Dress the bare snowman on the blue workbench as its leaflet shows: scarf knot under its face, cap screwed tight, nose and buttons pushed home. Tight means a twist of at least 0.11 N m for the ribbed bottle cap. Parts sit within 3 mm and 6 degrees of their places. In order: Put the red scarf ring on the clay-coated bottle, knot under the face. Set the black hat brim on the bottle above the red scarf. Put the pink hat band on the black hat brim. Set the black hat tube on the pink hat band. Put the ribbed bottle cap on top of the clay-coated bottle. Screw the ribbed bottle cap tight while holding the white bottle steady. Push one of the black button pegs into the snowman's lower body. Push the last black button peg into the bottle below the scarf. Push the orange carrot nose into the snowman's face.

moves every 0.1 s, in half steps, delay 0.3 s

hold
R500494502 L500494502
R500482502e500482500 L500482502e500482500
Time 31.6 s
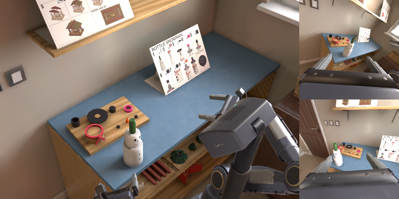C542 R560730496417530546546492588110e618705392 L476736411499536593595470513110e530715298

R500470500e500466500 L500470500e500466500
R500468500e502464500 L498468500e500464500
R498480502e502478500 L500480502e498478500
hold
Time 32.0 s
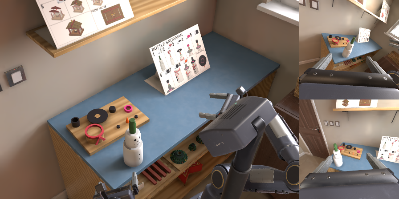C542 R560726496417530546546492588110e618701392 L476732411499536593595470513110e530712298

hold
R500500500
hold
hold
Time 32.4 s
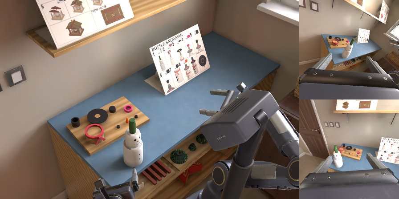C542 R560724496417530546546492588110e618699392 L476730411499536593595470513110e529709298

B501498501
B503490506
B507479513
B512468520
B516458526
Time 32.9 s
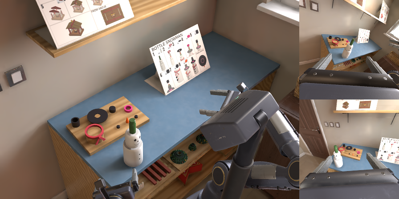C542 R559723497417530546546492589110e618699394 L476730411499535594594470513110e531709300

L499500506 B518450531
B520444535
B522442536
B523441537
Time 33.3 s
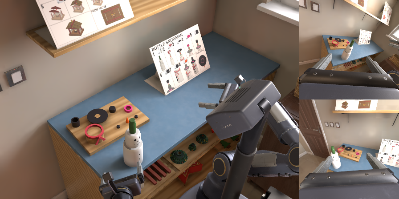C542 R559723512414530540540492591110e625699416 L482730421492536593593470519110e545709315

B522441537
B520447534
B518452530
B515459526
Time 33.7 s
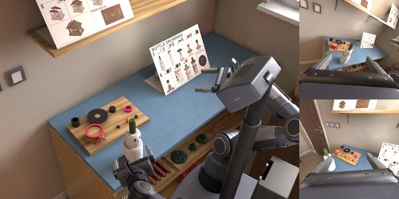C542 R555724537410530530529492595110e632699449 L489729438482536592591470530110e563709340

B511468520
B507480512
B503491505
hold
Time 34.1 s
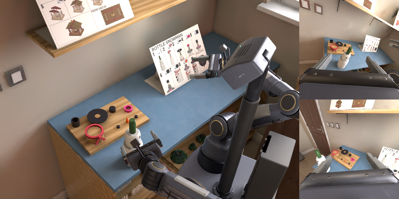C542 R550724557407530522521492598110e634699473 L493729452474536590588470537110e575709359

hold
hold
hold
hold
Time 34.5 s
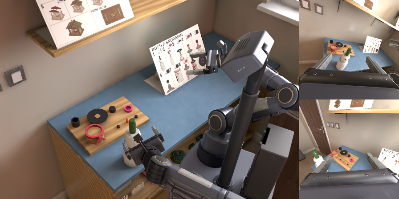C542 R549723559407530521519492598110e634699476 L493729453473536589587470539110e576709361

hold
hold
hold
L500502502498502502500
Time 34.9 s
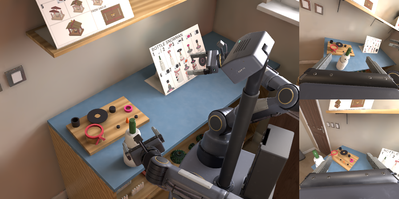C542 R549723559407530521519492598110e634699476 L493729454473536589587470539110e576709361

L502504502495502503500e506490515
L504506503491504505500e512482526
L505510505489506504500e511478530
L507510507487508506500e511476534
L507512507487510506500e511472542
L509516509485512506500e508466550
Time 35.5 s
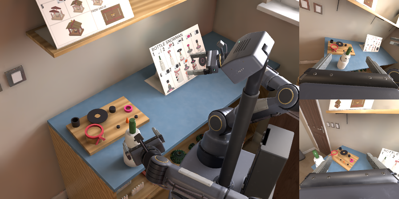C542 R549723559407530521519492598110e634699476 L494730454474538589589473538110e577707364

L508518511485514508500e506464554
L508518511485516508500e501462559
L508518511485518504500e494462562
L508520513488520502500e488462565
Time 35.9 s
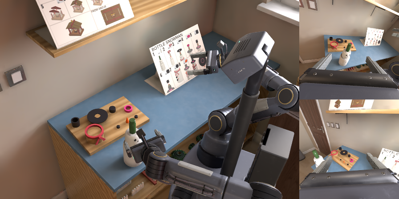C542 R549723559407530521519492598110e634699476 L496734456479547585593483533110e580699376

L508520515491522503500e482462564
L508516513493524503500e476464563
L506514513496524501500e468466560
L504512513500524500500e463468557
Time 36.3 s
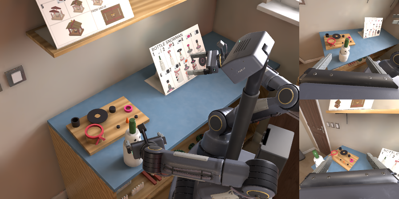C542 R549724559407530521519492598110e634699476 L498738458489555583597489521110e578690390

L502508512506524501500e457472552
L500504510508522501500e456476546
L499500508510520502500e455478539
L497498508514518502500e452480533
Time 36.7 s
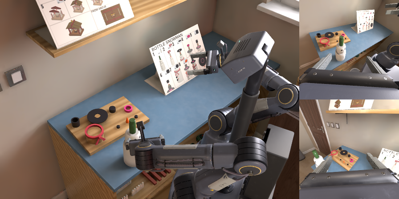C542 R549724559407530521519492598110e634699476 L499741461503557582600491503110e570684403

L495496505516516503500e455486525
L493492503516514503500e458490522
L491490503516512503500e461492516
L492490501516508503500e466492511
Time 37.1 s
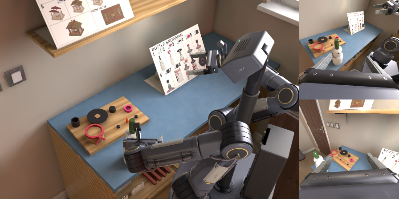C542 R549724559407530521519492598110e634699476 L499741463513551585599492489110e563680409

L494492499514506504500e472494508
L496492499512506504500e477496506
L496494499510504502500e481498505
L496496499506502501500
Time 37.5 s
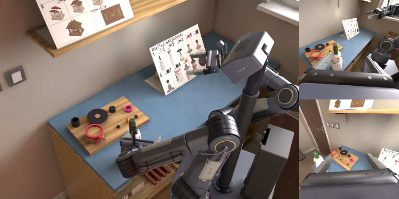C542 R549723559407530521519492598110e634699476 L497739464520539590598497479110e553678413

hold
hold
hold
R498500502
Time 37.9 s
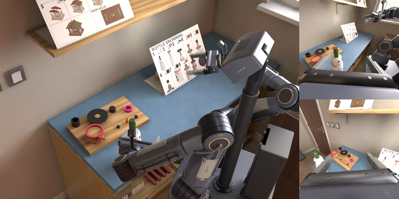C542 R549724559407530521519492598110e634699476 L497738464522534591597500476110e550678413

R493498505502500498500
R484496512505500497500
R473494516509502495500
R464492523511502496500e482478523
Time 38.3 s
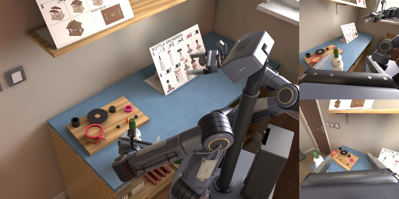C542 R548723560407531521519491598110e634698476 L497738464522534591597500476110e550678413

R453492527513502494500e477472533
R441492529515502492500e473470540
R431494529517500493500e470468546
R421494528517500493500e467468555
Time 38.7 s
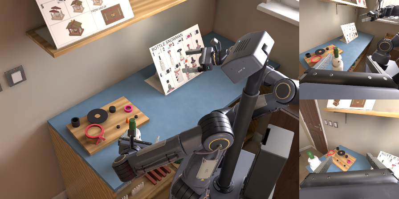C542 R541722565409533524520483597110e631694482 L497738464522534591597500476110e550678413

R411496526517500493500e464468561
R403498521519498495500e459470568
R394502516519496497500e454472576
R388506506516498499500e451476581
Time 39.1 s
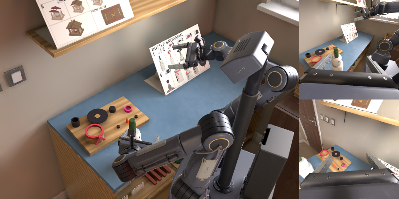C542 R523721571411535529518470594110e623686494 L497738464522534591597500476110e550678413

R385510498512498500500e448482587
R386514490510496500500e443490590
R388516480508498501500e441498594
R391520471e440506598 L500498498
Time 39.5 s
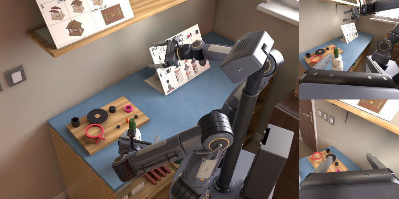C542 R502722574411534531516459590110e615682507 L497738464522534591597500476110e550678413

R402522464498500500500e438514595
R409518459494500501500e439524594
R423520459490502500500e441532590
R436520457488502498500e442538584
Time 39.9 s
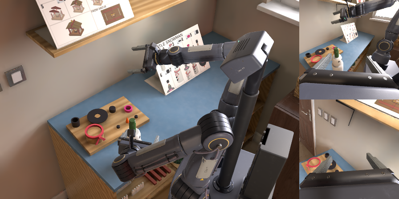C542 R475728568411533531514456589110e599682533 L496738464522534591597500476110e550677413

R448520457485504496500e444544582
R462520458481504493500e449552579
R474518461479502491500e454556572
R483516465479502491500e457558564
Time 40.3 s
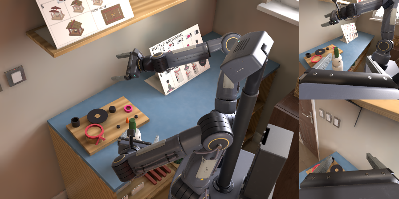C542 R460733560412538529516465592110e587690552 L496738464522534591597500476110e550678413

R491514468480500489500e460558558
R496514471480500489500e464560551
R501512478480500489500e467558543
R507510479480498487500e472556538
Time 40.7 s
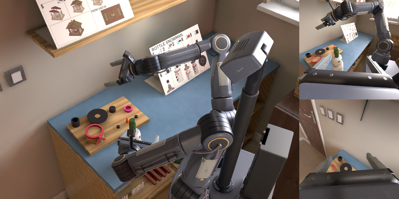C542 R455736553415547525515477596110e579700564 L496738464522534591597500476110e550678413

R509508483482496487500e477548531
R510508485485496490500e480544525
R510504489489496492500e485538520
R509502491491498494500e488528514
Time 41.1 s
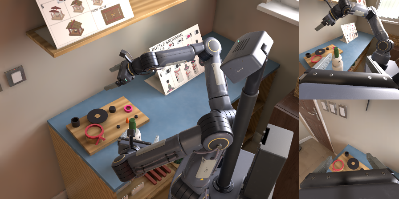C542 R456739548421559514512492599110e571715575 L496738464522534591597500476110e550678413

R507500495493498495500e491518509
R505500497
hold
hold
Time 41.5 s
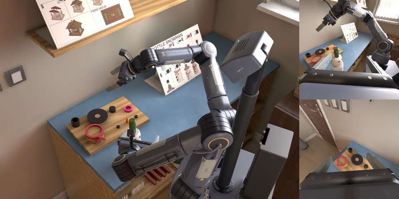C542 R458740546424564508510499600110e569721579 L496738464522534591597500476110e550677413

hold
hold
hold
R503496496
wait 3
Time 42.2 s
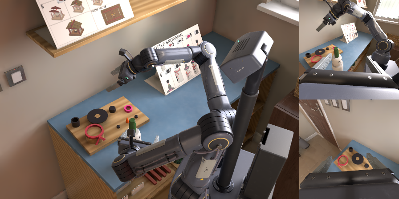C542 R458740546424564507509500600110e569721579 L496738464522534591597500476110e550678413

R497516493 L493520491
R488536486498498500500 L483544481498500502500
R479558478498496500500e474530508 L468568471
R474574476500494500500e468538509 L459586465498500502500
R470586473e463540506 L452594468
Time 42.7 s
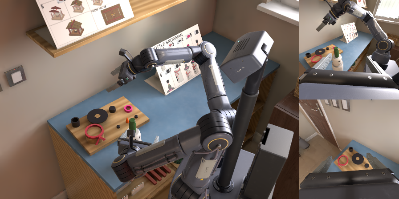C542 R457742545424564507509500600110e567722579 L495741463522535591597500476110e545677409

R472586471500496500500e461540504 L449592478
R472588473500496500500e457544501 L444592485500500502500
R472584475500496500500e460544500 L447584490500500500500
R474586476e458548497 L459568493500500498500
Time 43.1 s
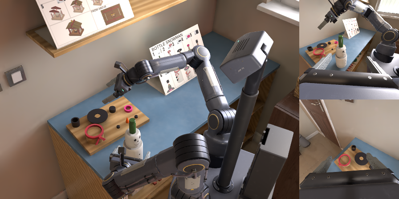C542 R452757541424565505506500600110e562729580 L487757457522535591597500476110e529682393

R475586476500498502500e462552498 L472548498
R475586476500498502500e462556496 L486524500
R475582478500496500500e461558492
R480562487500498500500e471542491 L502498498500500500500
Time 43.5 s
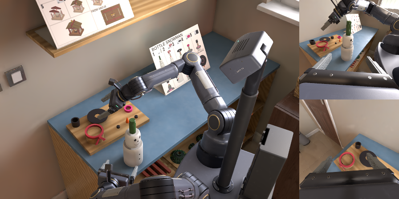C542 R445777535424565502504500600110e553739580 L475776455523534591597500475110e507698373

R487540494e485526496 L504498499
R494518497e490516496
R500504500
hold
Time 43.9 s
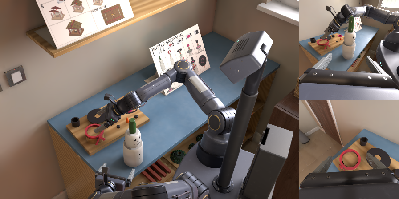C542 R439795531424564501502500600110e544751579 L473779455523534591597500475110e503701371

hold
hold
hold
L504496501
R502498502
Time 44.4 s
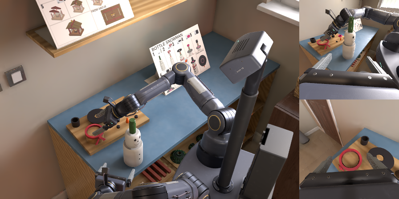C542 R438797531424564501502501600110e544752579 L473779455523535591597500475110e504701371

hold
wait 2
R498512500
R492526501
R488536502
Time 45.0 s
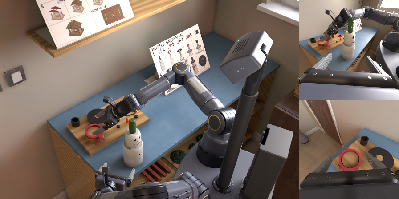C542 R438797531424564501502501600110e544752579 L473779455523535591597500475110e504701371

R486538502
R488532500
R492520499
R498508500
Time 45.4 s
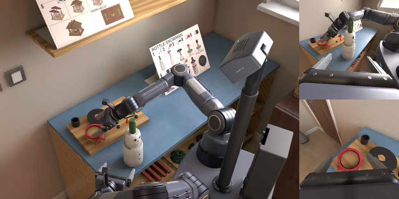C542 R436803531424565501502501600110e542756578 L473779455523535591597500475110e504701371

hold
hold
R502498500502500500479
hold
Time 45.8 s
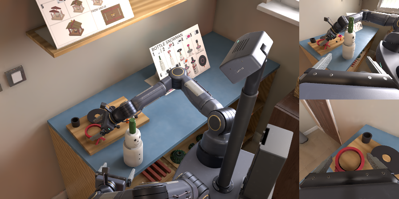C542 R434807531424564501502501600110e541758577 L473779455523535591597500475110e504701371

hold
hold
hold
hold
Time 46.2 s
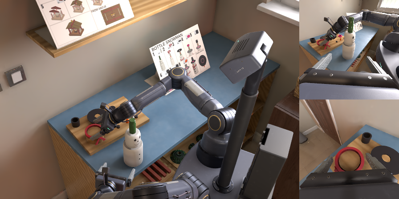C542 R434807531424564502502500600091e541758577 L473779455523535591597500475110e504701371

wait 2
R502478498
R504456499
R516436490498500500500e510466504
R529422482
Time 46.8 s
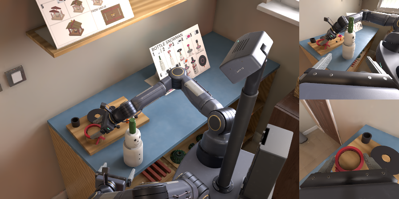C542 R434805531424564502502500600090e541757577 L473779455523535591597500475110e504701371

R538412476498498498500
R543412472499498496500
R545412473e517444495
R545410473498500498500e521448495
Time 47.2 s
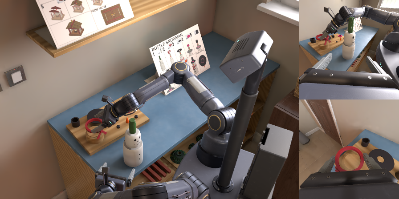C542 R438792529424565501502501600090e543750578 L473779455523534591597500475110e504701371

R545408469e520444491
R544412463498498500500e516446486
R544418450497498504500e512452486
R544426438495500505500e505458483
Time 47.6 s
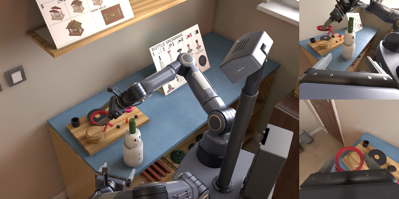C542 R448770521425566500501502600090e548733576 L473779455523534591597500475110e504701371

R546436428491500507500
R550448429491498507500
R564460441495498505500
R580472458502500502500e526466492
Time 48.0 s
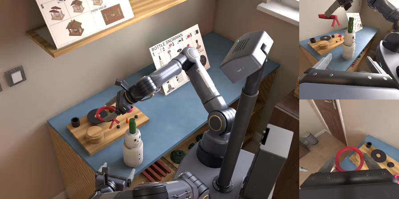C542 R458754508423564496500506600090e550723573 L473779455523534591597500475110e504701371

R591488486508500499500e540472502
R590502510511498496500e553478510
R564512516509500495500e541490511
R537518512507500495500
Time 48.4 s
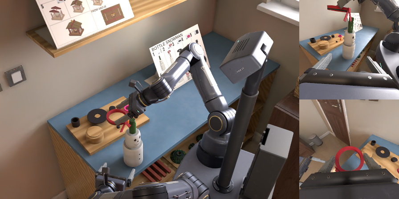C542 R474747499422562496499505600090e556716570 L473779455523534591597500475110e504701371

R517512507
hold
hold
R502500500
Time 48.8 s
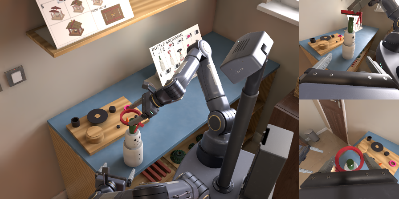C542 R483750501424565499499500600090e562714572 L473779455523535591597500475110e504701371

hold
hold
R502500500
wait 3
R506504499500506500500
R508510499500514500500
R506514499500512502500
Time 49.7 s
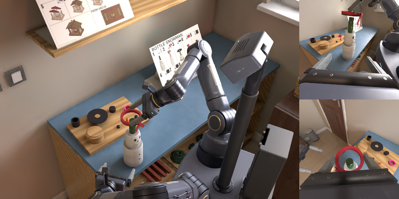C542 R483751501424565499499500600090e562714572 L473779455523535591597500475110e504701371

R506522501500508502500
R504544501500504500500
R504564501e473518502
R502574500e467526505
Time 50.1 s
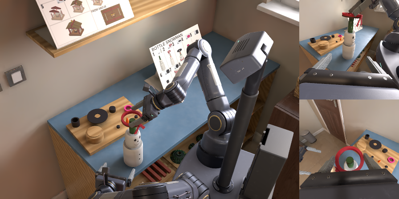C542 R484753501424564505507500600090e560712570 L473779455523534591597500475110e504701371

R502576500e465530505
R504576499e461534502
R504574499e459540502
R502574498e457544501
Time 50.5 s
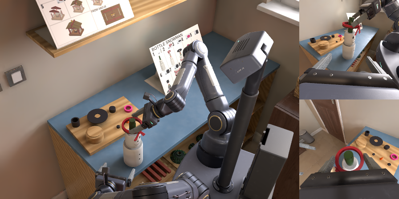C542 R484768501424564506508500600090e554717570 L473779455523535591597500475110e504701371

R504572501e459546502
R504552501e469538501
R502532500
R502518500
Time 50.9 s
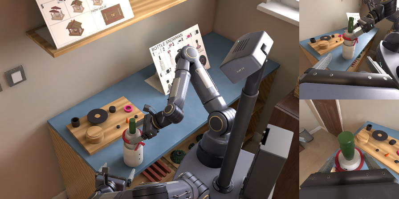C542 R484782501424564506508500600090e547723571 L473779455523535591597500475110e504701371

hold
hold
R502498502500500500520
hold
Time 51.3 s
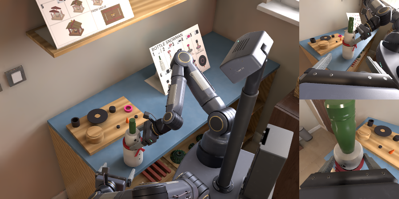C542 R484791501424564506508500600090e542729571 L473779455523534591597500475110e504701371

R502498500
hold
hold
hold
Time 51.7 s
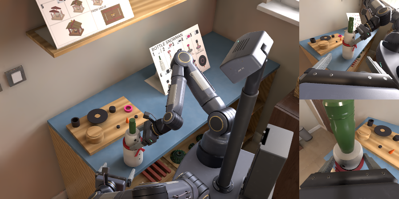C542 R484791501424564506508500600099e542729571 L473779455523534591597500475110e504701371

R504496501
R514484500500502500500
R520468499499504496500
R510444500494512489500
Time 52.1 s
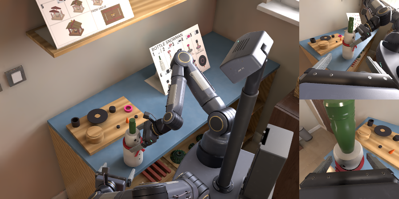C542 R484791501424564506508500600110e542729571 L473779455523534591597500475110e504701371

R493422503487522482500e530452491
R476416510483526477500e524466492
R462418524482530475500e515476492
R450438545483528479500e508492499
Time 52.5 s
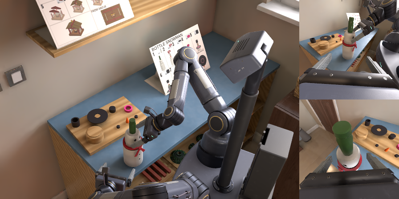C542 R486779501430571509517504598110e547720569 L474779455523534591597500475110e504701371

R444462562487524482500e501508506
R439486575490520486500e496520512
R441506580493516491500e494526513
R442520584497514493500e492530515
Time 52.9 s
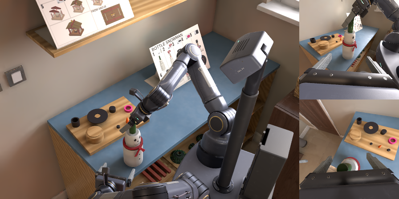C542 R475766511445583513538512592110e550718569 L473779455523534591597500475110e504701371

R445530580499514494500e488532512
R450544575501516494500e483532507
R453558569503518494500e475536502
R458568560503520494500
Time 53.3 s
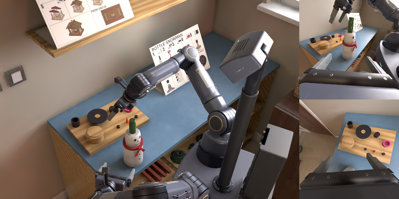C542 R462770528453587515549512586110e548724572 L473779455523535591597500475110e504701371

R463578557505522493500
R463582555506524491500
R464580551504524490500
R464576551501522492500
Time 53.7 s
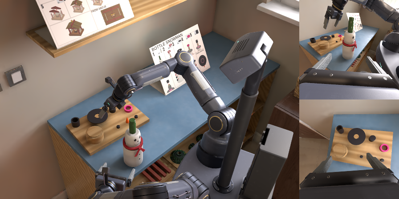C542 R452785543461589523562507578110e541732571 L473779455523535591597500475110e504701371

R464572549501522492500e458550481
R474556536501516494500e468544485
R484540524500508498500
R494520511
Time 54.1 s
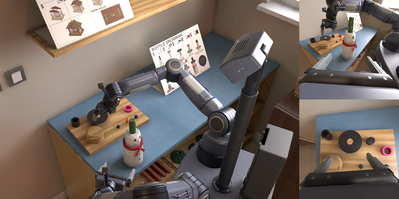C542 R444802554472591530575501566110e532742568 L473779455523535591597500475110e504701371

hold
hold
hold
hold
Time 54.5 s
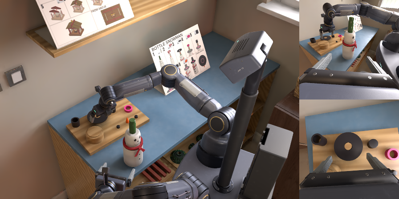C542 R441808558475591531578500563110e529746567 L473779455523534591597500475110e504701371

hold
R500496498
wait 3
R502512502
R499528506
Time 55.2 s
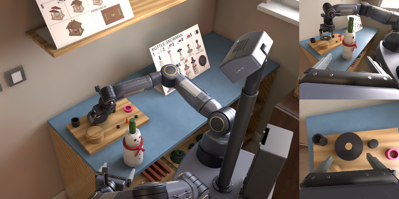C542 R441808557474591531578500563110e529746567 L473779455523534591597500475110e504701371

R499540508
R497540506
R497534508
R494524509
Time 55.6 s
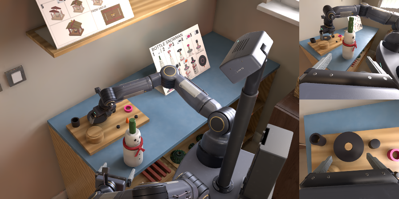C542 R441812558474591531578500563110e529748567 L473779455523534591597500475110e504701371

R492510513
R492502513
R497500508
hold
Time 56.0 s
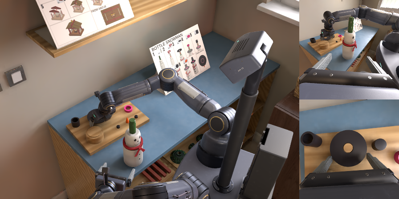C542 R439819560474591531578500563110e527752566 L473779455523535591597500475110e504701371

hold
R502498500500500500497
hold
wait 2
R502498500500500500497
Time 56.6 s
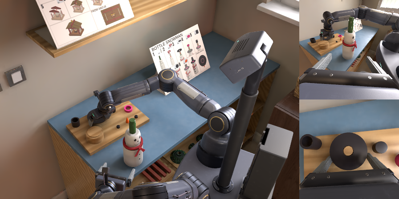C542 R438819561475591531578500563110e527753566 L473779455523534591597500475110e504701371

hold
R502498500500500500497
hold
hold
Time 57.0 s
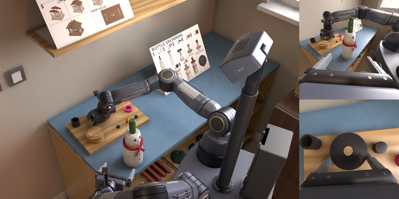C542 R438819561475592531578500563103e527753566 L473779455523534591597500475110e504701371

hold
R502478498
R505454497
R512432486500492500500
R524420475498484500500
R534414465498480500500e530458517
R537412457498476498500
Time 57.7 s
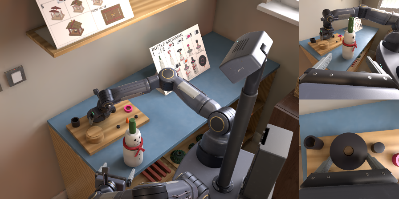C542 R438813561475592531577500564103e528748566 L473779455523534591597500475110e504701371

R540416452496474497500
R543416446496472497500
R546424440498470498500
R547430435496470497500
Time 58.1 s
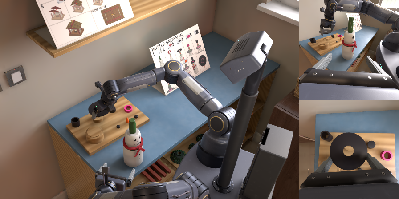C542 R445794552471592526566500576103e535737569 L473779455523534591597500475110e504701371

R549432431494470497500e518472501
R548434429494472497500e514476498
R546434426494474499500e513474494
R544434428492476501500e511474494
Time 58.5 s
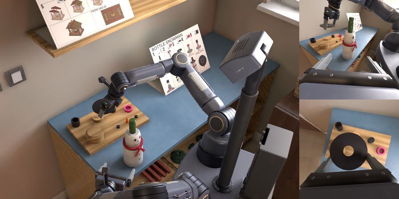C542 R455778539467593516547501588103e541729570 L473779455523534591597500475110e504701371

R548432429491476503500e513476494
R552438429493474503500e515478496
R563450433497466504500e520484503
R575462439501458504500e525486508
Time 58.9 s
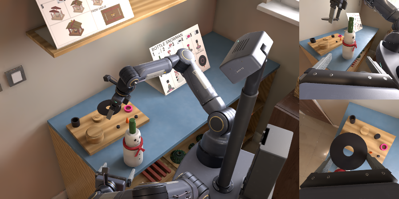C542 R464763522465593505529506596103e545723569 L473779455523534591597500475110e504701371

R583482446507454505500e526496514
R582498456511454506500
R561512471510466504500
R535516485504482503500
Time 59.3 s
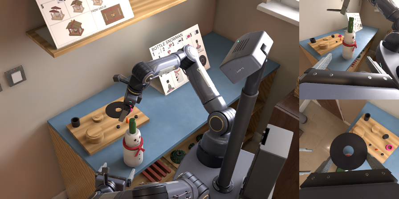C542 R479753508462592495501506600103e550720570 L473779455523534591597500475110e504701371

R517512495502492500500
R506504499
hold
R502498500498500500500
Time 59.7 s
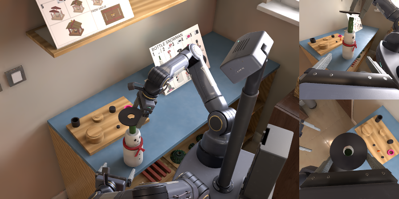C542 R490756502460591492479500598103e553720572 L473779455523534591597500475110e504701371

hold
hold
R502514500
R502534500
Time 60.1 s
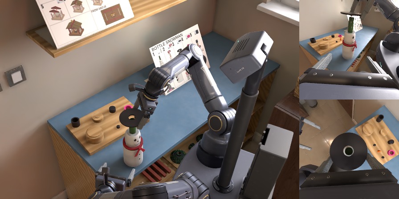C542 R490756502461592491479500598103e553720572 L473779455523534591597500475110e504701371

R502552500e494524511
R504564501e492530513
R504568501e492532513
R502562500e493528509
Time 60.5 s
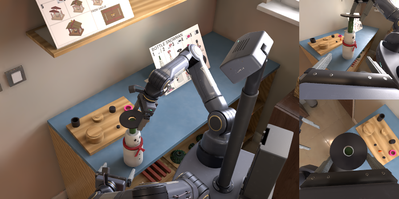C542 R490761502461592491479500598103e552723573 L473779455523535591597500475110e504701371

R502550500e493522507
R504530501e495516505
R504512501e498506502
hold
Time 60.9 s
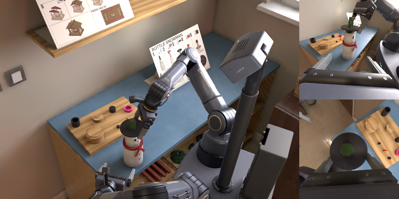C542 R490775502461592491479500598103e550729576 L473779455523535591597500475110e504701371

R502500500
hold
R502500500500500500507
hold
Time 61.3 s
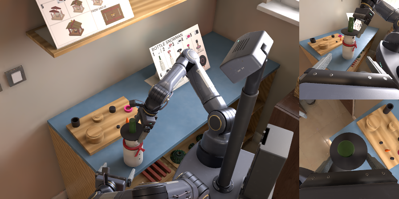C542 R490778502461592491479500598103e550730576 L473779455523535591597500475110e504701371

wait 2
R504496501
R512484504
R525472510
R547476526500504500500
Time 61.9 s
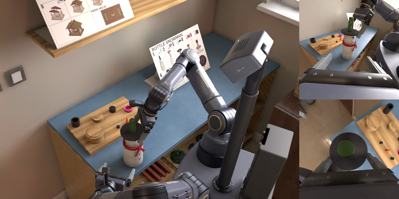C542 R490778502461592491479500598110e550730576 L473779455523534591597500475110e503701371

R564488545498510502500e576504532
R563506565499516504500e589518538
R548520581503520505462e594522535
R516532592507526509500e581522525
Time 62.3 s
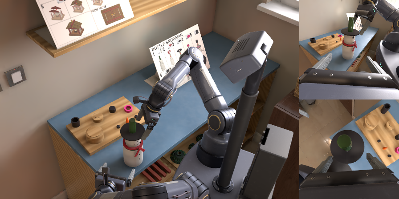C542 R497774506460591492481500598110e561728580 L473779455523534591597500475110e504701371

R483538593508530513500e558522517
R465540590510530516500e537522512
R459540591510528516500e525526510
R457540590508526515500e522532514 L502498498
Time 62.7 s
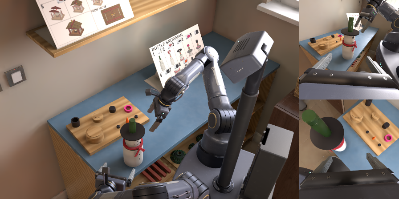C542 R504779524454589502498497600097e579733586 L474779455523535591597500475110e504701371

R459540593505526517500e520536511
R461540593503526519500e520544511
R461538591503524519500e517550511
R461538591505526521500e511554510
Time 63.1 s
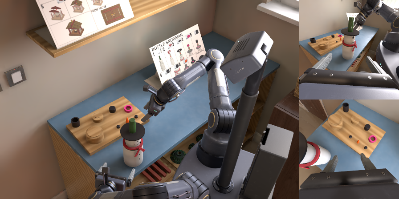C542 R495788544447583517520493598072e584740588 L473779455523535591597500475110e504701371

R459538593504528523500e507558509
R460536589502526523500e503562507
R461538583502524523500e497566504
R468536560501518516500e493556503
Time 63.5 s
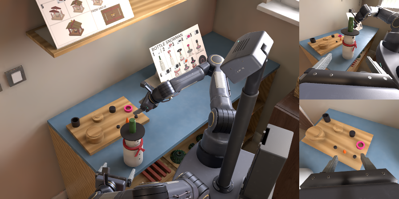C542 R488796562441575528537494593072e587749590 L474779455523535591597500475110e504701371

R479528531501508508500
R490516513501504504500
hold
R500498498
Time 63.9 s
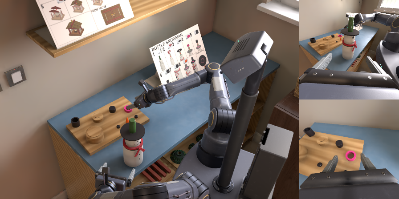C542 R480804580436566540553499585072e587761591 L474779455523535591597500475110e504701371

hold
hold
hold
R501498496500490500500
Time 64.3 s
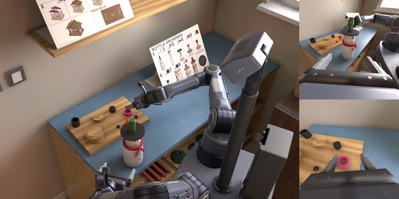C542 R479807581436564542554500584072e587764591 L474779455523535591597500475110e504701371

R501498492498480498500
R502498488498466498500
R503498482498454498500
R505498481498452500500e543470497
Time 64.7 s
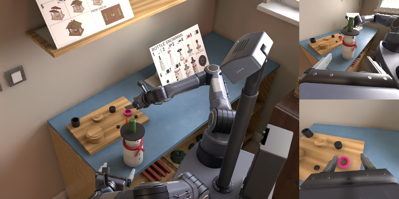C542 R478806581434565537548500588072e589762591 L473779455523535591597500475110e504701371

R503498480500454502500
R503500484501464504500
R504500490501476504500
R503498494
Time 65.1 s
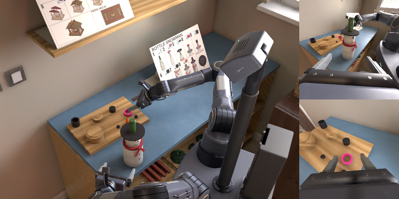C542 R479806577425566511515500599072e597755590 L474779455523535591597500475110e503701371

hold
hold
hold
hold
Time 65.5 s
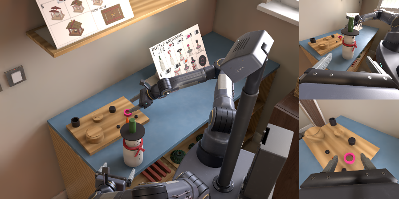C542 R479806576423564504504500600072e599753590 L474779455523535591597500475110e503701371

hold
R502500498
hold
R502500498
R500500498
hold
R500500498500498500500
R494512499
R488528500500500500500
R482540499
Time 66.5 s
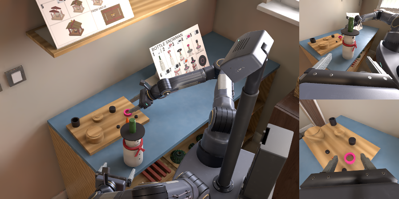C542 R479807575423564503504500600072e599753590 L474779455523535591597500475110e503701371

R480544499
R486534502e482540501
R490522500e488532500
R496510499e496510501
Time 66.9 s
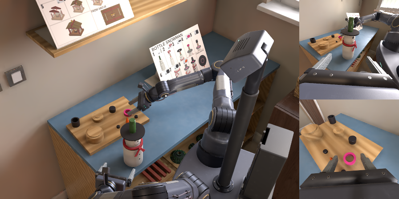C542 R475814575424564503504500600072e594760591 L473779455523535591597500475110e503701371

Re498502500 Le501504496
hold
R502498500500500500468
hold
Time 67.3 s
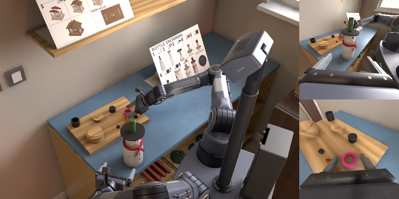C542 R473819576424564503504500600072e593764591 L474779455523535591597500475110e504701371

hold
hold
hold
hold
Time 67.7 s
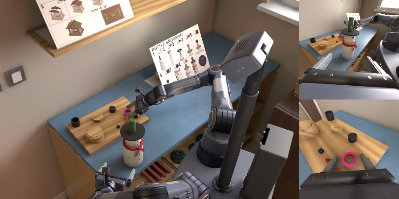C542 R473819576424564503504500600072e593764591 L474779455523535591597500475110e504701370

hold
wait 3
R502476498
R503452494
R504428486502498500500
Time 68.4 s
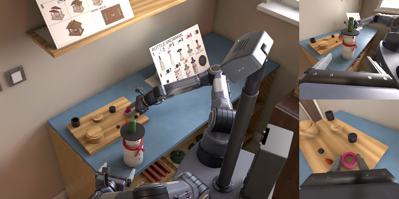C542 R473818576424564503504500600046e593764591 L474779455523535591597500475110e504701370

R508410477504494501500e509434495
R511402467504492501500
R513404459502494500500
R510410447500494500500
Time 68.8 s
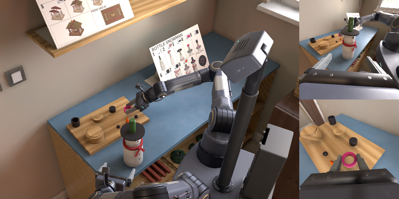C542 R474807574423564503503499600046e594752590 L474779455523535591597500475110e504701370

R510414435500492500500e499444484
R510424427500492500500e492454485
R509430420498492500500e488456486
R509430418496492499500e486456486
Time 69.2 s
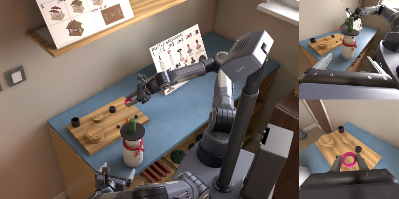C542 R476786564423564500498498600046e595737587 L474779455523535591597500475110e504701370

R509430418496492501500e486458484
R509430420496494501500e486460484
R510428423496494501500
R511428421496492501500
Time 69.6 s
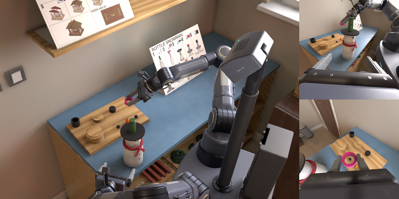C542 R478771546424565494492500600046e592727583 L473779455523535591597500475110e504701370

R511434417498492502500
R514448409500492502500
R517462404500490500500
R517480404502490498500
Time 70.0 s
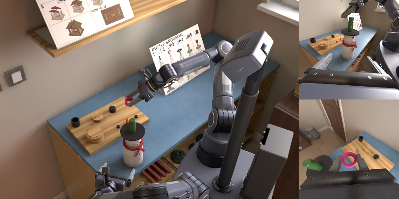C542 R479755529424564488487502599046e589717578 L474779455523535591597500475110e504701370

R516494411502490498500
R512506435502494500500e469478479
R508514463502496500500e478490488
R504510485
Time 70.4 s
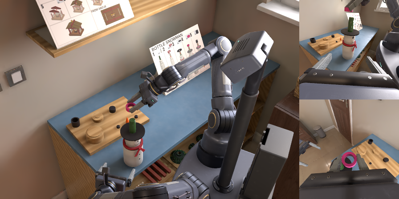C542 R482749508425564484480501598046e581707571 L473779455523535591597500475110e504701370

hold
hold
hold
hold
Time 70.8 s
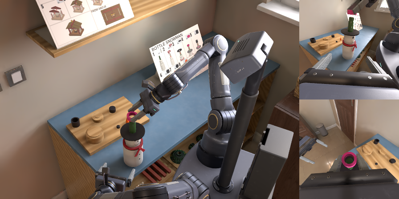C542 R483751501425564483478500597046e578706569 L473779455523535591597500475110e504701371

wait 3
R504512501
R502530500
R502548498
R502560500
R504564501e474516508
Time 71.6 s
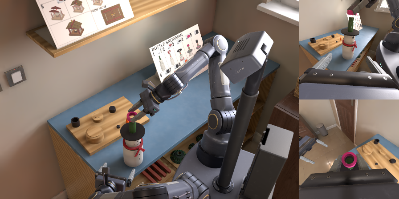C542 R483752501425564483478500597046e578706570 L473779454523535591597500475110e504701370

R504560499e468522513
R504544501
R502528500
R502512498
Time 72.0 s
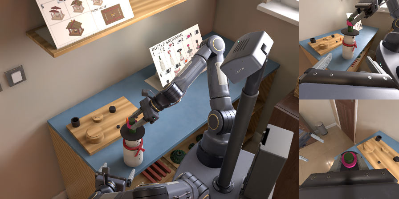C542 R483766501425564483478500597046e573709571 L473779454523535591597500475110e504701371

hold
hold
hold
R502498500500500500526
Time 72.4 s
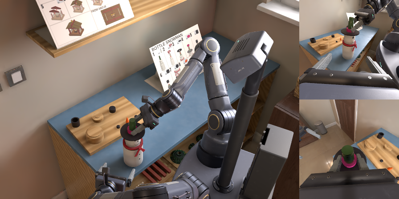C542 R483771501425564483478500597046e570710572 L473779455523535591597500475110e504701370

hold
hold
hold
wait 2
R510494504
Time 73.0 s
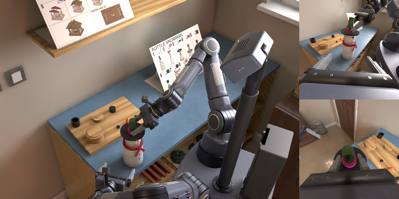C542 R483771501425564483478500597064e570710572 L473779454523535591597500475110e504701370

R525482508
R544474519498500498500
R559474536499500494500e601490502
R546480552499500492500e591518516
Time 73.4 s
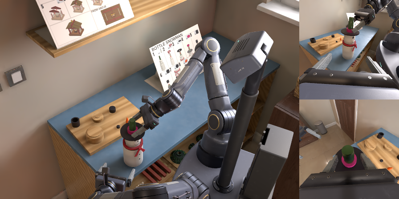C542 R485770501425564483478500597072e574709571 L473779455523534591597500475110e504701370

R514488567e560540530
R474498575500500498500e521548536
R443506576502500500500
R424514571502500502497
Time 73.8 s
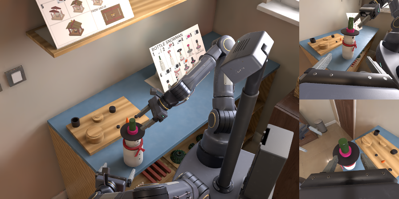C542 R494765510428567483478502598072e593711574 L474779454523534591597500475110e504701370

R417518566501500504500
R414520559501500504497e444546523
R412524555501502504500e434552520
R410532546499502504497
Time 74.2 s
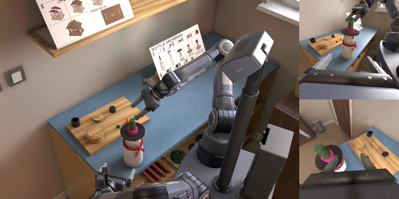C542 R481768526428567483477501597072e586721581 L473779455523535591597500475110e504701370

R407538540
R408542534
R410542530
R408546528e424562494
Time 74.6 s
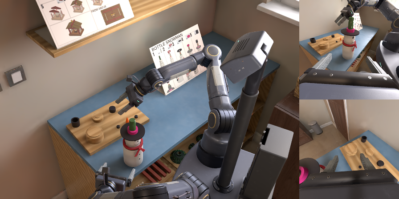C542 R461774538427566482478501597069e571732584 L474779455523535591597500475110e504701370

R408548528
R408546528
R406546528
R408544528499500504500
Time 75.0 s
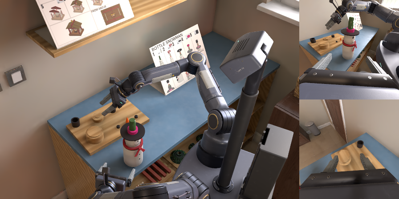C542 R441785545427566482477501597069e555745583 L473779455523535591597500476110e504701371

R408546530
R426542523502502502500
R450538510
R473524504
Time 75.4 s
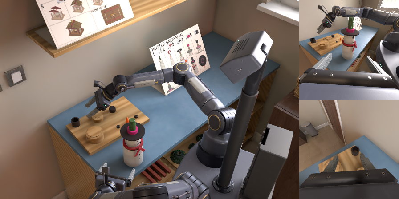C542 R420795552426565482477501597069e539758576 L473779455523535591597500475110e504701371

R490508500
hold
hold
R502498500
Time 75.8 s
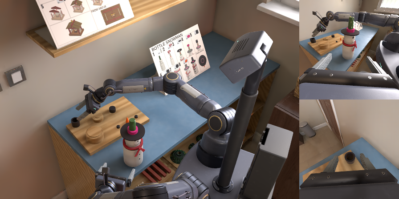C542 R411803555426565483478500598069e533763571 L473779454523535591597500475110e504701371

R498506500
R490520496
R485534496
R483544495
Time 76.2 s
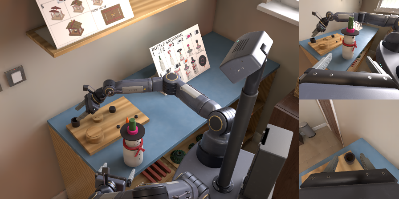C542 R410803555425564483478500598069e532763571 L473779454523535591597500475110e504701370

R485542496
R488530496
R494514497
hold
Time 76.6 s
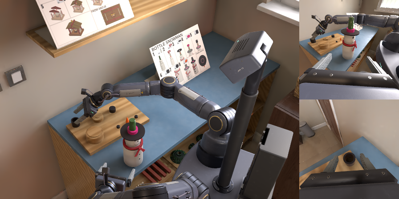C542 R407811554426565483478500598069e528769567 L473779454523535591597500475110e504701370

R502500500
R502498500500500500469
hold
hold
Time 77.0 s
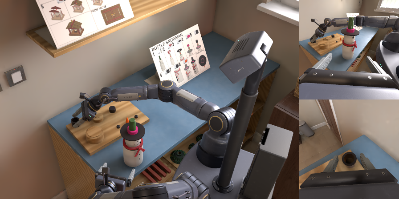C542 R405814553425564483478500598069e527770566 L473779454523535591597500475110e504701371

hold
hold
hold
hold
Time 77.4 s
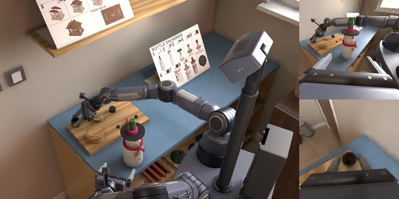C542 R405814553426565483478500598043e527770566 L473779454523534591597500475110e504701370

hold
R506478499
R513454494
R531436483
R549426471
R561422463
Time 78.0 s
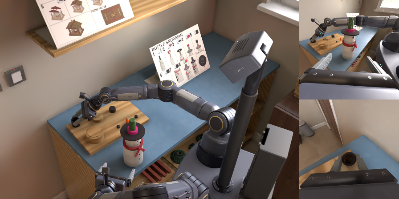C542 R406811553425564483478500598043e528767567 L473779455523534591597500475110e504701370

R565428460498500498500e540444529
R568426456
R568428456498498498500
R570428454
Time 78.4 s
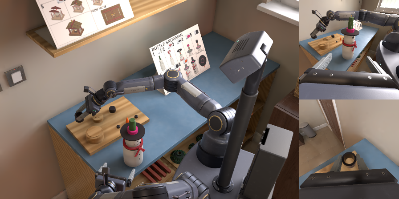C542 R414798548425564483478500598043e535757573 L474779454523534591597500475110e504701370

R568428454
R568428456
R568426454
R566428456
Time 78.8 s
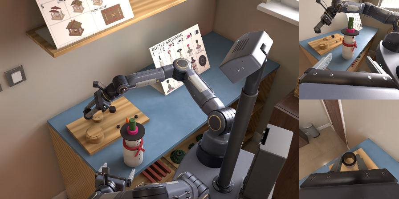C542 R430781537426565483478501598043e547739578 L473779455523534591597500475110e504701370

R566426456498500500500e539450496
R566424456e539454494
R568426456
R570434452500500502500
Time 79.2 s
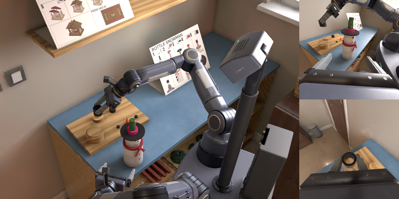C542 R445765527426565483478501598043e557726577 L473779454523534591597500475110e504701370

R575442449
R579456450
R583470446500498500500e547464485
R583484446e545468485
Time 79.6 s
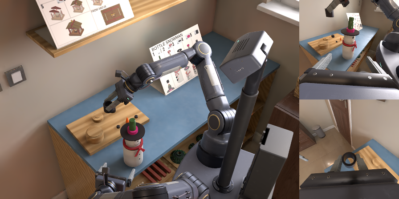C542 R460750517426564483478501598043e567714574 L473779454523534591597500475110e504701370

R579496450502500500500e541470482
R557506462e527480486
R532512479e513490492
R515508492e506496499
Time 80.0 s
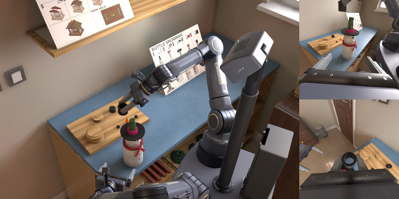C542 R477745505425564483478501598043e578706570 L473779455523534591597500475110e504701370

Re502500500
hold
hold
R500518498
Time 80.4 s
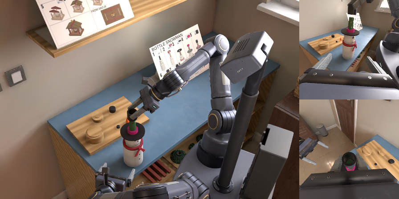C542 R483747501426565483478500598043e580705569 L473779455523534591597500475110e504701370

R500538498
R502556498
R502566500
R502558500
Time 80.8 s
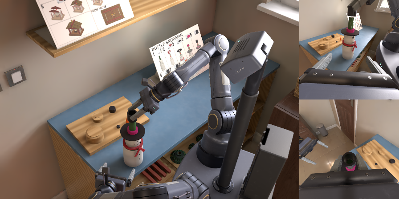C542 R483751501425564483478500598043e579705568 L473779455523535591597500475110e504701370

R504536501
R504518499
hold
hold
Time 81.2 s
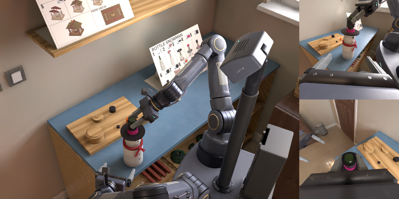C542 R483763501425564483478500598043e576705569 L473779455523535591597500475110e504701371

hold
R502498500500500500527 L502514514500506502500
R504496503 L503532531497514504500
R515488504e519500505 L502550549493522503500
R535480510498502498500 L502564563491528505500
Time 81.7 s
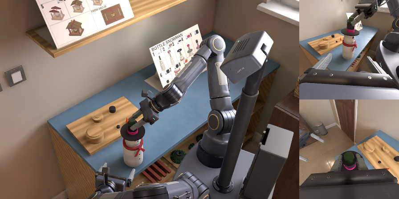C542 R483763500425564483478500598043e575705569 L473779455524535591597500475110e502703370

R557486523494510487500 L503570569491532505500
R569498539491518478500 L503572569493532505500
R551514561492524476500 L503574569493532505500
R518528580496524477500e525526520 L503572567493532505500
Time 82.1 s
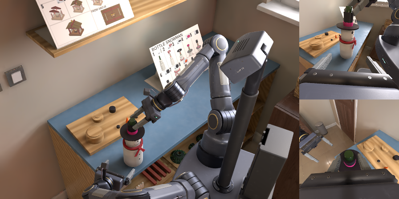C542 R487761502426565483479501598061e580705569 L474790465536539585592501460110e488712372

R488536591497522479500 L503572567493532503500
R471540595499520482492 L504568563495528503500
R461542591500518486500 L502554549495522503500
R456542586502518488500 L503536531498516502500
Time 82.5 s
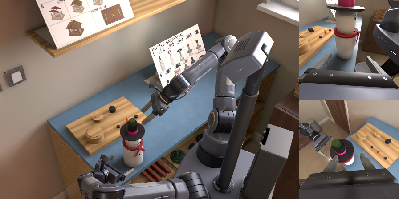C542 R496764514435576490495509600070e592707571 L474806480555544571579501438110e469727387

R450544585502518488500e452528521 L501516516
R446546583502518488500e446538524 L501504504
R445548578500520488500
R443548576500520490500 L502498498500500500500
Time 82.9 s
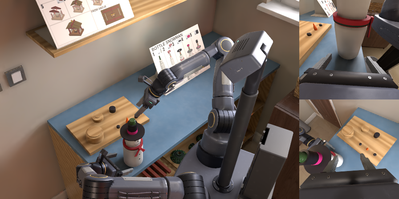C542 R487774537445583499512509599062e585714576 L475819491567546558566500425110e460739404

R443548576500520490500
R444548574500522488500
R441548576502524486500e427546503
R442546574502524488500
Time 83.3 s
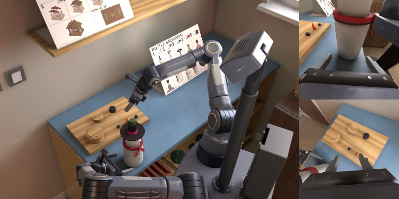C542 R474785554453588506527508596062e572722580 L475819492567547558566500425110e460739404

R444548574504524488500
R449548569504524488500
R462542549503518492500
R478534527503510496500
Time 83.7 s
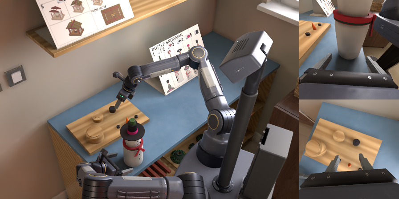C542 R463795569463592512542505591062e561730580 L475819492567547558566500425110e460739404

R490518511
hold
hold
R502498500
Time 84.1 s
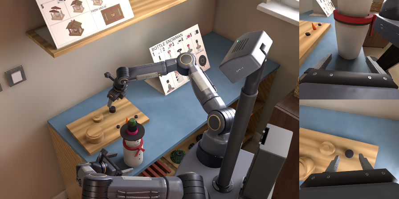C542 R454806581472594518553500585062e548738578 L475819492567546558566500425110e460739404

R502498500
R500506500 L509502506
R498522500 L523508520
R496538501 L534512530
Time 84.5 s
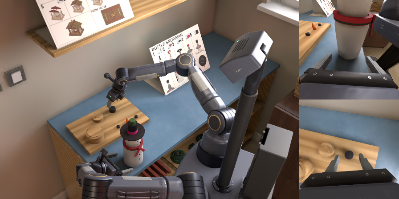C542 R454806581471594518553500585062e548738578 L475819492567546558566500425110e460739404

R493548505 L539514535
R493544503 L537512532
R496530501 L530506525e496512515
R500516500 L522502516e497508508
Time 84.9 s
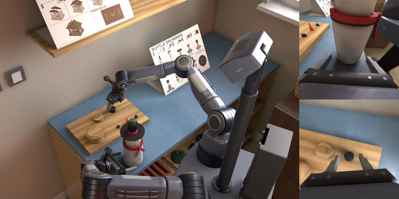C542 R453814582472594518554500584062e546742578 L481821497567546558566500425110e459741408

Le499502506
L502498500500500502500
R500498500
R500498500500500500468 L500498498500500500478
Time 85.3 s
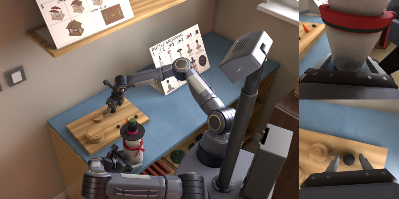C542 R452818582471594518553500585062e545745578 L485823501567547558566500425110e459742410

hold
hold
hold
hold
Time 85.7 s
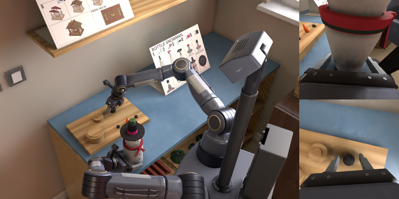C542 R452819582472594518553500584062e545745578 L485823501567547558566500425110e459742411

hold
hold
hold
hold
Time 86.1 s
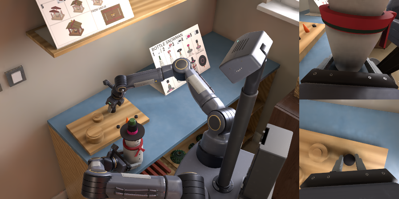C542 R452819582472594518553500584035e545745578 L485823501567547558566500425094e459742410

hold
R503476494500498500500
R506452487500496500500
R516432466500486498500e514470500
R523422445499476496500
R527418431499472496500
R530422428499472496500
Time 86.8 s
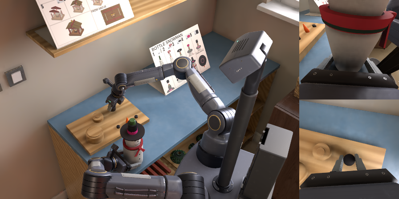C542 R453812580471594518551500586035e547740578 L485823501567547558566500425094e459742410

R530422426499472496500
R530422424498470498500
R530424424498472498500
R532422424498474498500
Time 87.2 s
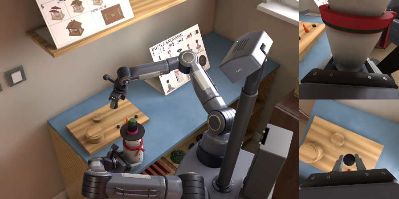C542 R458794565471595511532499595035e552730577 L485823501567547558566500425094e459742411

R532422424498474498500e510470489
R530420426498476500500e510474489
R529420430498478500500
R529420430498476500500
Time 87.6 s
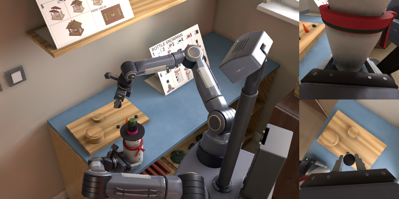C542 R465777549470595504512499599035e556721574 L485823501567547558566500425094e459742411

R532424426498474502500
R535430420498472502500
R538446413498468502500
R539460405498466502500
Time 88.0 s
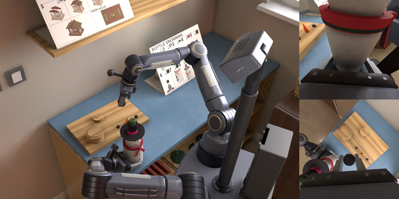C542 R471760533470595497493500600035e558714570 L485823501567547558566500425094e459742411

R542476401499464504500e484496487
R539490409499466504500e479502491
R529504432499474504500
R516512460500486502500
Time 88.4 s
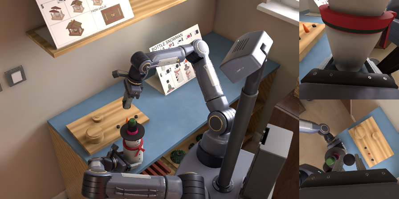C542 R478750516470595490472501596035e557710567 L485823501567547558566500425094e459742411

R509508483500494500500
R503502496
hold
hold
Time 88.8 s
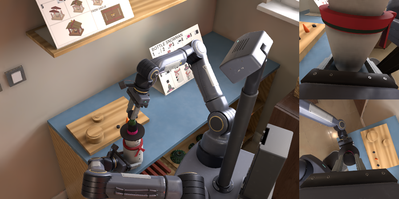C542 R484751500470594485454500589035e554711565 L485823501567547558566500425094e459742411

R502508500
R500518500
R500520500
R502518498
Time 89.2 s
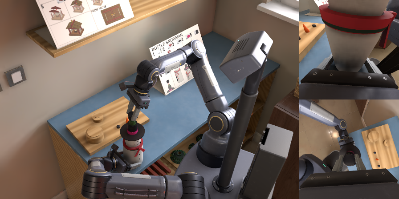C542 R484751500470594484454500589035e554711566 L485823501567547558566500425094e459742411

R504516499
R502516498
R502508500
R502502500
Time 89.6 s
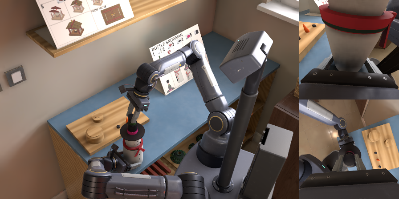C542 R484755500470594484454500589035e553712566 L485823501567547558566500425094e459742411

hold
hold
R500500502500542500490
R499500504500582500500e513448459
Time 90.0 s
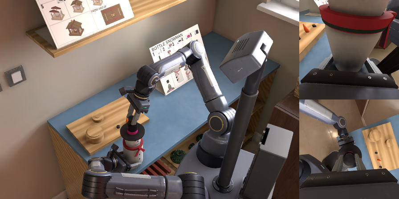C542 R484757500470594484454500589035e553712567 L485823501567547558566500425094e459742411

R501500504500598500500
R503500507500600500500e495454444
R503500507500598500500
R503500507500598500500
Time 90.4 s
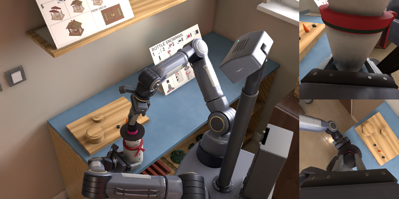C542 R483757501466594500501500600035e555703559 L485823501567547558566500425094e459742411

R505500505500600500500e464484448
R507500505500600500500
R508500503500598500500
R508500503502598500500
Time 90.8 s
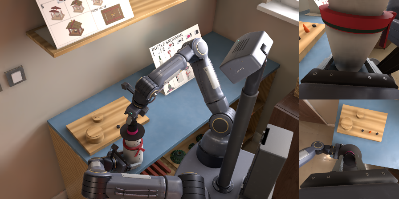C542 R484757502476594523569500573035e550697547 L485822501567547558566500425094e459742411

R508500501502598500500e461508463
R508500501500598500500e467508468
R508500499500600500500e480498462
R509500497502592500511e488494464
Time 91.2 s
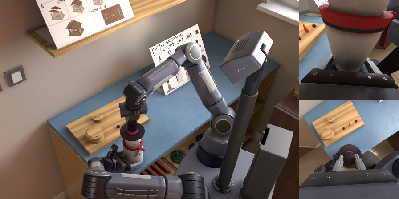C542 R485757503498594534600500507035e542697538 L485822501567546558566500425094e459742411

R506500499502554500500e495496479
R504500501500520500500
hold
hold
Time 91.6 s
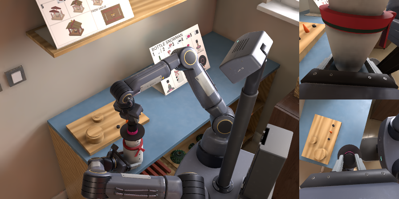C542 R486757503518594529585500447035e539696531 L485823501567547558566500425094e459742411

hold
R502498500500492500500
R500498502500456500500
R498498502500418502500
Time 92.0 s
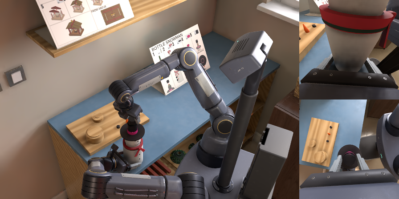C542 R486758503519594528584500446046e539696531 L485823501567547558566500425094e459742411

R498498502500404502500
R496498499500400500500
R496500499500398500500e532496540
R496500497500400500500
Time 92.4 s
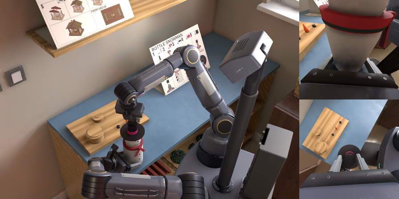C542 R485757503502594534600500493046e544694534 L485823501567547558566500425094e459742411

R496498497500398500500
R499498496500398500500
R499498494500398500500e538512553
R499500494500398500500
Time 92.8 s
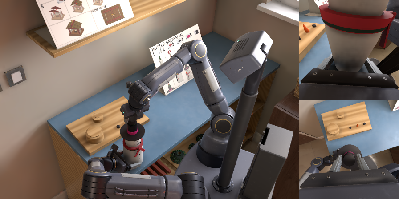C542 R484757503478594526576500565046e552693542 L485823501567547558566500425094e459742411

R501500494500398500500
R503498492500398500500e509540558
R503498492500400500500e492554562
R503500494500398500500e478564559
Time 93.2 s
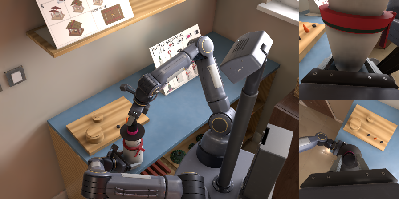C542 R483758502467594507519500598046e558695551 L485823501567547558566500425094e459742411

R505500495500398500500
R505500495500398500500
R507500495500400500500
R507500495500406500500
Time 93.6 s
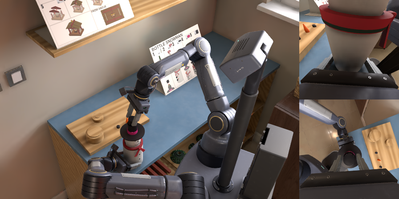C542 R484757500473594479437500578046e556710566 L485823501567547558566500425094e459742411

R507500497500440500500
hold
hold
R502498500502500500500
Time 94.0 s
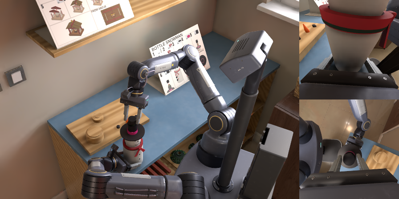C542 R485758500491594467403500526046e547721569 L485823501567547558566500425094e459742410

hold
R502500498500500500481
R502500498
hold
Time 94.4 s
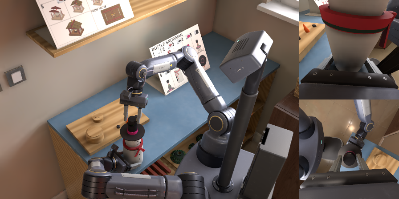C542 R485757500492594467403500524046e546721569 L485823501567547558566500425094e459742411

hold
hold
hold
R502498500500508500500
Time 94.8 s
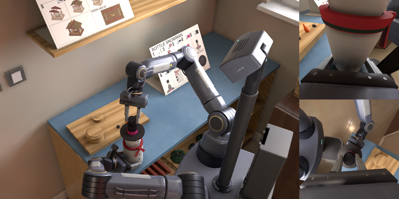C542 R485758499492594467403500524035e546721569 L485823501567547558566500425094e459742411

R500498500500544500492e522480500
R498498502500580500500
R497498504500596500500
R497498504502602500500
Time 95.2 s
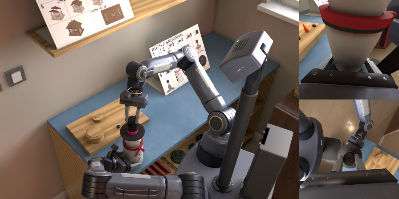C542 R485758499487594469408500538035e549719569 L485822501567547558566500425094e459742411

R497498506502604500500e536430455
R499498506500602500500
R501498506500600500500
R503498507502602502500
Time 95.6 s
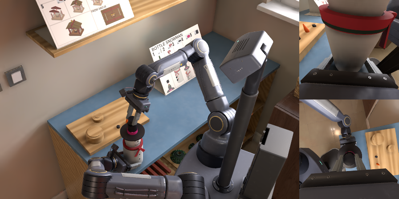C542 R484758500471594483450500586035e557708565 L485822501566547558566500425094e459742411

R503498507502600500500e478472446
R503498509500602500500
R505498507500604500500
R507498505502602500500
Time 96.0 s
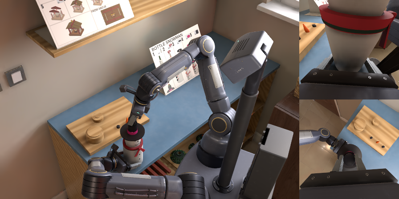C542 R484758502468594511532500595035e558695550 L485822501567547558566500425094e459742411

R508498503502602500500
R510498504502600500500e453508462
R510498502502600500500
R510498502500600500500
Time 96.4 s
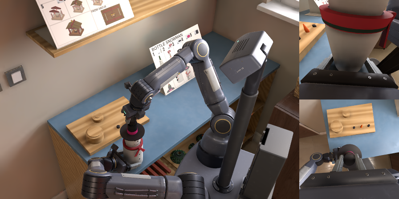C542 R484758503485594530589500545035e550693539 L485822501567546558566500425094e459742411

R510498500500600500500
R509498497502592500511
R506498499502558500500
R504498501500520500500
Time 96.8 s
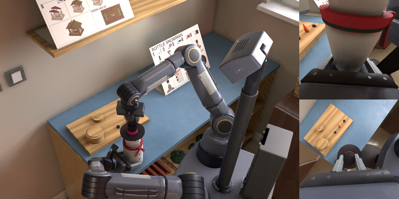C542 R486758503510594532595500470035e542695532 L485822501567547558566500425094e459742411

hold
R502498500500492500500
R500500502500456500500
R498500502500420500500e515496521
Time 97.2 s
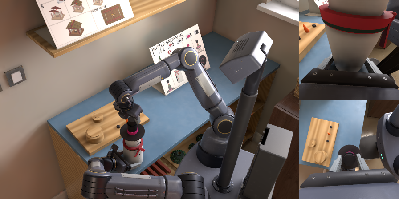C542 R486758503518594528584500446046e540695531 L485823501567547558566500425094e459742411

R498498502500404500500
R496498501500400500500
R496498499500398500500
R496498497500398500500
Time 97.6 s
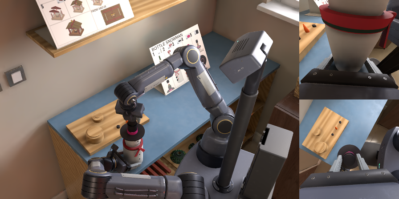C542 R485758503502594534600500494046e543694534 L485823501567547558566500425094e459742411

R496500497500398500500e541502547
R497500495500400500500
R499498494500398500500
R501498494500400500500e532518556
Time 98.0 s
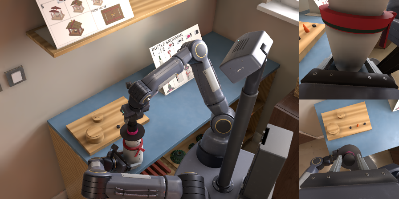C542 R484758503481594528582500557046e550693540 L485823501567547558566500425094e459742411

R501500494500400500500
R501500494500398500500
R503498492500400500500e497552560
R505500495500400500500
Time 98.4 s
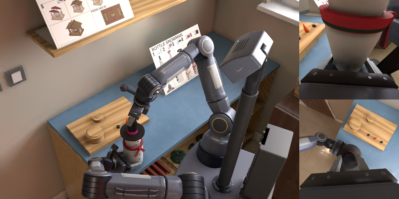C542 R483758501466594504509499600046e559697554 L485823501567547558566500425094e459742411

R505500495500398500500
R505500495500398500500
R507500495500398498500
R507500495500406500500
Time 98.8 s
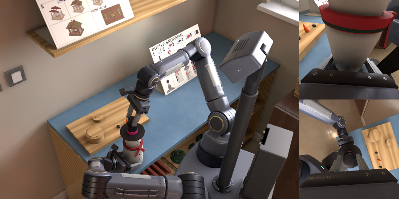C542 R484758500473594479438499578046e557709566 L485823501567547558566500425094e459742410

R507500495500440500500
R504500499
hold
R502498500
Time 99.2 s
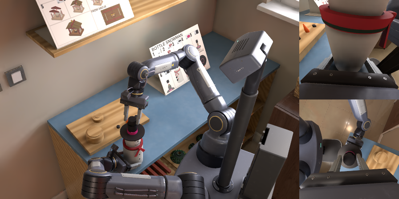C542 R485758499490594467404500528046e548720569 L485823501567547558566500425094e459742410

R502498500500500500481
hold
hold
hold
R502498498500508500500
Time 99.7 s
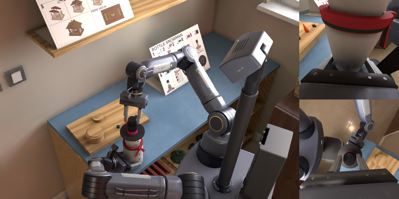C542 R485758500492594467403500525046e547721569 L485823501567547558566500425094e459742410

R500498500500544500500e522480501
R498500502500580502500
R497500504500596502500
R497500504500602500500
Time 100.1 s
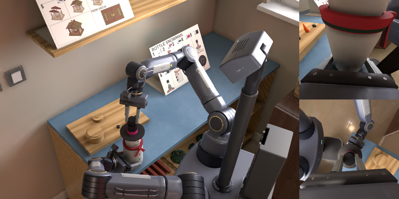C542 R485758500490594468405500531035e549719569 L485822501567547558566500425094e459742410

R497500506502600500500
R499500506502600500500e521440447
R501500506500602500500
R501500506500600500500
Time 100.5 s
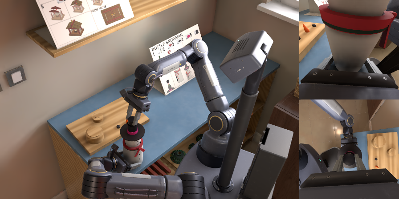C542 R484758500471594483450500586035e559704562 L485823501566547558566500425094e459742411

R503500507502602500500
R503498507500600500500e465484450
R505498507500602500500
R507498505500602500500
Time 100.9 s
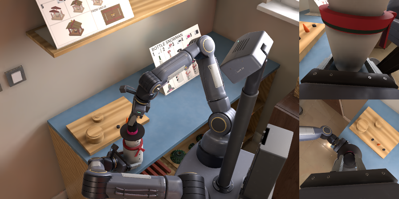C542 R484758501467594508523500597035e559694549 L485822501566547558566500425094e459742411

R507498505502602500500
R508498503502602500500
R510498502500600500500
R510498502500600500500e460514471
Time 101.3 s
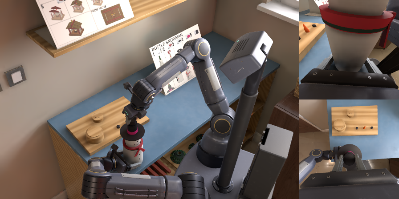C542 R484758503482594528585500553035e550693539 L485822501567546558566500425094e459742411

R510498500500602500500e461516478
R509498497500594500511
R506498499500556500500
hold
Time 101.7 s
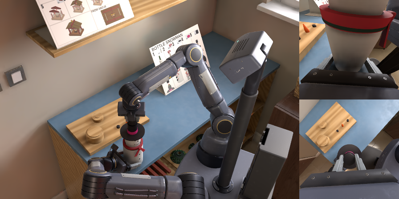C542 R485758503504594534599500489035e543694533 L485822501567546558566500425094e459742411

R504498501500502500500
hold
hold
R502500500500492500500
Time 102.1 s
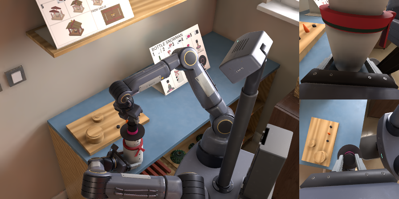C542 R486758503518594528584500446046e540695531 L485823501567547558566500425094e459742411

R500500500500458500500
R498500502500420500500
R498498502500402500500
R496498501500398500500
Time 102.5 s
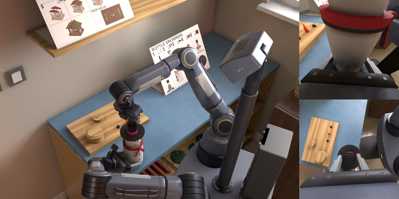C542 R486758503517594530588500452046e540695531 L485823501567547558566500425094e459742411

R496498499500400500500e534496540
R496498497500400500500
R496498497500398500500
R499500496500398500500
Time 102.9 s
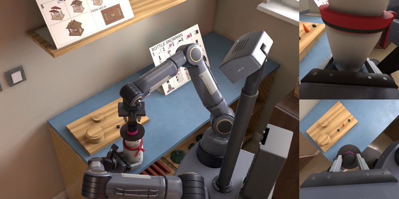C542 R485758503493594533597499523046e547693537 L485823501567547558566500425094e459742411

R499500496500400500500e539510551
R499498494500400500500
R501498494500398500500
R503500492500400500500e511540560
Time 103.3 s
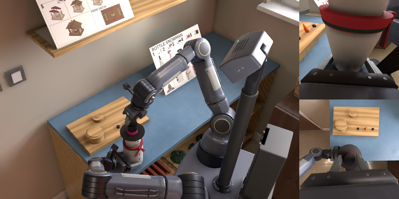C542 R484758502472594519554499584046e557694547 L485823501567547558566500425094e459742411

R503500494500398500500
R503500494500398500500
R505500495500398500500
R505500495500398498500
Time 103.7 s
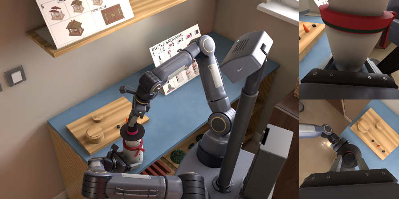C542 R484758501466594497490499600046e560698556 L485823501567547558566500425094e459742411

R507500495500398500500
R507500495500406500500e443568515
R507500497500440500500
hold
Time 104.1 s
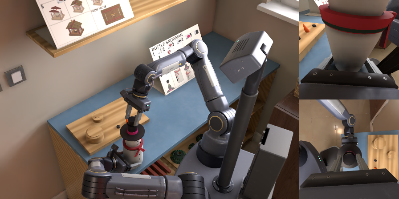C542 R484758500481594473418500557046e552716569 L485823501567547558566500425094e459742410

hold
R502498500
R502498500500500500481
hold
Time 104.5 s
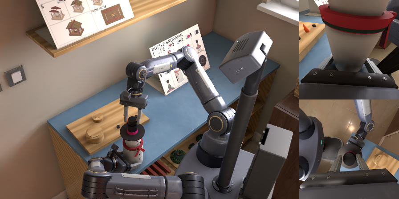C542 R485758499492594467403500525046e547721569 L485823501567547558566500425094e459742410

hold
hold
hold
hold
R502500498500508500500
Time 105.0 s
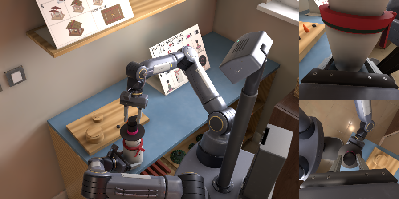C542 R485758500492594467403500525035e547721569 L485822501567547558566500425094e459742410

R500500500502544500500
R498500502502582500500
R497500504500600500500
R497500506500604500500
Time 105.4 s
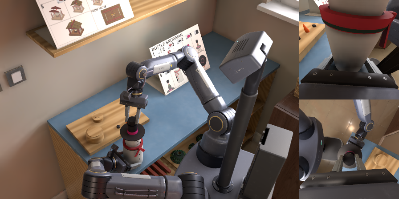C542 R485758499490594468405500531035e549719569 L485823501567547558566500425094e459742410

R499500506502606500500e534430453
R499500506502606500500
R501500506500604500500
R503500507500606500500
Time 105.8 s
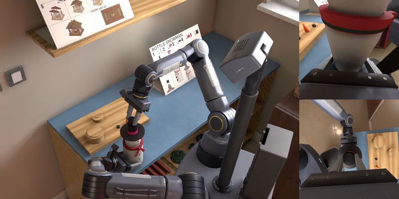C542 R484758500471594483451500587035e559703562 L485823501566547558566500425094e459742411

R503500507500606500500e473474443
R505500507500604500500
R505500507500602500500
R507500505500604500500
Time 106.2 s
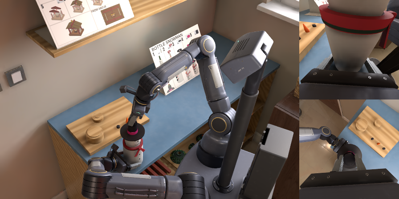C542 R484758501467594506518500598035e560695551 L485823501566547558566500425094e459742411

R508500503500606500500
R508498503502596500500e455510464
R508498501502562500500
hold
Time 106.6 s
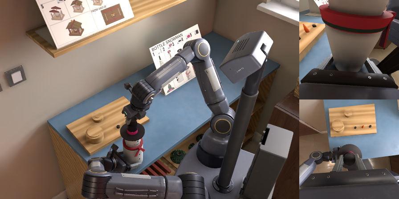C542 R484759503484594529588500548035e549692538 L485822501567546558566500425094e459742411

R504498503500502500500
hold
R502498500500502498500
R504498501500516500500
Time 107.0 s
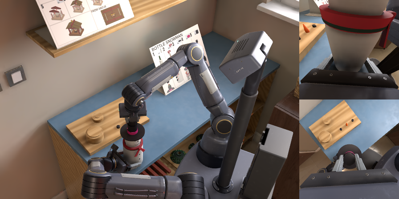C542 R485759503495594534599500513035e546694535 L485822501567547558566500425094e459742411

R506498501500530500500
R506498501500536500500
R504498499500536498500
R504498499500532498500
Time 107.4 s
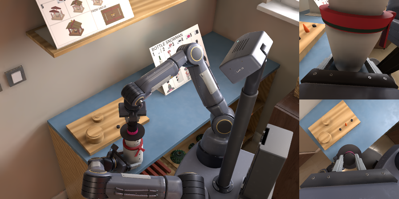C542 R485759503498594534600500505035e545694534 L485822501567547558566500425094e459742411

R506498499500526500500
R506498501500522500500
R504498501500516500500
R504498501500510498500
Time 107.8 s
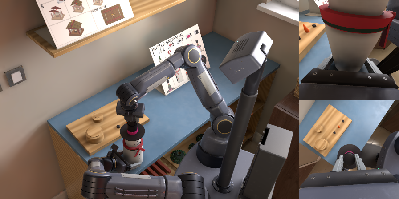C542 R485759503506594533598500482035e543694533 L485822501567546558566500425094e459742411

hold
hold
R504498501500502500511
hold
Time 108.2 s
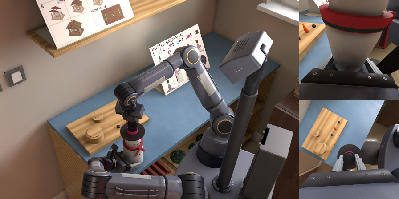C542 R486759503510594532596500471035e542694532 L485822501567547558565500424094e459742411

hold
hold
hold
hold
R502498500
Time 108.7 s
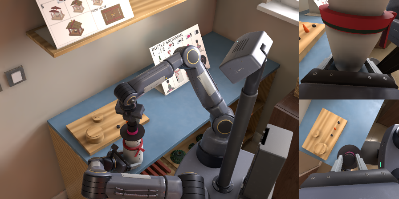C542 R486759503510594532596500471046e542694532 L485823501567547558566500424094e459742411

R502484502498498500500
R503472507496492499500
R506478527492476499500
R508490550486458500500
R510500566484446499500
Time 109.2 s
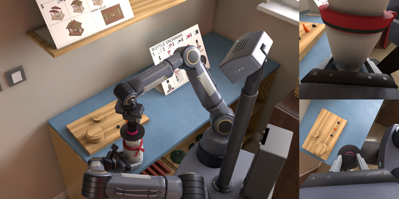C542 R486756503510594532596500472046e543694532 L485823501567547558566500425094e459742411

R511508573484440501500
R511516573483438503500e565502563
R509522568483438503490
R506532564485436506500
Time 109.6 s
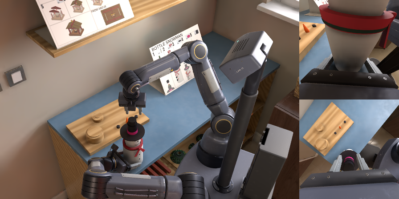C542 R487755515501597523600498505046e556692543 L485823501567547558566500425094e459742411

R505540556487434508500
R502548549488436510500
R500556549488436514500
R500560549489438517500
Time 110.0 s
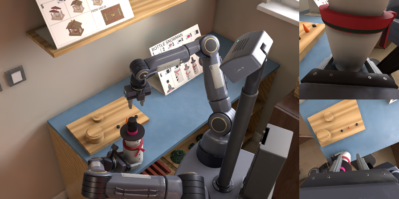C542 R489761529489599509587505550041e569694554 L485823501567547558566500425094e459742411

R502562553491436519500
R501560555493438521500e530560564
R501556557494440523500
R503554557498440526500
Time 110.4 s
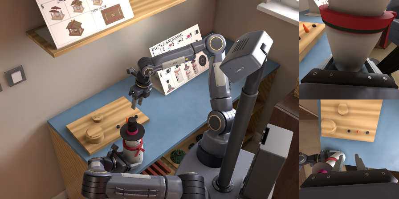C542 R488774540478597492552518583036e577701565 L485823501567547558566500425094e459742411

R503550555501442531500
R504550553503442533500
R504546549503444535500
R505546545504446537500
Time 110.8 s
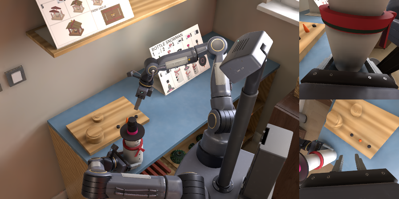C542 R489786553467592477506527596036e585717578 L485823501567547558566500425094e459742410

R505546545506448539500
R503544543508450540500
R500542536508456538500
R499540522508468528500
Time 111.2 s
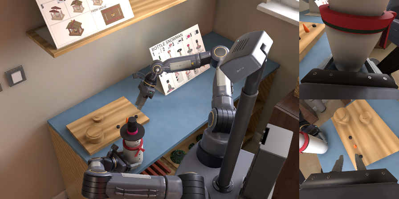C542 R489797564456582463460519589036e594740588 L485823501567547558566500425094e459742410

R497532508505482517500
R498516500
R500506498502498502500
hold
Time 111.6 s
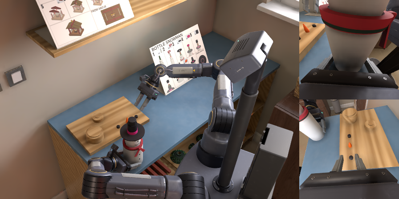C542 R489806571449573453434502575036e597758590 L485823501567547558566500425094e459742410

hold
hold
hold
R500496498
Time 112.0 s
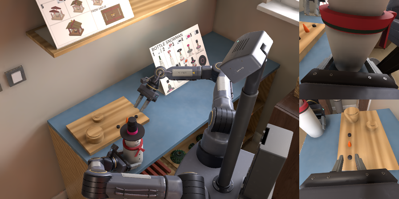C542 R489808571449572453432500574036e597759590 L485823501567547558566500425094e459742410

hold
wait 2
R497512493
R493528491
R490540488
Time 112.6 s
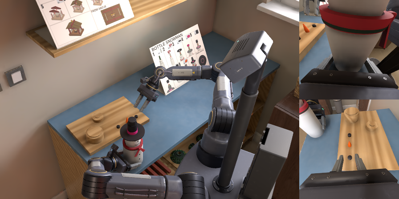C542 R489808571449572453432500574036e597759590 L485823501567547558566500425094e459742410

R490540488
R492532489
R493522493
R497510495
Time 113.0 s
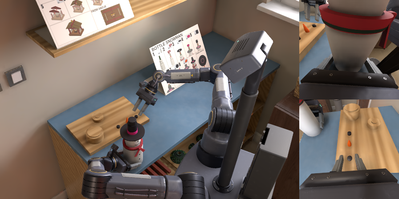C542 R487814569449572453432500573036e595762591 L485823501567547558566500425094e459742410

hold
hold
R502498498500500500479
hold
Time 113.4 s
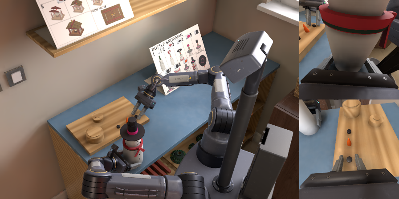C542 R486819568449572453432500573036e593765591 L485823501567547558566500425094e459742410

hold
hold
hold
hold
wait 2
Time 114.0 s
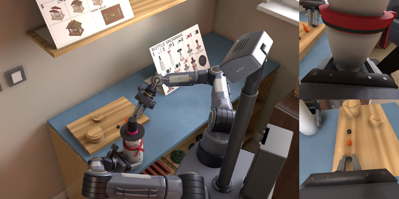C542 R486819568449572453432500574018e593765591 L485823501567547558566500425094e459742410

R502480498
R503462496
R504456488506498503500
R510460477514494504500
R520472451531484509500
R528482425546476513500
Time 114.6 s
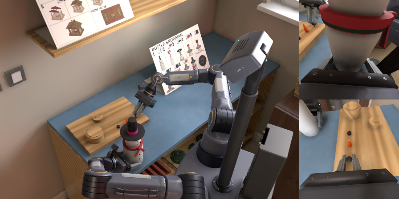C542 R486814567449572453432499573018e594761591 L485823501567547558566500425094e459742410

R535490410552472514500
R537492405553470510500e480406483
R538492401550468504500e455404477
R538494401545468499500
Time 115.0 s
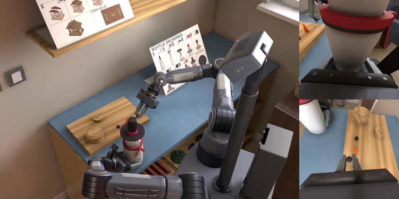C542 R490808555449579467424476560018e596745589 L485823501567547558566500425094e459742411

R542496403541468494500
R546498404538470488500
R547500406537470484500e392464467
R552504405537468484500
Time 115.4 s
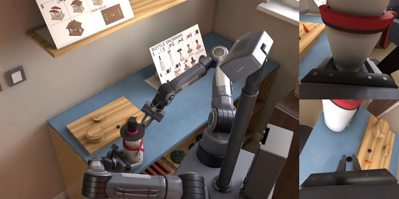C542 R498807533453587486414458528018e583725583 L485823501567547558566500425094e459742411

R545508408537468486500
R533510404540464490500e337498415
R511516405542462501500e325522389
R488520407543462509500e336526359
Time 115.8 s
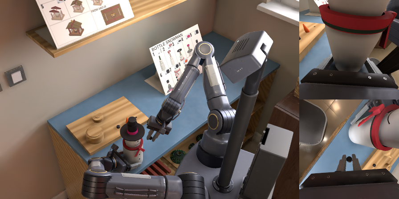C542 R508808513464593502407465495018e556718573 L485823501567547558566500425094e459742411

R470522410544464515500e361524330
R458522418545466521500e394526325
R463516441536476518500e436522366
R476508472519488509500e476512431
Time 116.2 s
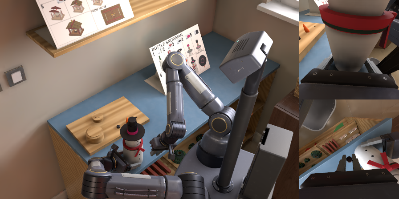C542 R508812493460589522413471459018e521723543 L485823501567547558566500425094e459742411

R489502492508494503500e493504479
hold
hold
hold
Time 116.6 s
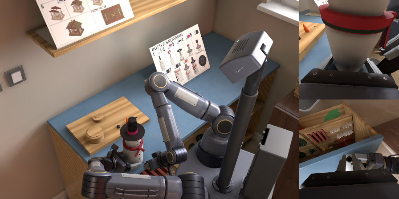C542 R501816483447578534424474441018e512726524 L485823501567547558566500425094e459742411

hold
R504498501500500502500
R504500501
hold
hold
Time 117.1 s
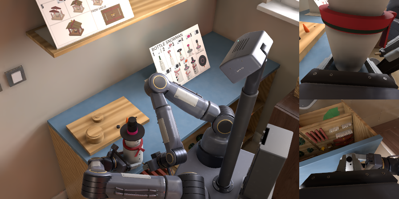C542 R501815483447578534424474440018e512726524 L485823501567547558566500425094e459742411

hold
R494492511
R487486520
R485490520
R487496516
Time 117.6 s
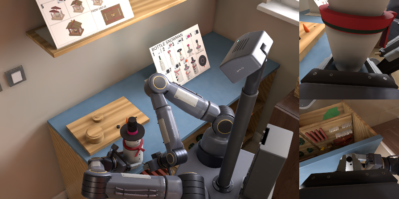C542 R501816483446577534424474440018e512726525 L485823501567547558566500425094e459742411

R492500513
R492500511
R490500513
R490500513
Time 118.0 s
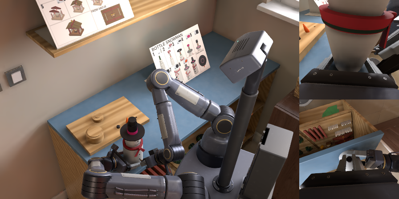C542 R497814487447577534424474440018e514724530 L485823501567547558566500425094e459742411

R492502513
R492502511e503506519
R497500508
hold
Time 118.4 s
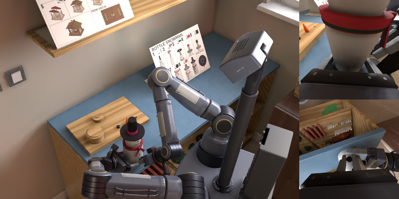C542 R495814490446577534424474440018e516724533 L485823501567547558566500425094e459742411

hold
hold
R499500504
R502500502502500500507
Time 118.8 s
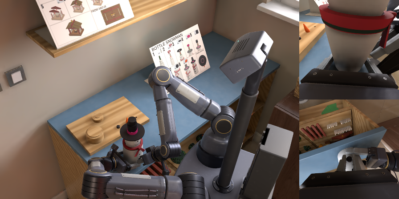C542 R494815490446578533425474440018e516724534 L485823501566547558566500425094e459742411

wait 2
R502500502500502500500
R504498499
R516488490
R529478484498502500500
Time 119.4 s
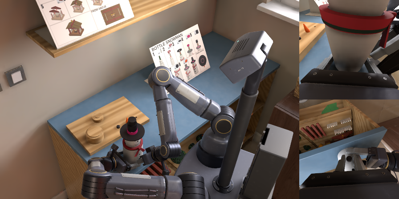C542 R494815491447578534425474440025e516724534 L485823501566547558566500425094e459742411

R549468496486514496500
R566460517477526490500
R573454540470538487500e567464590
R568452553463546488500e594466612
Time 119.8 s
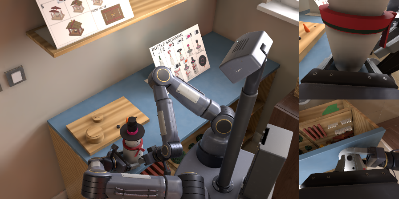C542 R499812488448579533423473442025e518721534 L485823501566547558566500425094e459742411

R542456565460552496500e617470618
R509464568463554506511e625476607
R471474570463550516500e621494590
R442484574462548524500e611512580
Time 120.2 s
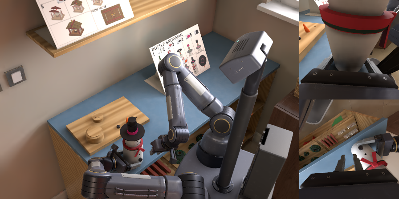C542 R513802497463589525408469475025e537713555 L485823501566547558566500425094e459742411

R423492575463544531500e592528569
R420498572463540531500e574542558
R422504571459540528500e562556554
R428510572457542526500e555566551
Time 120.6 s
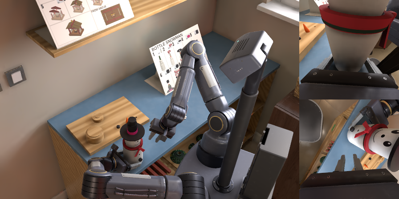C542 R507797511460590515411458515027e557713569 L485823501566547558566500425094e459742411

R436514571454542521500e548572544
R438516569451542516500e540574539
R441516564451542513500e527576533
R442518562448542508500e520578527
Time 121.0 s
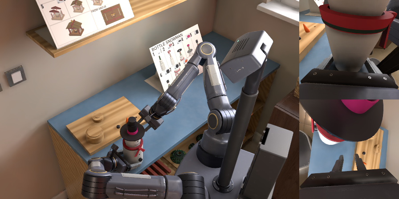C542 R488799529443582502435453560036e574728583 L485823501566547558566500425094e459742410

R442518558448540506500e509574520
R445520552453536505500e500568514
R458524536465524503500e494554509
R473524520480514501500e489540504
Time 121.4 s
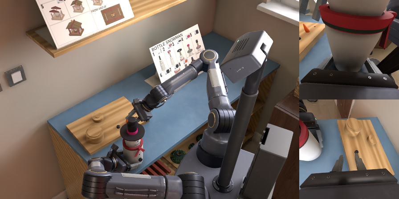C542 R475803544436576491462479590036e579744589 L485823501566547558566500425094e459742410

R489514504e490520500
R498502500500502500500e498510502
Re496500499
hold
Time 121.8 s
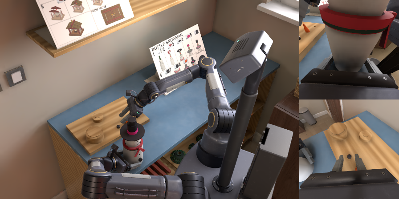C542 R467808551433572485478500598036e578753590 L485823501566547558566500425094e459742410

hold
hold
hold
hold
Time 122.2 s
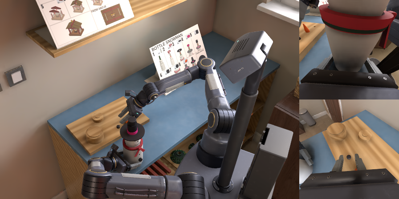C542 R467808551433572485478500598036e577752590 L485823501566547558566500425094e459742410

R501498496
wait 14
R496512497
R491528494
R485540494
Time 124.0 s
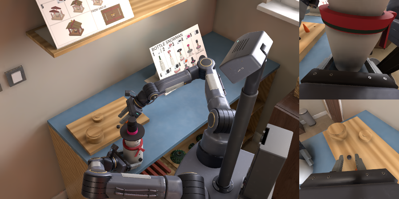C542 R466808551433572485478500598036e577752590 L485823501566547558566500425094e459742410

R485540494500500502500
R489532494
R492520497e490526500
R496510497
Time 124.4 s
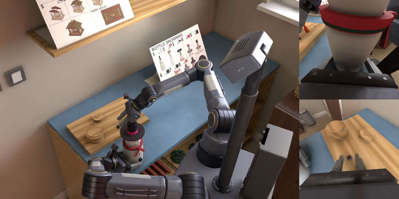C542 R464815550433572485478500598036e573758590 L485823501566547558566500425094e459742410

hold
hold
R502498498500500500479
hold
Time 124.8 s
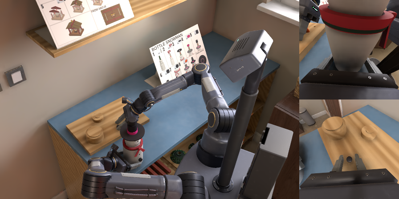C542 R462819550432572485478500598036e572761590 L485823501566547558566500425094e458742411

hold
hold
hold
hold
hold
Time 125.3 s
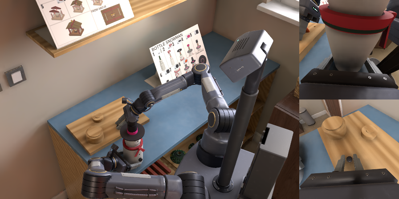C542 R462819550432572485478500598018e572761590 L485823501566547558566500425094e459742411

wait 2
R502480500
R502460498
R511454492506494499500
R523454481516488499500
R542458466533478499500e507444495
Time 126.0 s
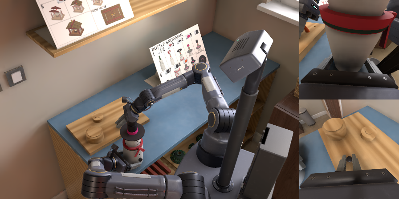C542 R462815550432572485479500598018e572758590 L485823501567547558566500425094e459742411

R560466451547468497500e500434488
R574470443554462494500e497420481
R576470443554462492500e492416476
R576472441553460488500e481416469
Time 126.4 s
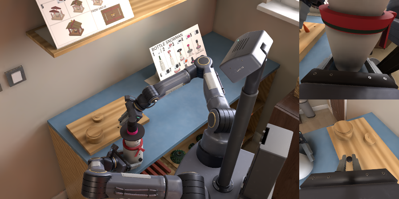C542 R471806543435576492463479590018e574745588 L485823501567547558566500425094e459742410

R577472437551458484500e472414459
R580474432550458482500e463418452
R578478429546460479500e454430446
R575484421542460476500e436442441
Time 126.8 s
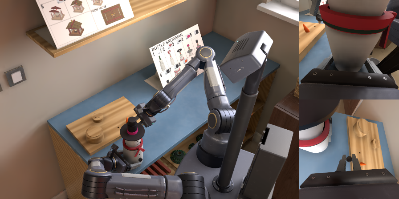C542 R487800530443582505436452560018e570726582 L485823501567547558566500425094e459742411

R570492416536460475500e419460438
R561502410532460475500e398476429
R552510405532458475500e382492414
R535518408536454477500e375506397
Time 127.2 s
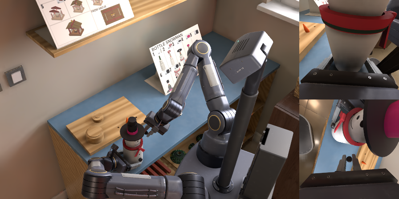C542 R501797515452586515418450526018e562715573 L485823501567547558566500425094e459742411

R517522418540452480500e380516386
R496524435541452482500e402522387
R482526447545452483500e422524392
R470524459545454485500e441526401
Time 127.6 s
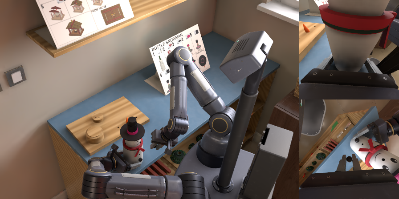C542 R510800494461588526408466479018e531713548 L485823501567547558566500425094e459742411

R465522466543458487500e453528414
R471516481532470489500
R479512495521482493500
R488506500509492497500
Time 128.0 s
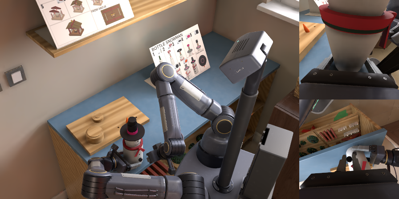C542 R504806484460582542419491442018e517719526 L485823501567547558566500425094e459742411

hold
R502498500500500500500
hold
hold
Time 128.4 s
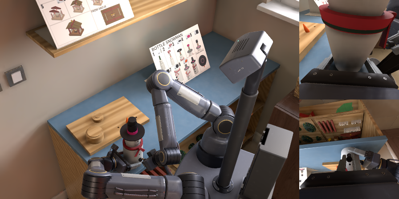C542 R500807483460579546425500434018e514720522 L485823501567547558566500425094e459742411

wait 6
R502498502
R496492512500498500500
R491486519
R489490518
R490496515
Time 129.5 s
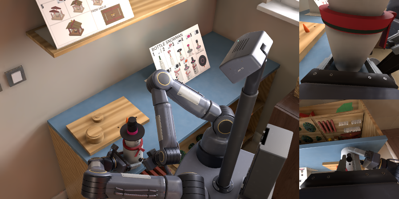C542 R500807484460579546425500434018e515720523 L485823501567547558566500425094e459742411

R490500513
R490500511
R492500511
R492502513
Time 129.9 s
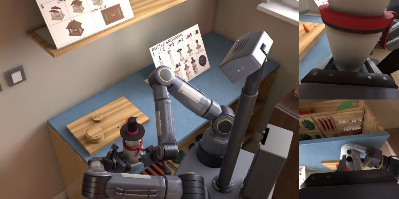C542 R497806488460579546425500434018e517718527 L485823501567547558566500425094e459742411

R492502513
R492500513
hold
R497500508
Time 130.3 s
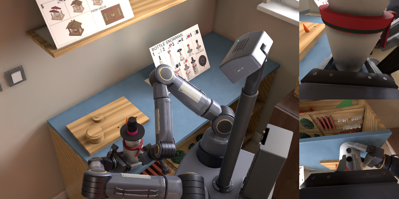C542 R495806490460579546425500434018e518718530 L485823501567547558566500425094e459742411

hold
hold
hold
hold
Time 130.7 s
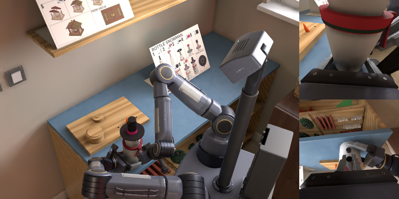C542 R495806491460579546425500434018e518718530 L485822501567547558566499425094e459742411

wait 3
R499500504
R502500502502500502507
R502500500
hold
hold
R504496499
R514488488e498500498
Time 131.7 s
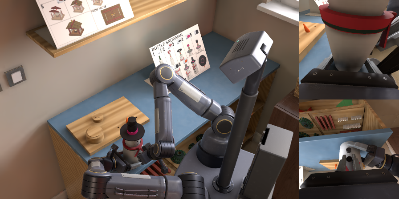C542 R495806491459579546425500433018e518718530 L485823501566547558566500425094e459742411

R525480480496504501500
R537474484484516510500
R545468495475528518500
R549468508466538521500
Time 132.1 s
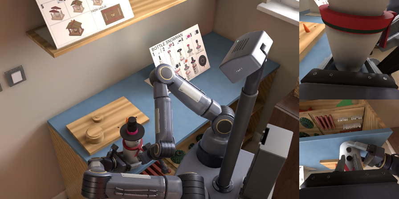C542 R496805489459579546425500434025e518718529 L485823501566547558566500425094e459742411

R546468519460546522500e544472556
R535470536460550524500e555474572
R520472550460550524511e572474580
R501476571462550524500e592476596
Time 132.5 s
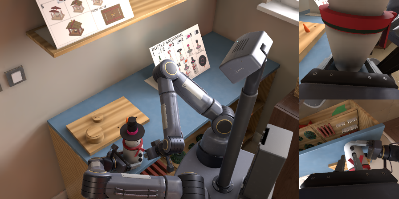C542 R506798489458582539414477455025e525711536 L485823501566547558566500425094e459742411

R484478589464550525500e610484600
R470484597466548525500e615496593
R462492597468544525500e611504578
R458500597465544527500e603514567
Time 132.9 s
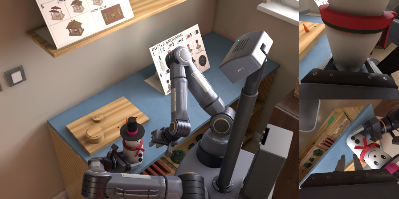C542 R508793502455584530412453500034e545706555 L485823501566547558566500425094e459742411

R459504591461544526500e592526559
R460510587457546526500
R461514577455544525500
R462518573454544523500e557558550
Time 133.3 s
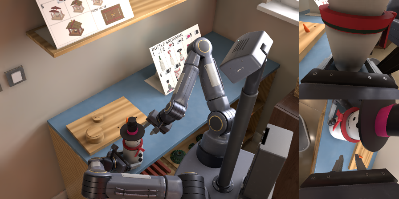C542 R499792523448582524430443543036e568709570 L485823501566547558566500425094e459742410

R465520565454542521500
R465520565452542521500
R465522565450542518500
R464524563449540516500e535582536
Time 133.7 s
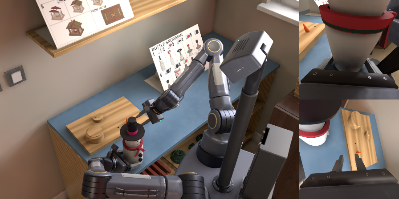C542 R491795540441579515460455580036e581720580 L485823501566547558566500425094e459742410

R465524557453536515500
R473526542466526511500
R480526523479516505500
R490516511491508503500
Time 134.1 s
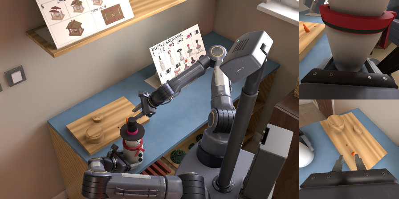C542 R483800555433574505493486599036e589737587 L485823501566547558566500425094e459742410

hold
hold
R500498498500500500500
R500498498
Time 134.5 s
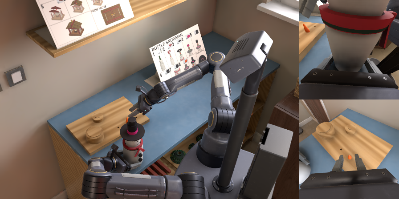C542 R479805560431572503504500600036e589743589 L485823501566547558566500425094e459742410

hold
hold
hold
hold
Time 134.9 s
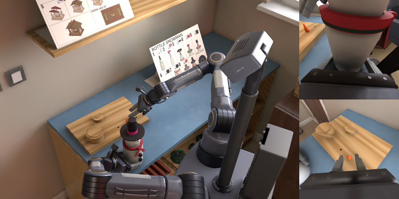C542 R479805560431572503504500600036e589743589 L485823501566547558566500425094e459742410

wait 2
R494516499
R488536498
R482550499
R480552499e476556508
R484542499
R490530498
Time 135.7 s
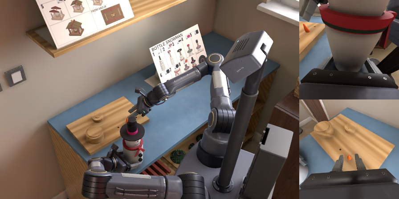C542 R477810560431572503504500600036e585749590 L485823501566547558566500425094e459742410

R496512497
hold
R502498498
R502498498500500500478
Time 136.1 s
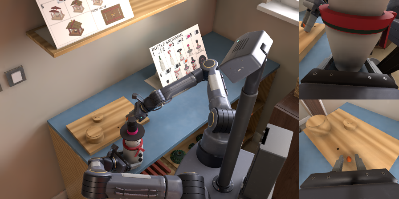C542 R473819560431572503504500600036e582756591 L485823501566547558566500425094e459742410

hold
hold
hold
hold
hold
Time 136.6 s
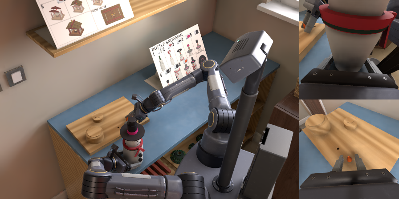C542 R474819560431572503504500600025e582756591 L485823501566547558566500425094e459742410

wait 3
R500496500
R500480500
R502462498502498500500
R508452489508494499500
R516452474516486499500
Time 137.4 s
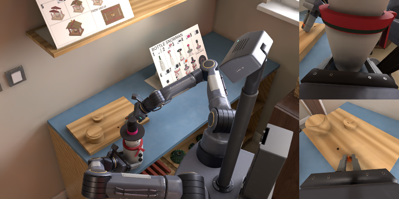C542 R473818560431572503504500600016e582756591 L485823501566547558566500425094e459742410

R528458454531474495500e492444489
R539462433544462491500e480434483
R544464424551456488500e470422475
R546470424549454487500e467422468
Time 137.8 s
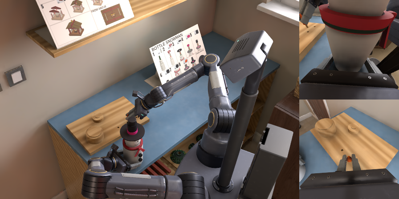C542 R477808554432573504493487599016e582743589 L485823501567547558566500425094e459742410

R551474421547452483500e460420459
R555476420546454479500e453422454
R556474416546454477500e448426447
R559470412544454477500e445432441
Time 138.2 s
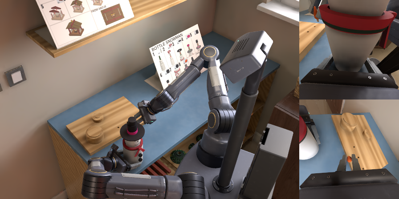C542 R487801537437577510458456579016e575725582 L485823501567547558566500425094e459742411

R555462411540456480500e449438437
R548456413537456484500e452446436
R541452409538454488500e446454433
R531454408540452492500e437464427
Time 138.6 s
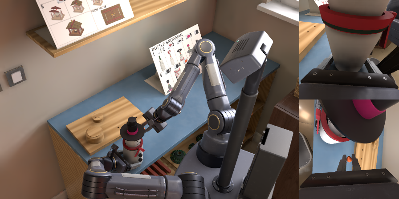C542 R498794519446583517428445542016e564710570 L485823501567547558566500425094e459742411

R514466409541450496500e423480423
R497482417542450501500e415494422
R482496424542450505500e414506419
R472504433540452506500
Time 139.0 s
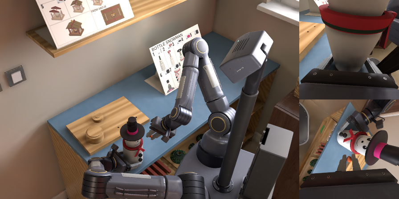C542 R505785499444580522417444495016e550702554 L485823501567547558566500425094e459742411

R473506455532466505500
R479504478519480505500
R489504492508490503500
hold
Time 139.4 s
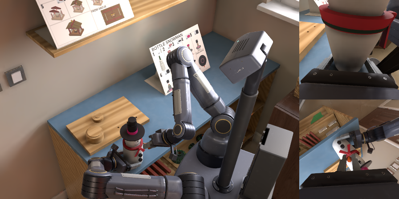C542 R499785485434571525428449453016e534703538 L485823501567547558566500425094e459742411

R502498500500500500500
R502498500
hold
hold
hold
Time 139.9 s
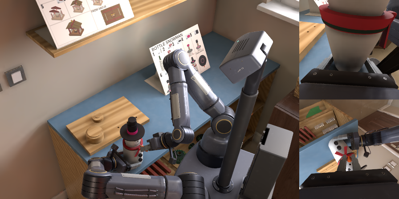C542 R497786484432569524430451448016e532704536 L485823501567547558566500425094e459742411

hold
R504500503
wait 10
R496492510
R493488521
R491490521500498500500
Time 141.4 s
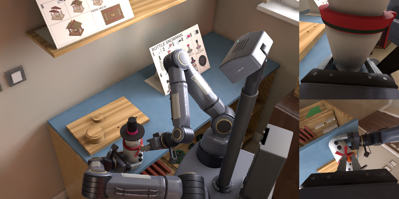C542 R497786485432570524430451448016e533704536 L485823501567547558566500425094e459742411

R492496515
R492500513
R492500513
R490500513e501508516
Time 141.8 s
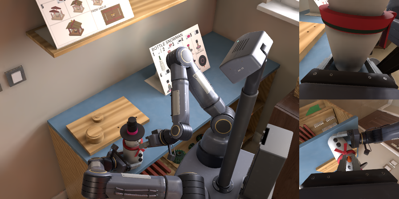C542 R495784488432570524431451447016e537703541 L485823501567547558566500425094e459742411

R490502511
R492502511
R492500511
R494500509
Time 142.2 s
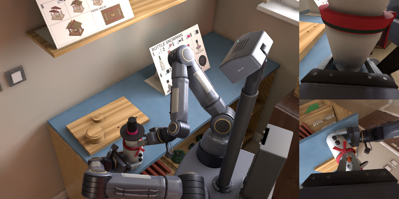C542 R493785491432570524431451447016e537704544 L485823501567547558566500425094e459742411

hold
hold
hold
hold
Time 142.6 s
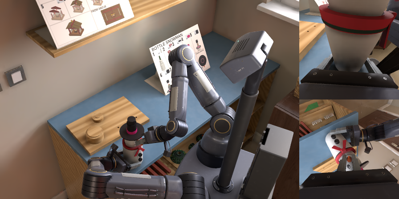C542 R492785492432570523431451447016e538704545 L485822501567547558566498425094e459742411

hold
hold
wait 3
R502500502
R502500500500502500509 L504500501502500502516
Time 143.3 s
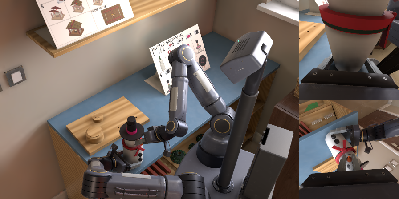C542 R492785492432570523431451447016e538704545 L485822501567547558566499425094e459742411

hold
hold
hold
hold
hold
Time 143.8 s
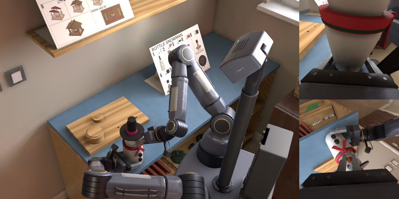C542 R492785492433570524431451448025e538704545 L485823501567547558566499425110e459742411

R504498499 L498498498
R518490491 L486496486
R531478481 L472490473
R541464472 L455480463
R543454470502500500540e521474481 L446472457e507488471
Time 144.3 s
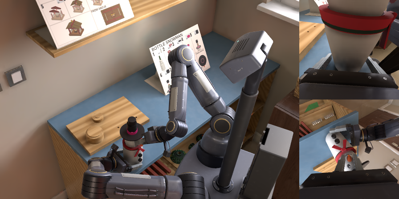C542 R493785492432570524431451448025e538703544 L484822500567547558566500425110e459742410

R537438471502500502540e532472489 L449462462
R526428474500500502540e541470494 L461454467
R517440472500500500540 L474458472
R509462471498500498528 L482472473
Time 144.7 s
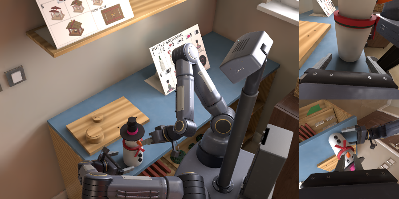C542 R501774485432569524431451447027e544697540 L473817492566547558566500425110e461738404

R503482480 L491486482
L499494496
hold
R502498500
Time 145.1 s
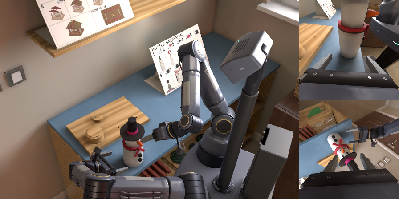C542 R503765480432570524431451448070e547694538 L468810486566547558566500425110e463734401

hold
hold
hold
hold
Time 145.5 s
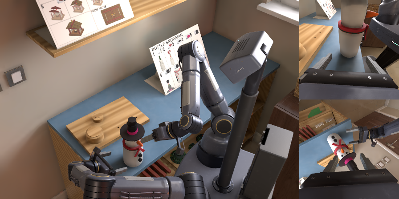C542 R503765480432570524431451448070e547694538 L468810486566547558566500425110e463734401

hold
hold
hold
hold
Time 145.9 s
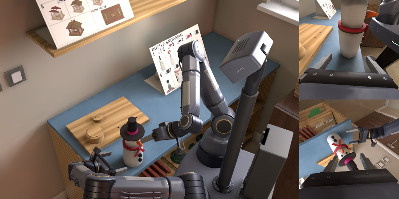C542 R503765480432570524431451448070e547694538 L468810486566547558566500425110e463734401

done
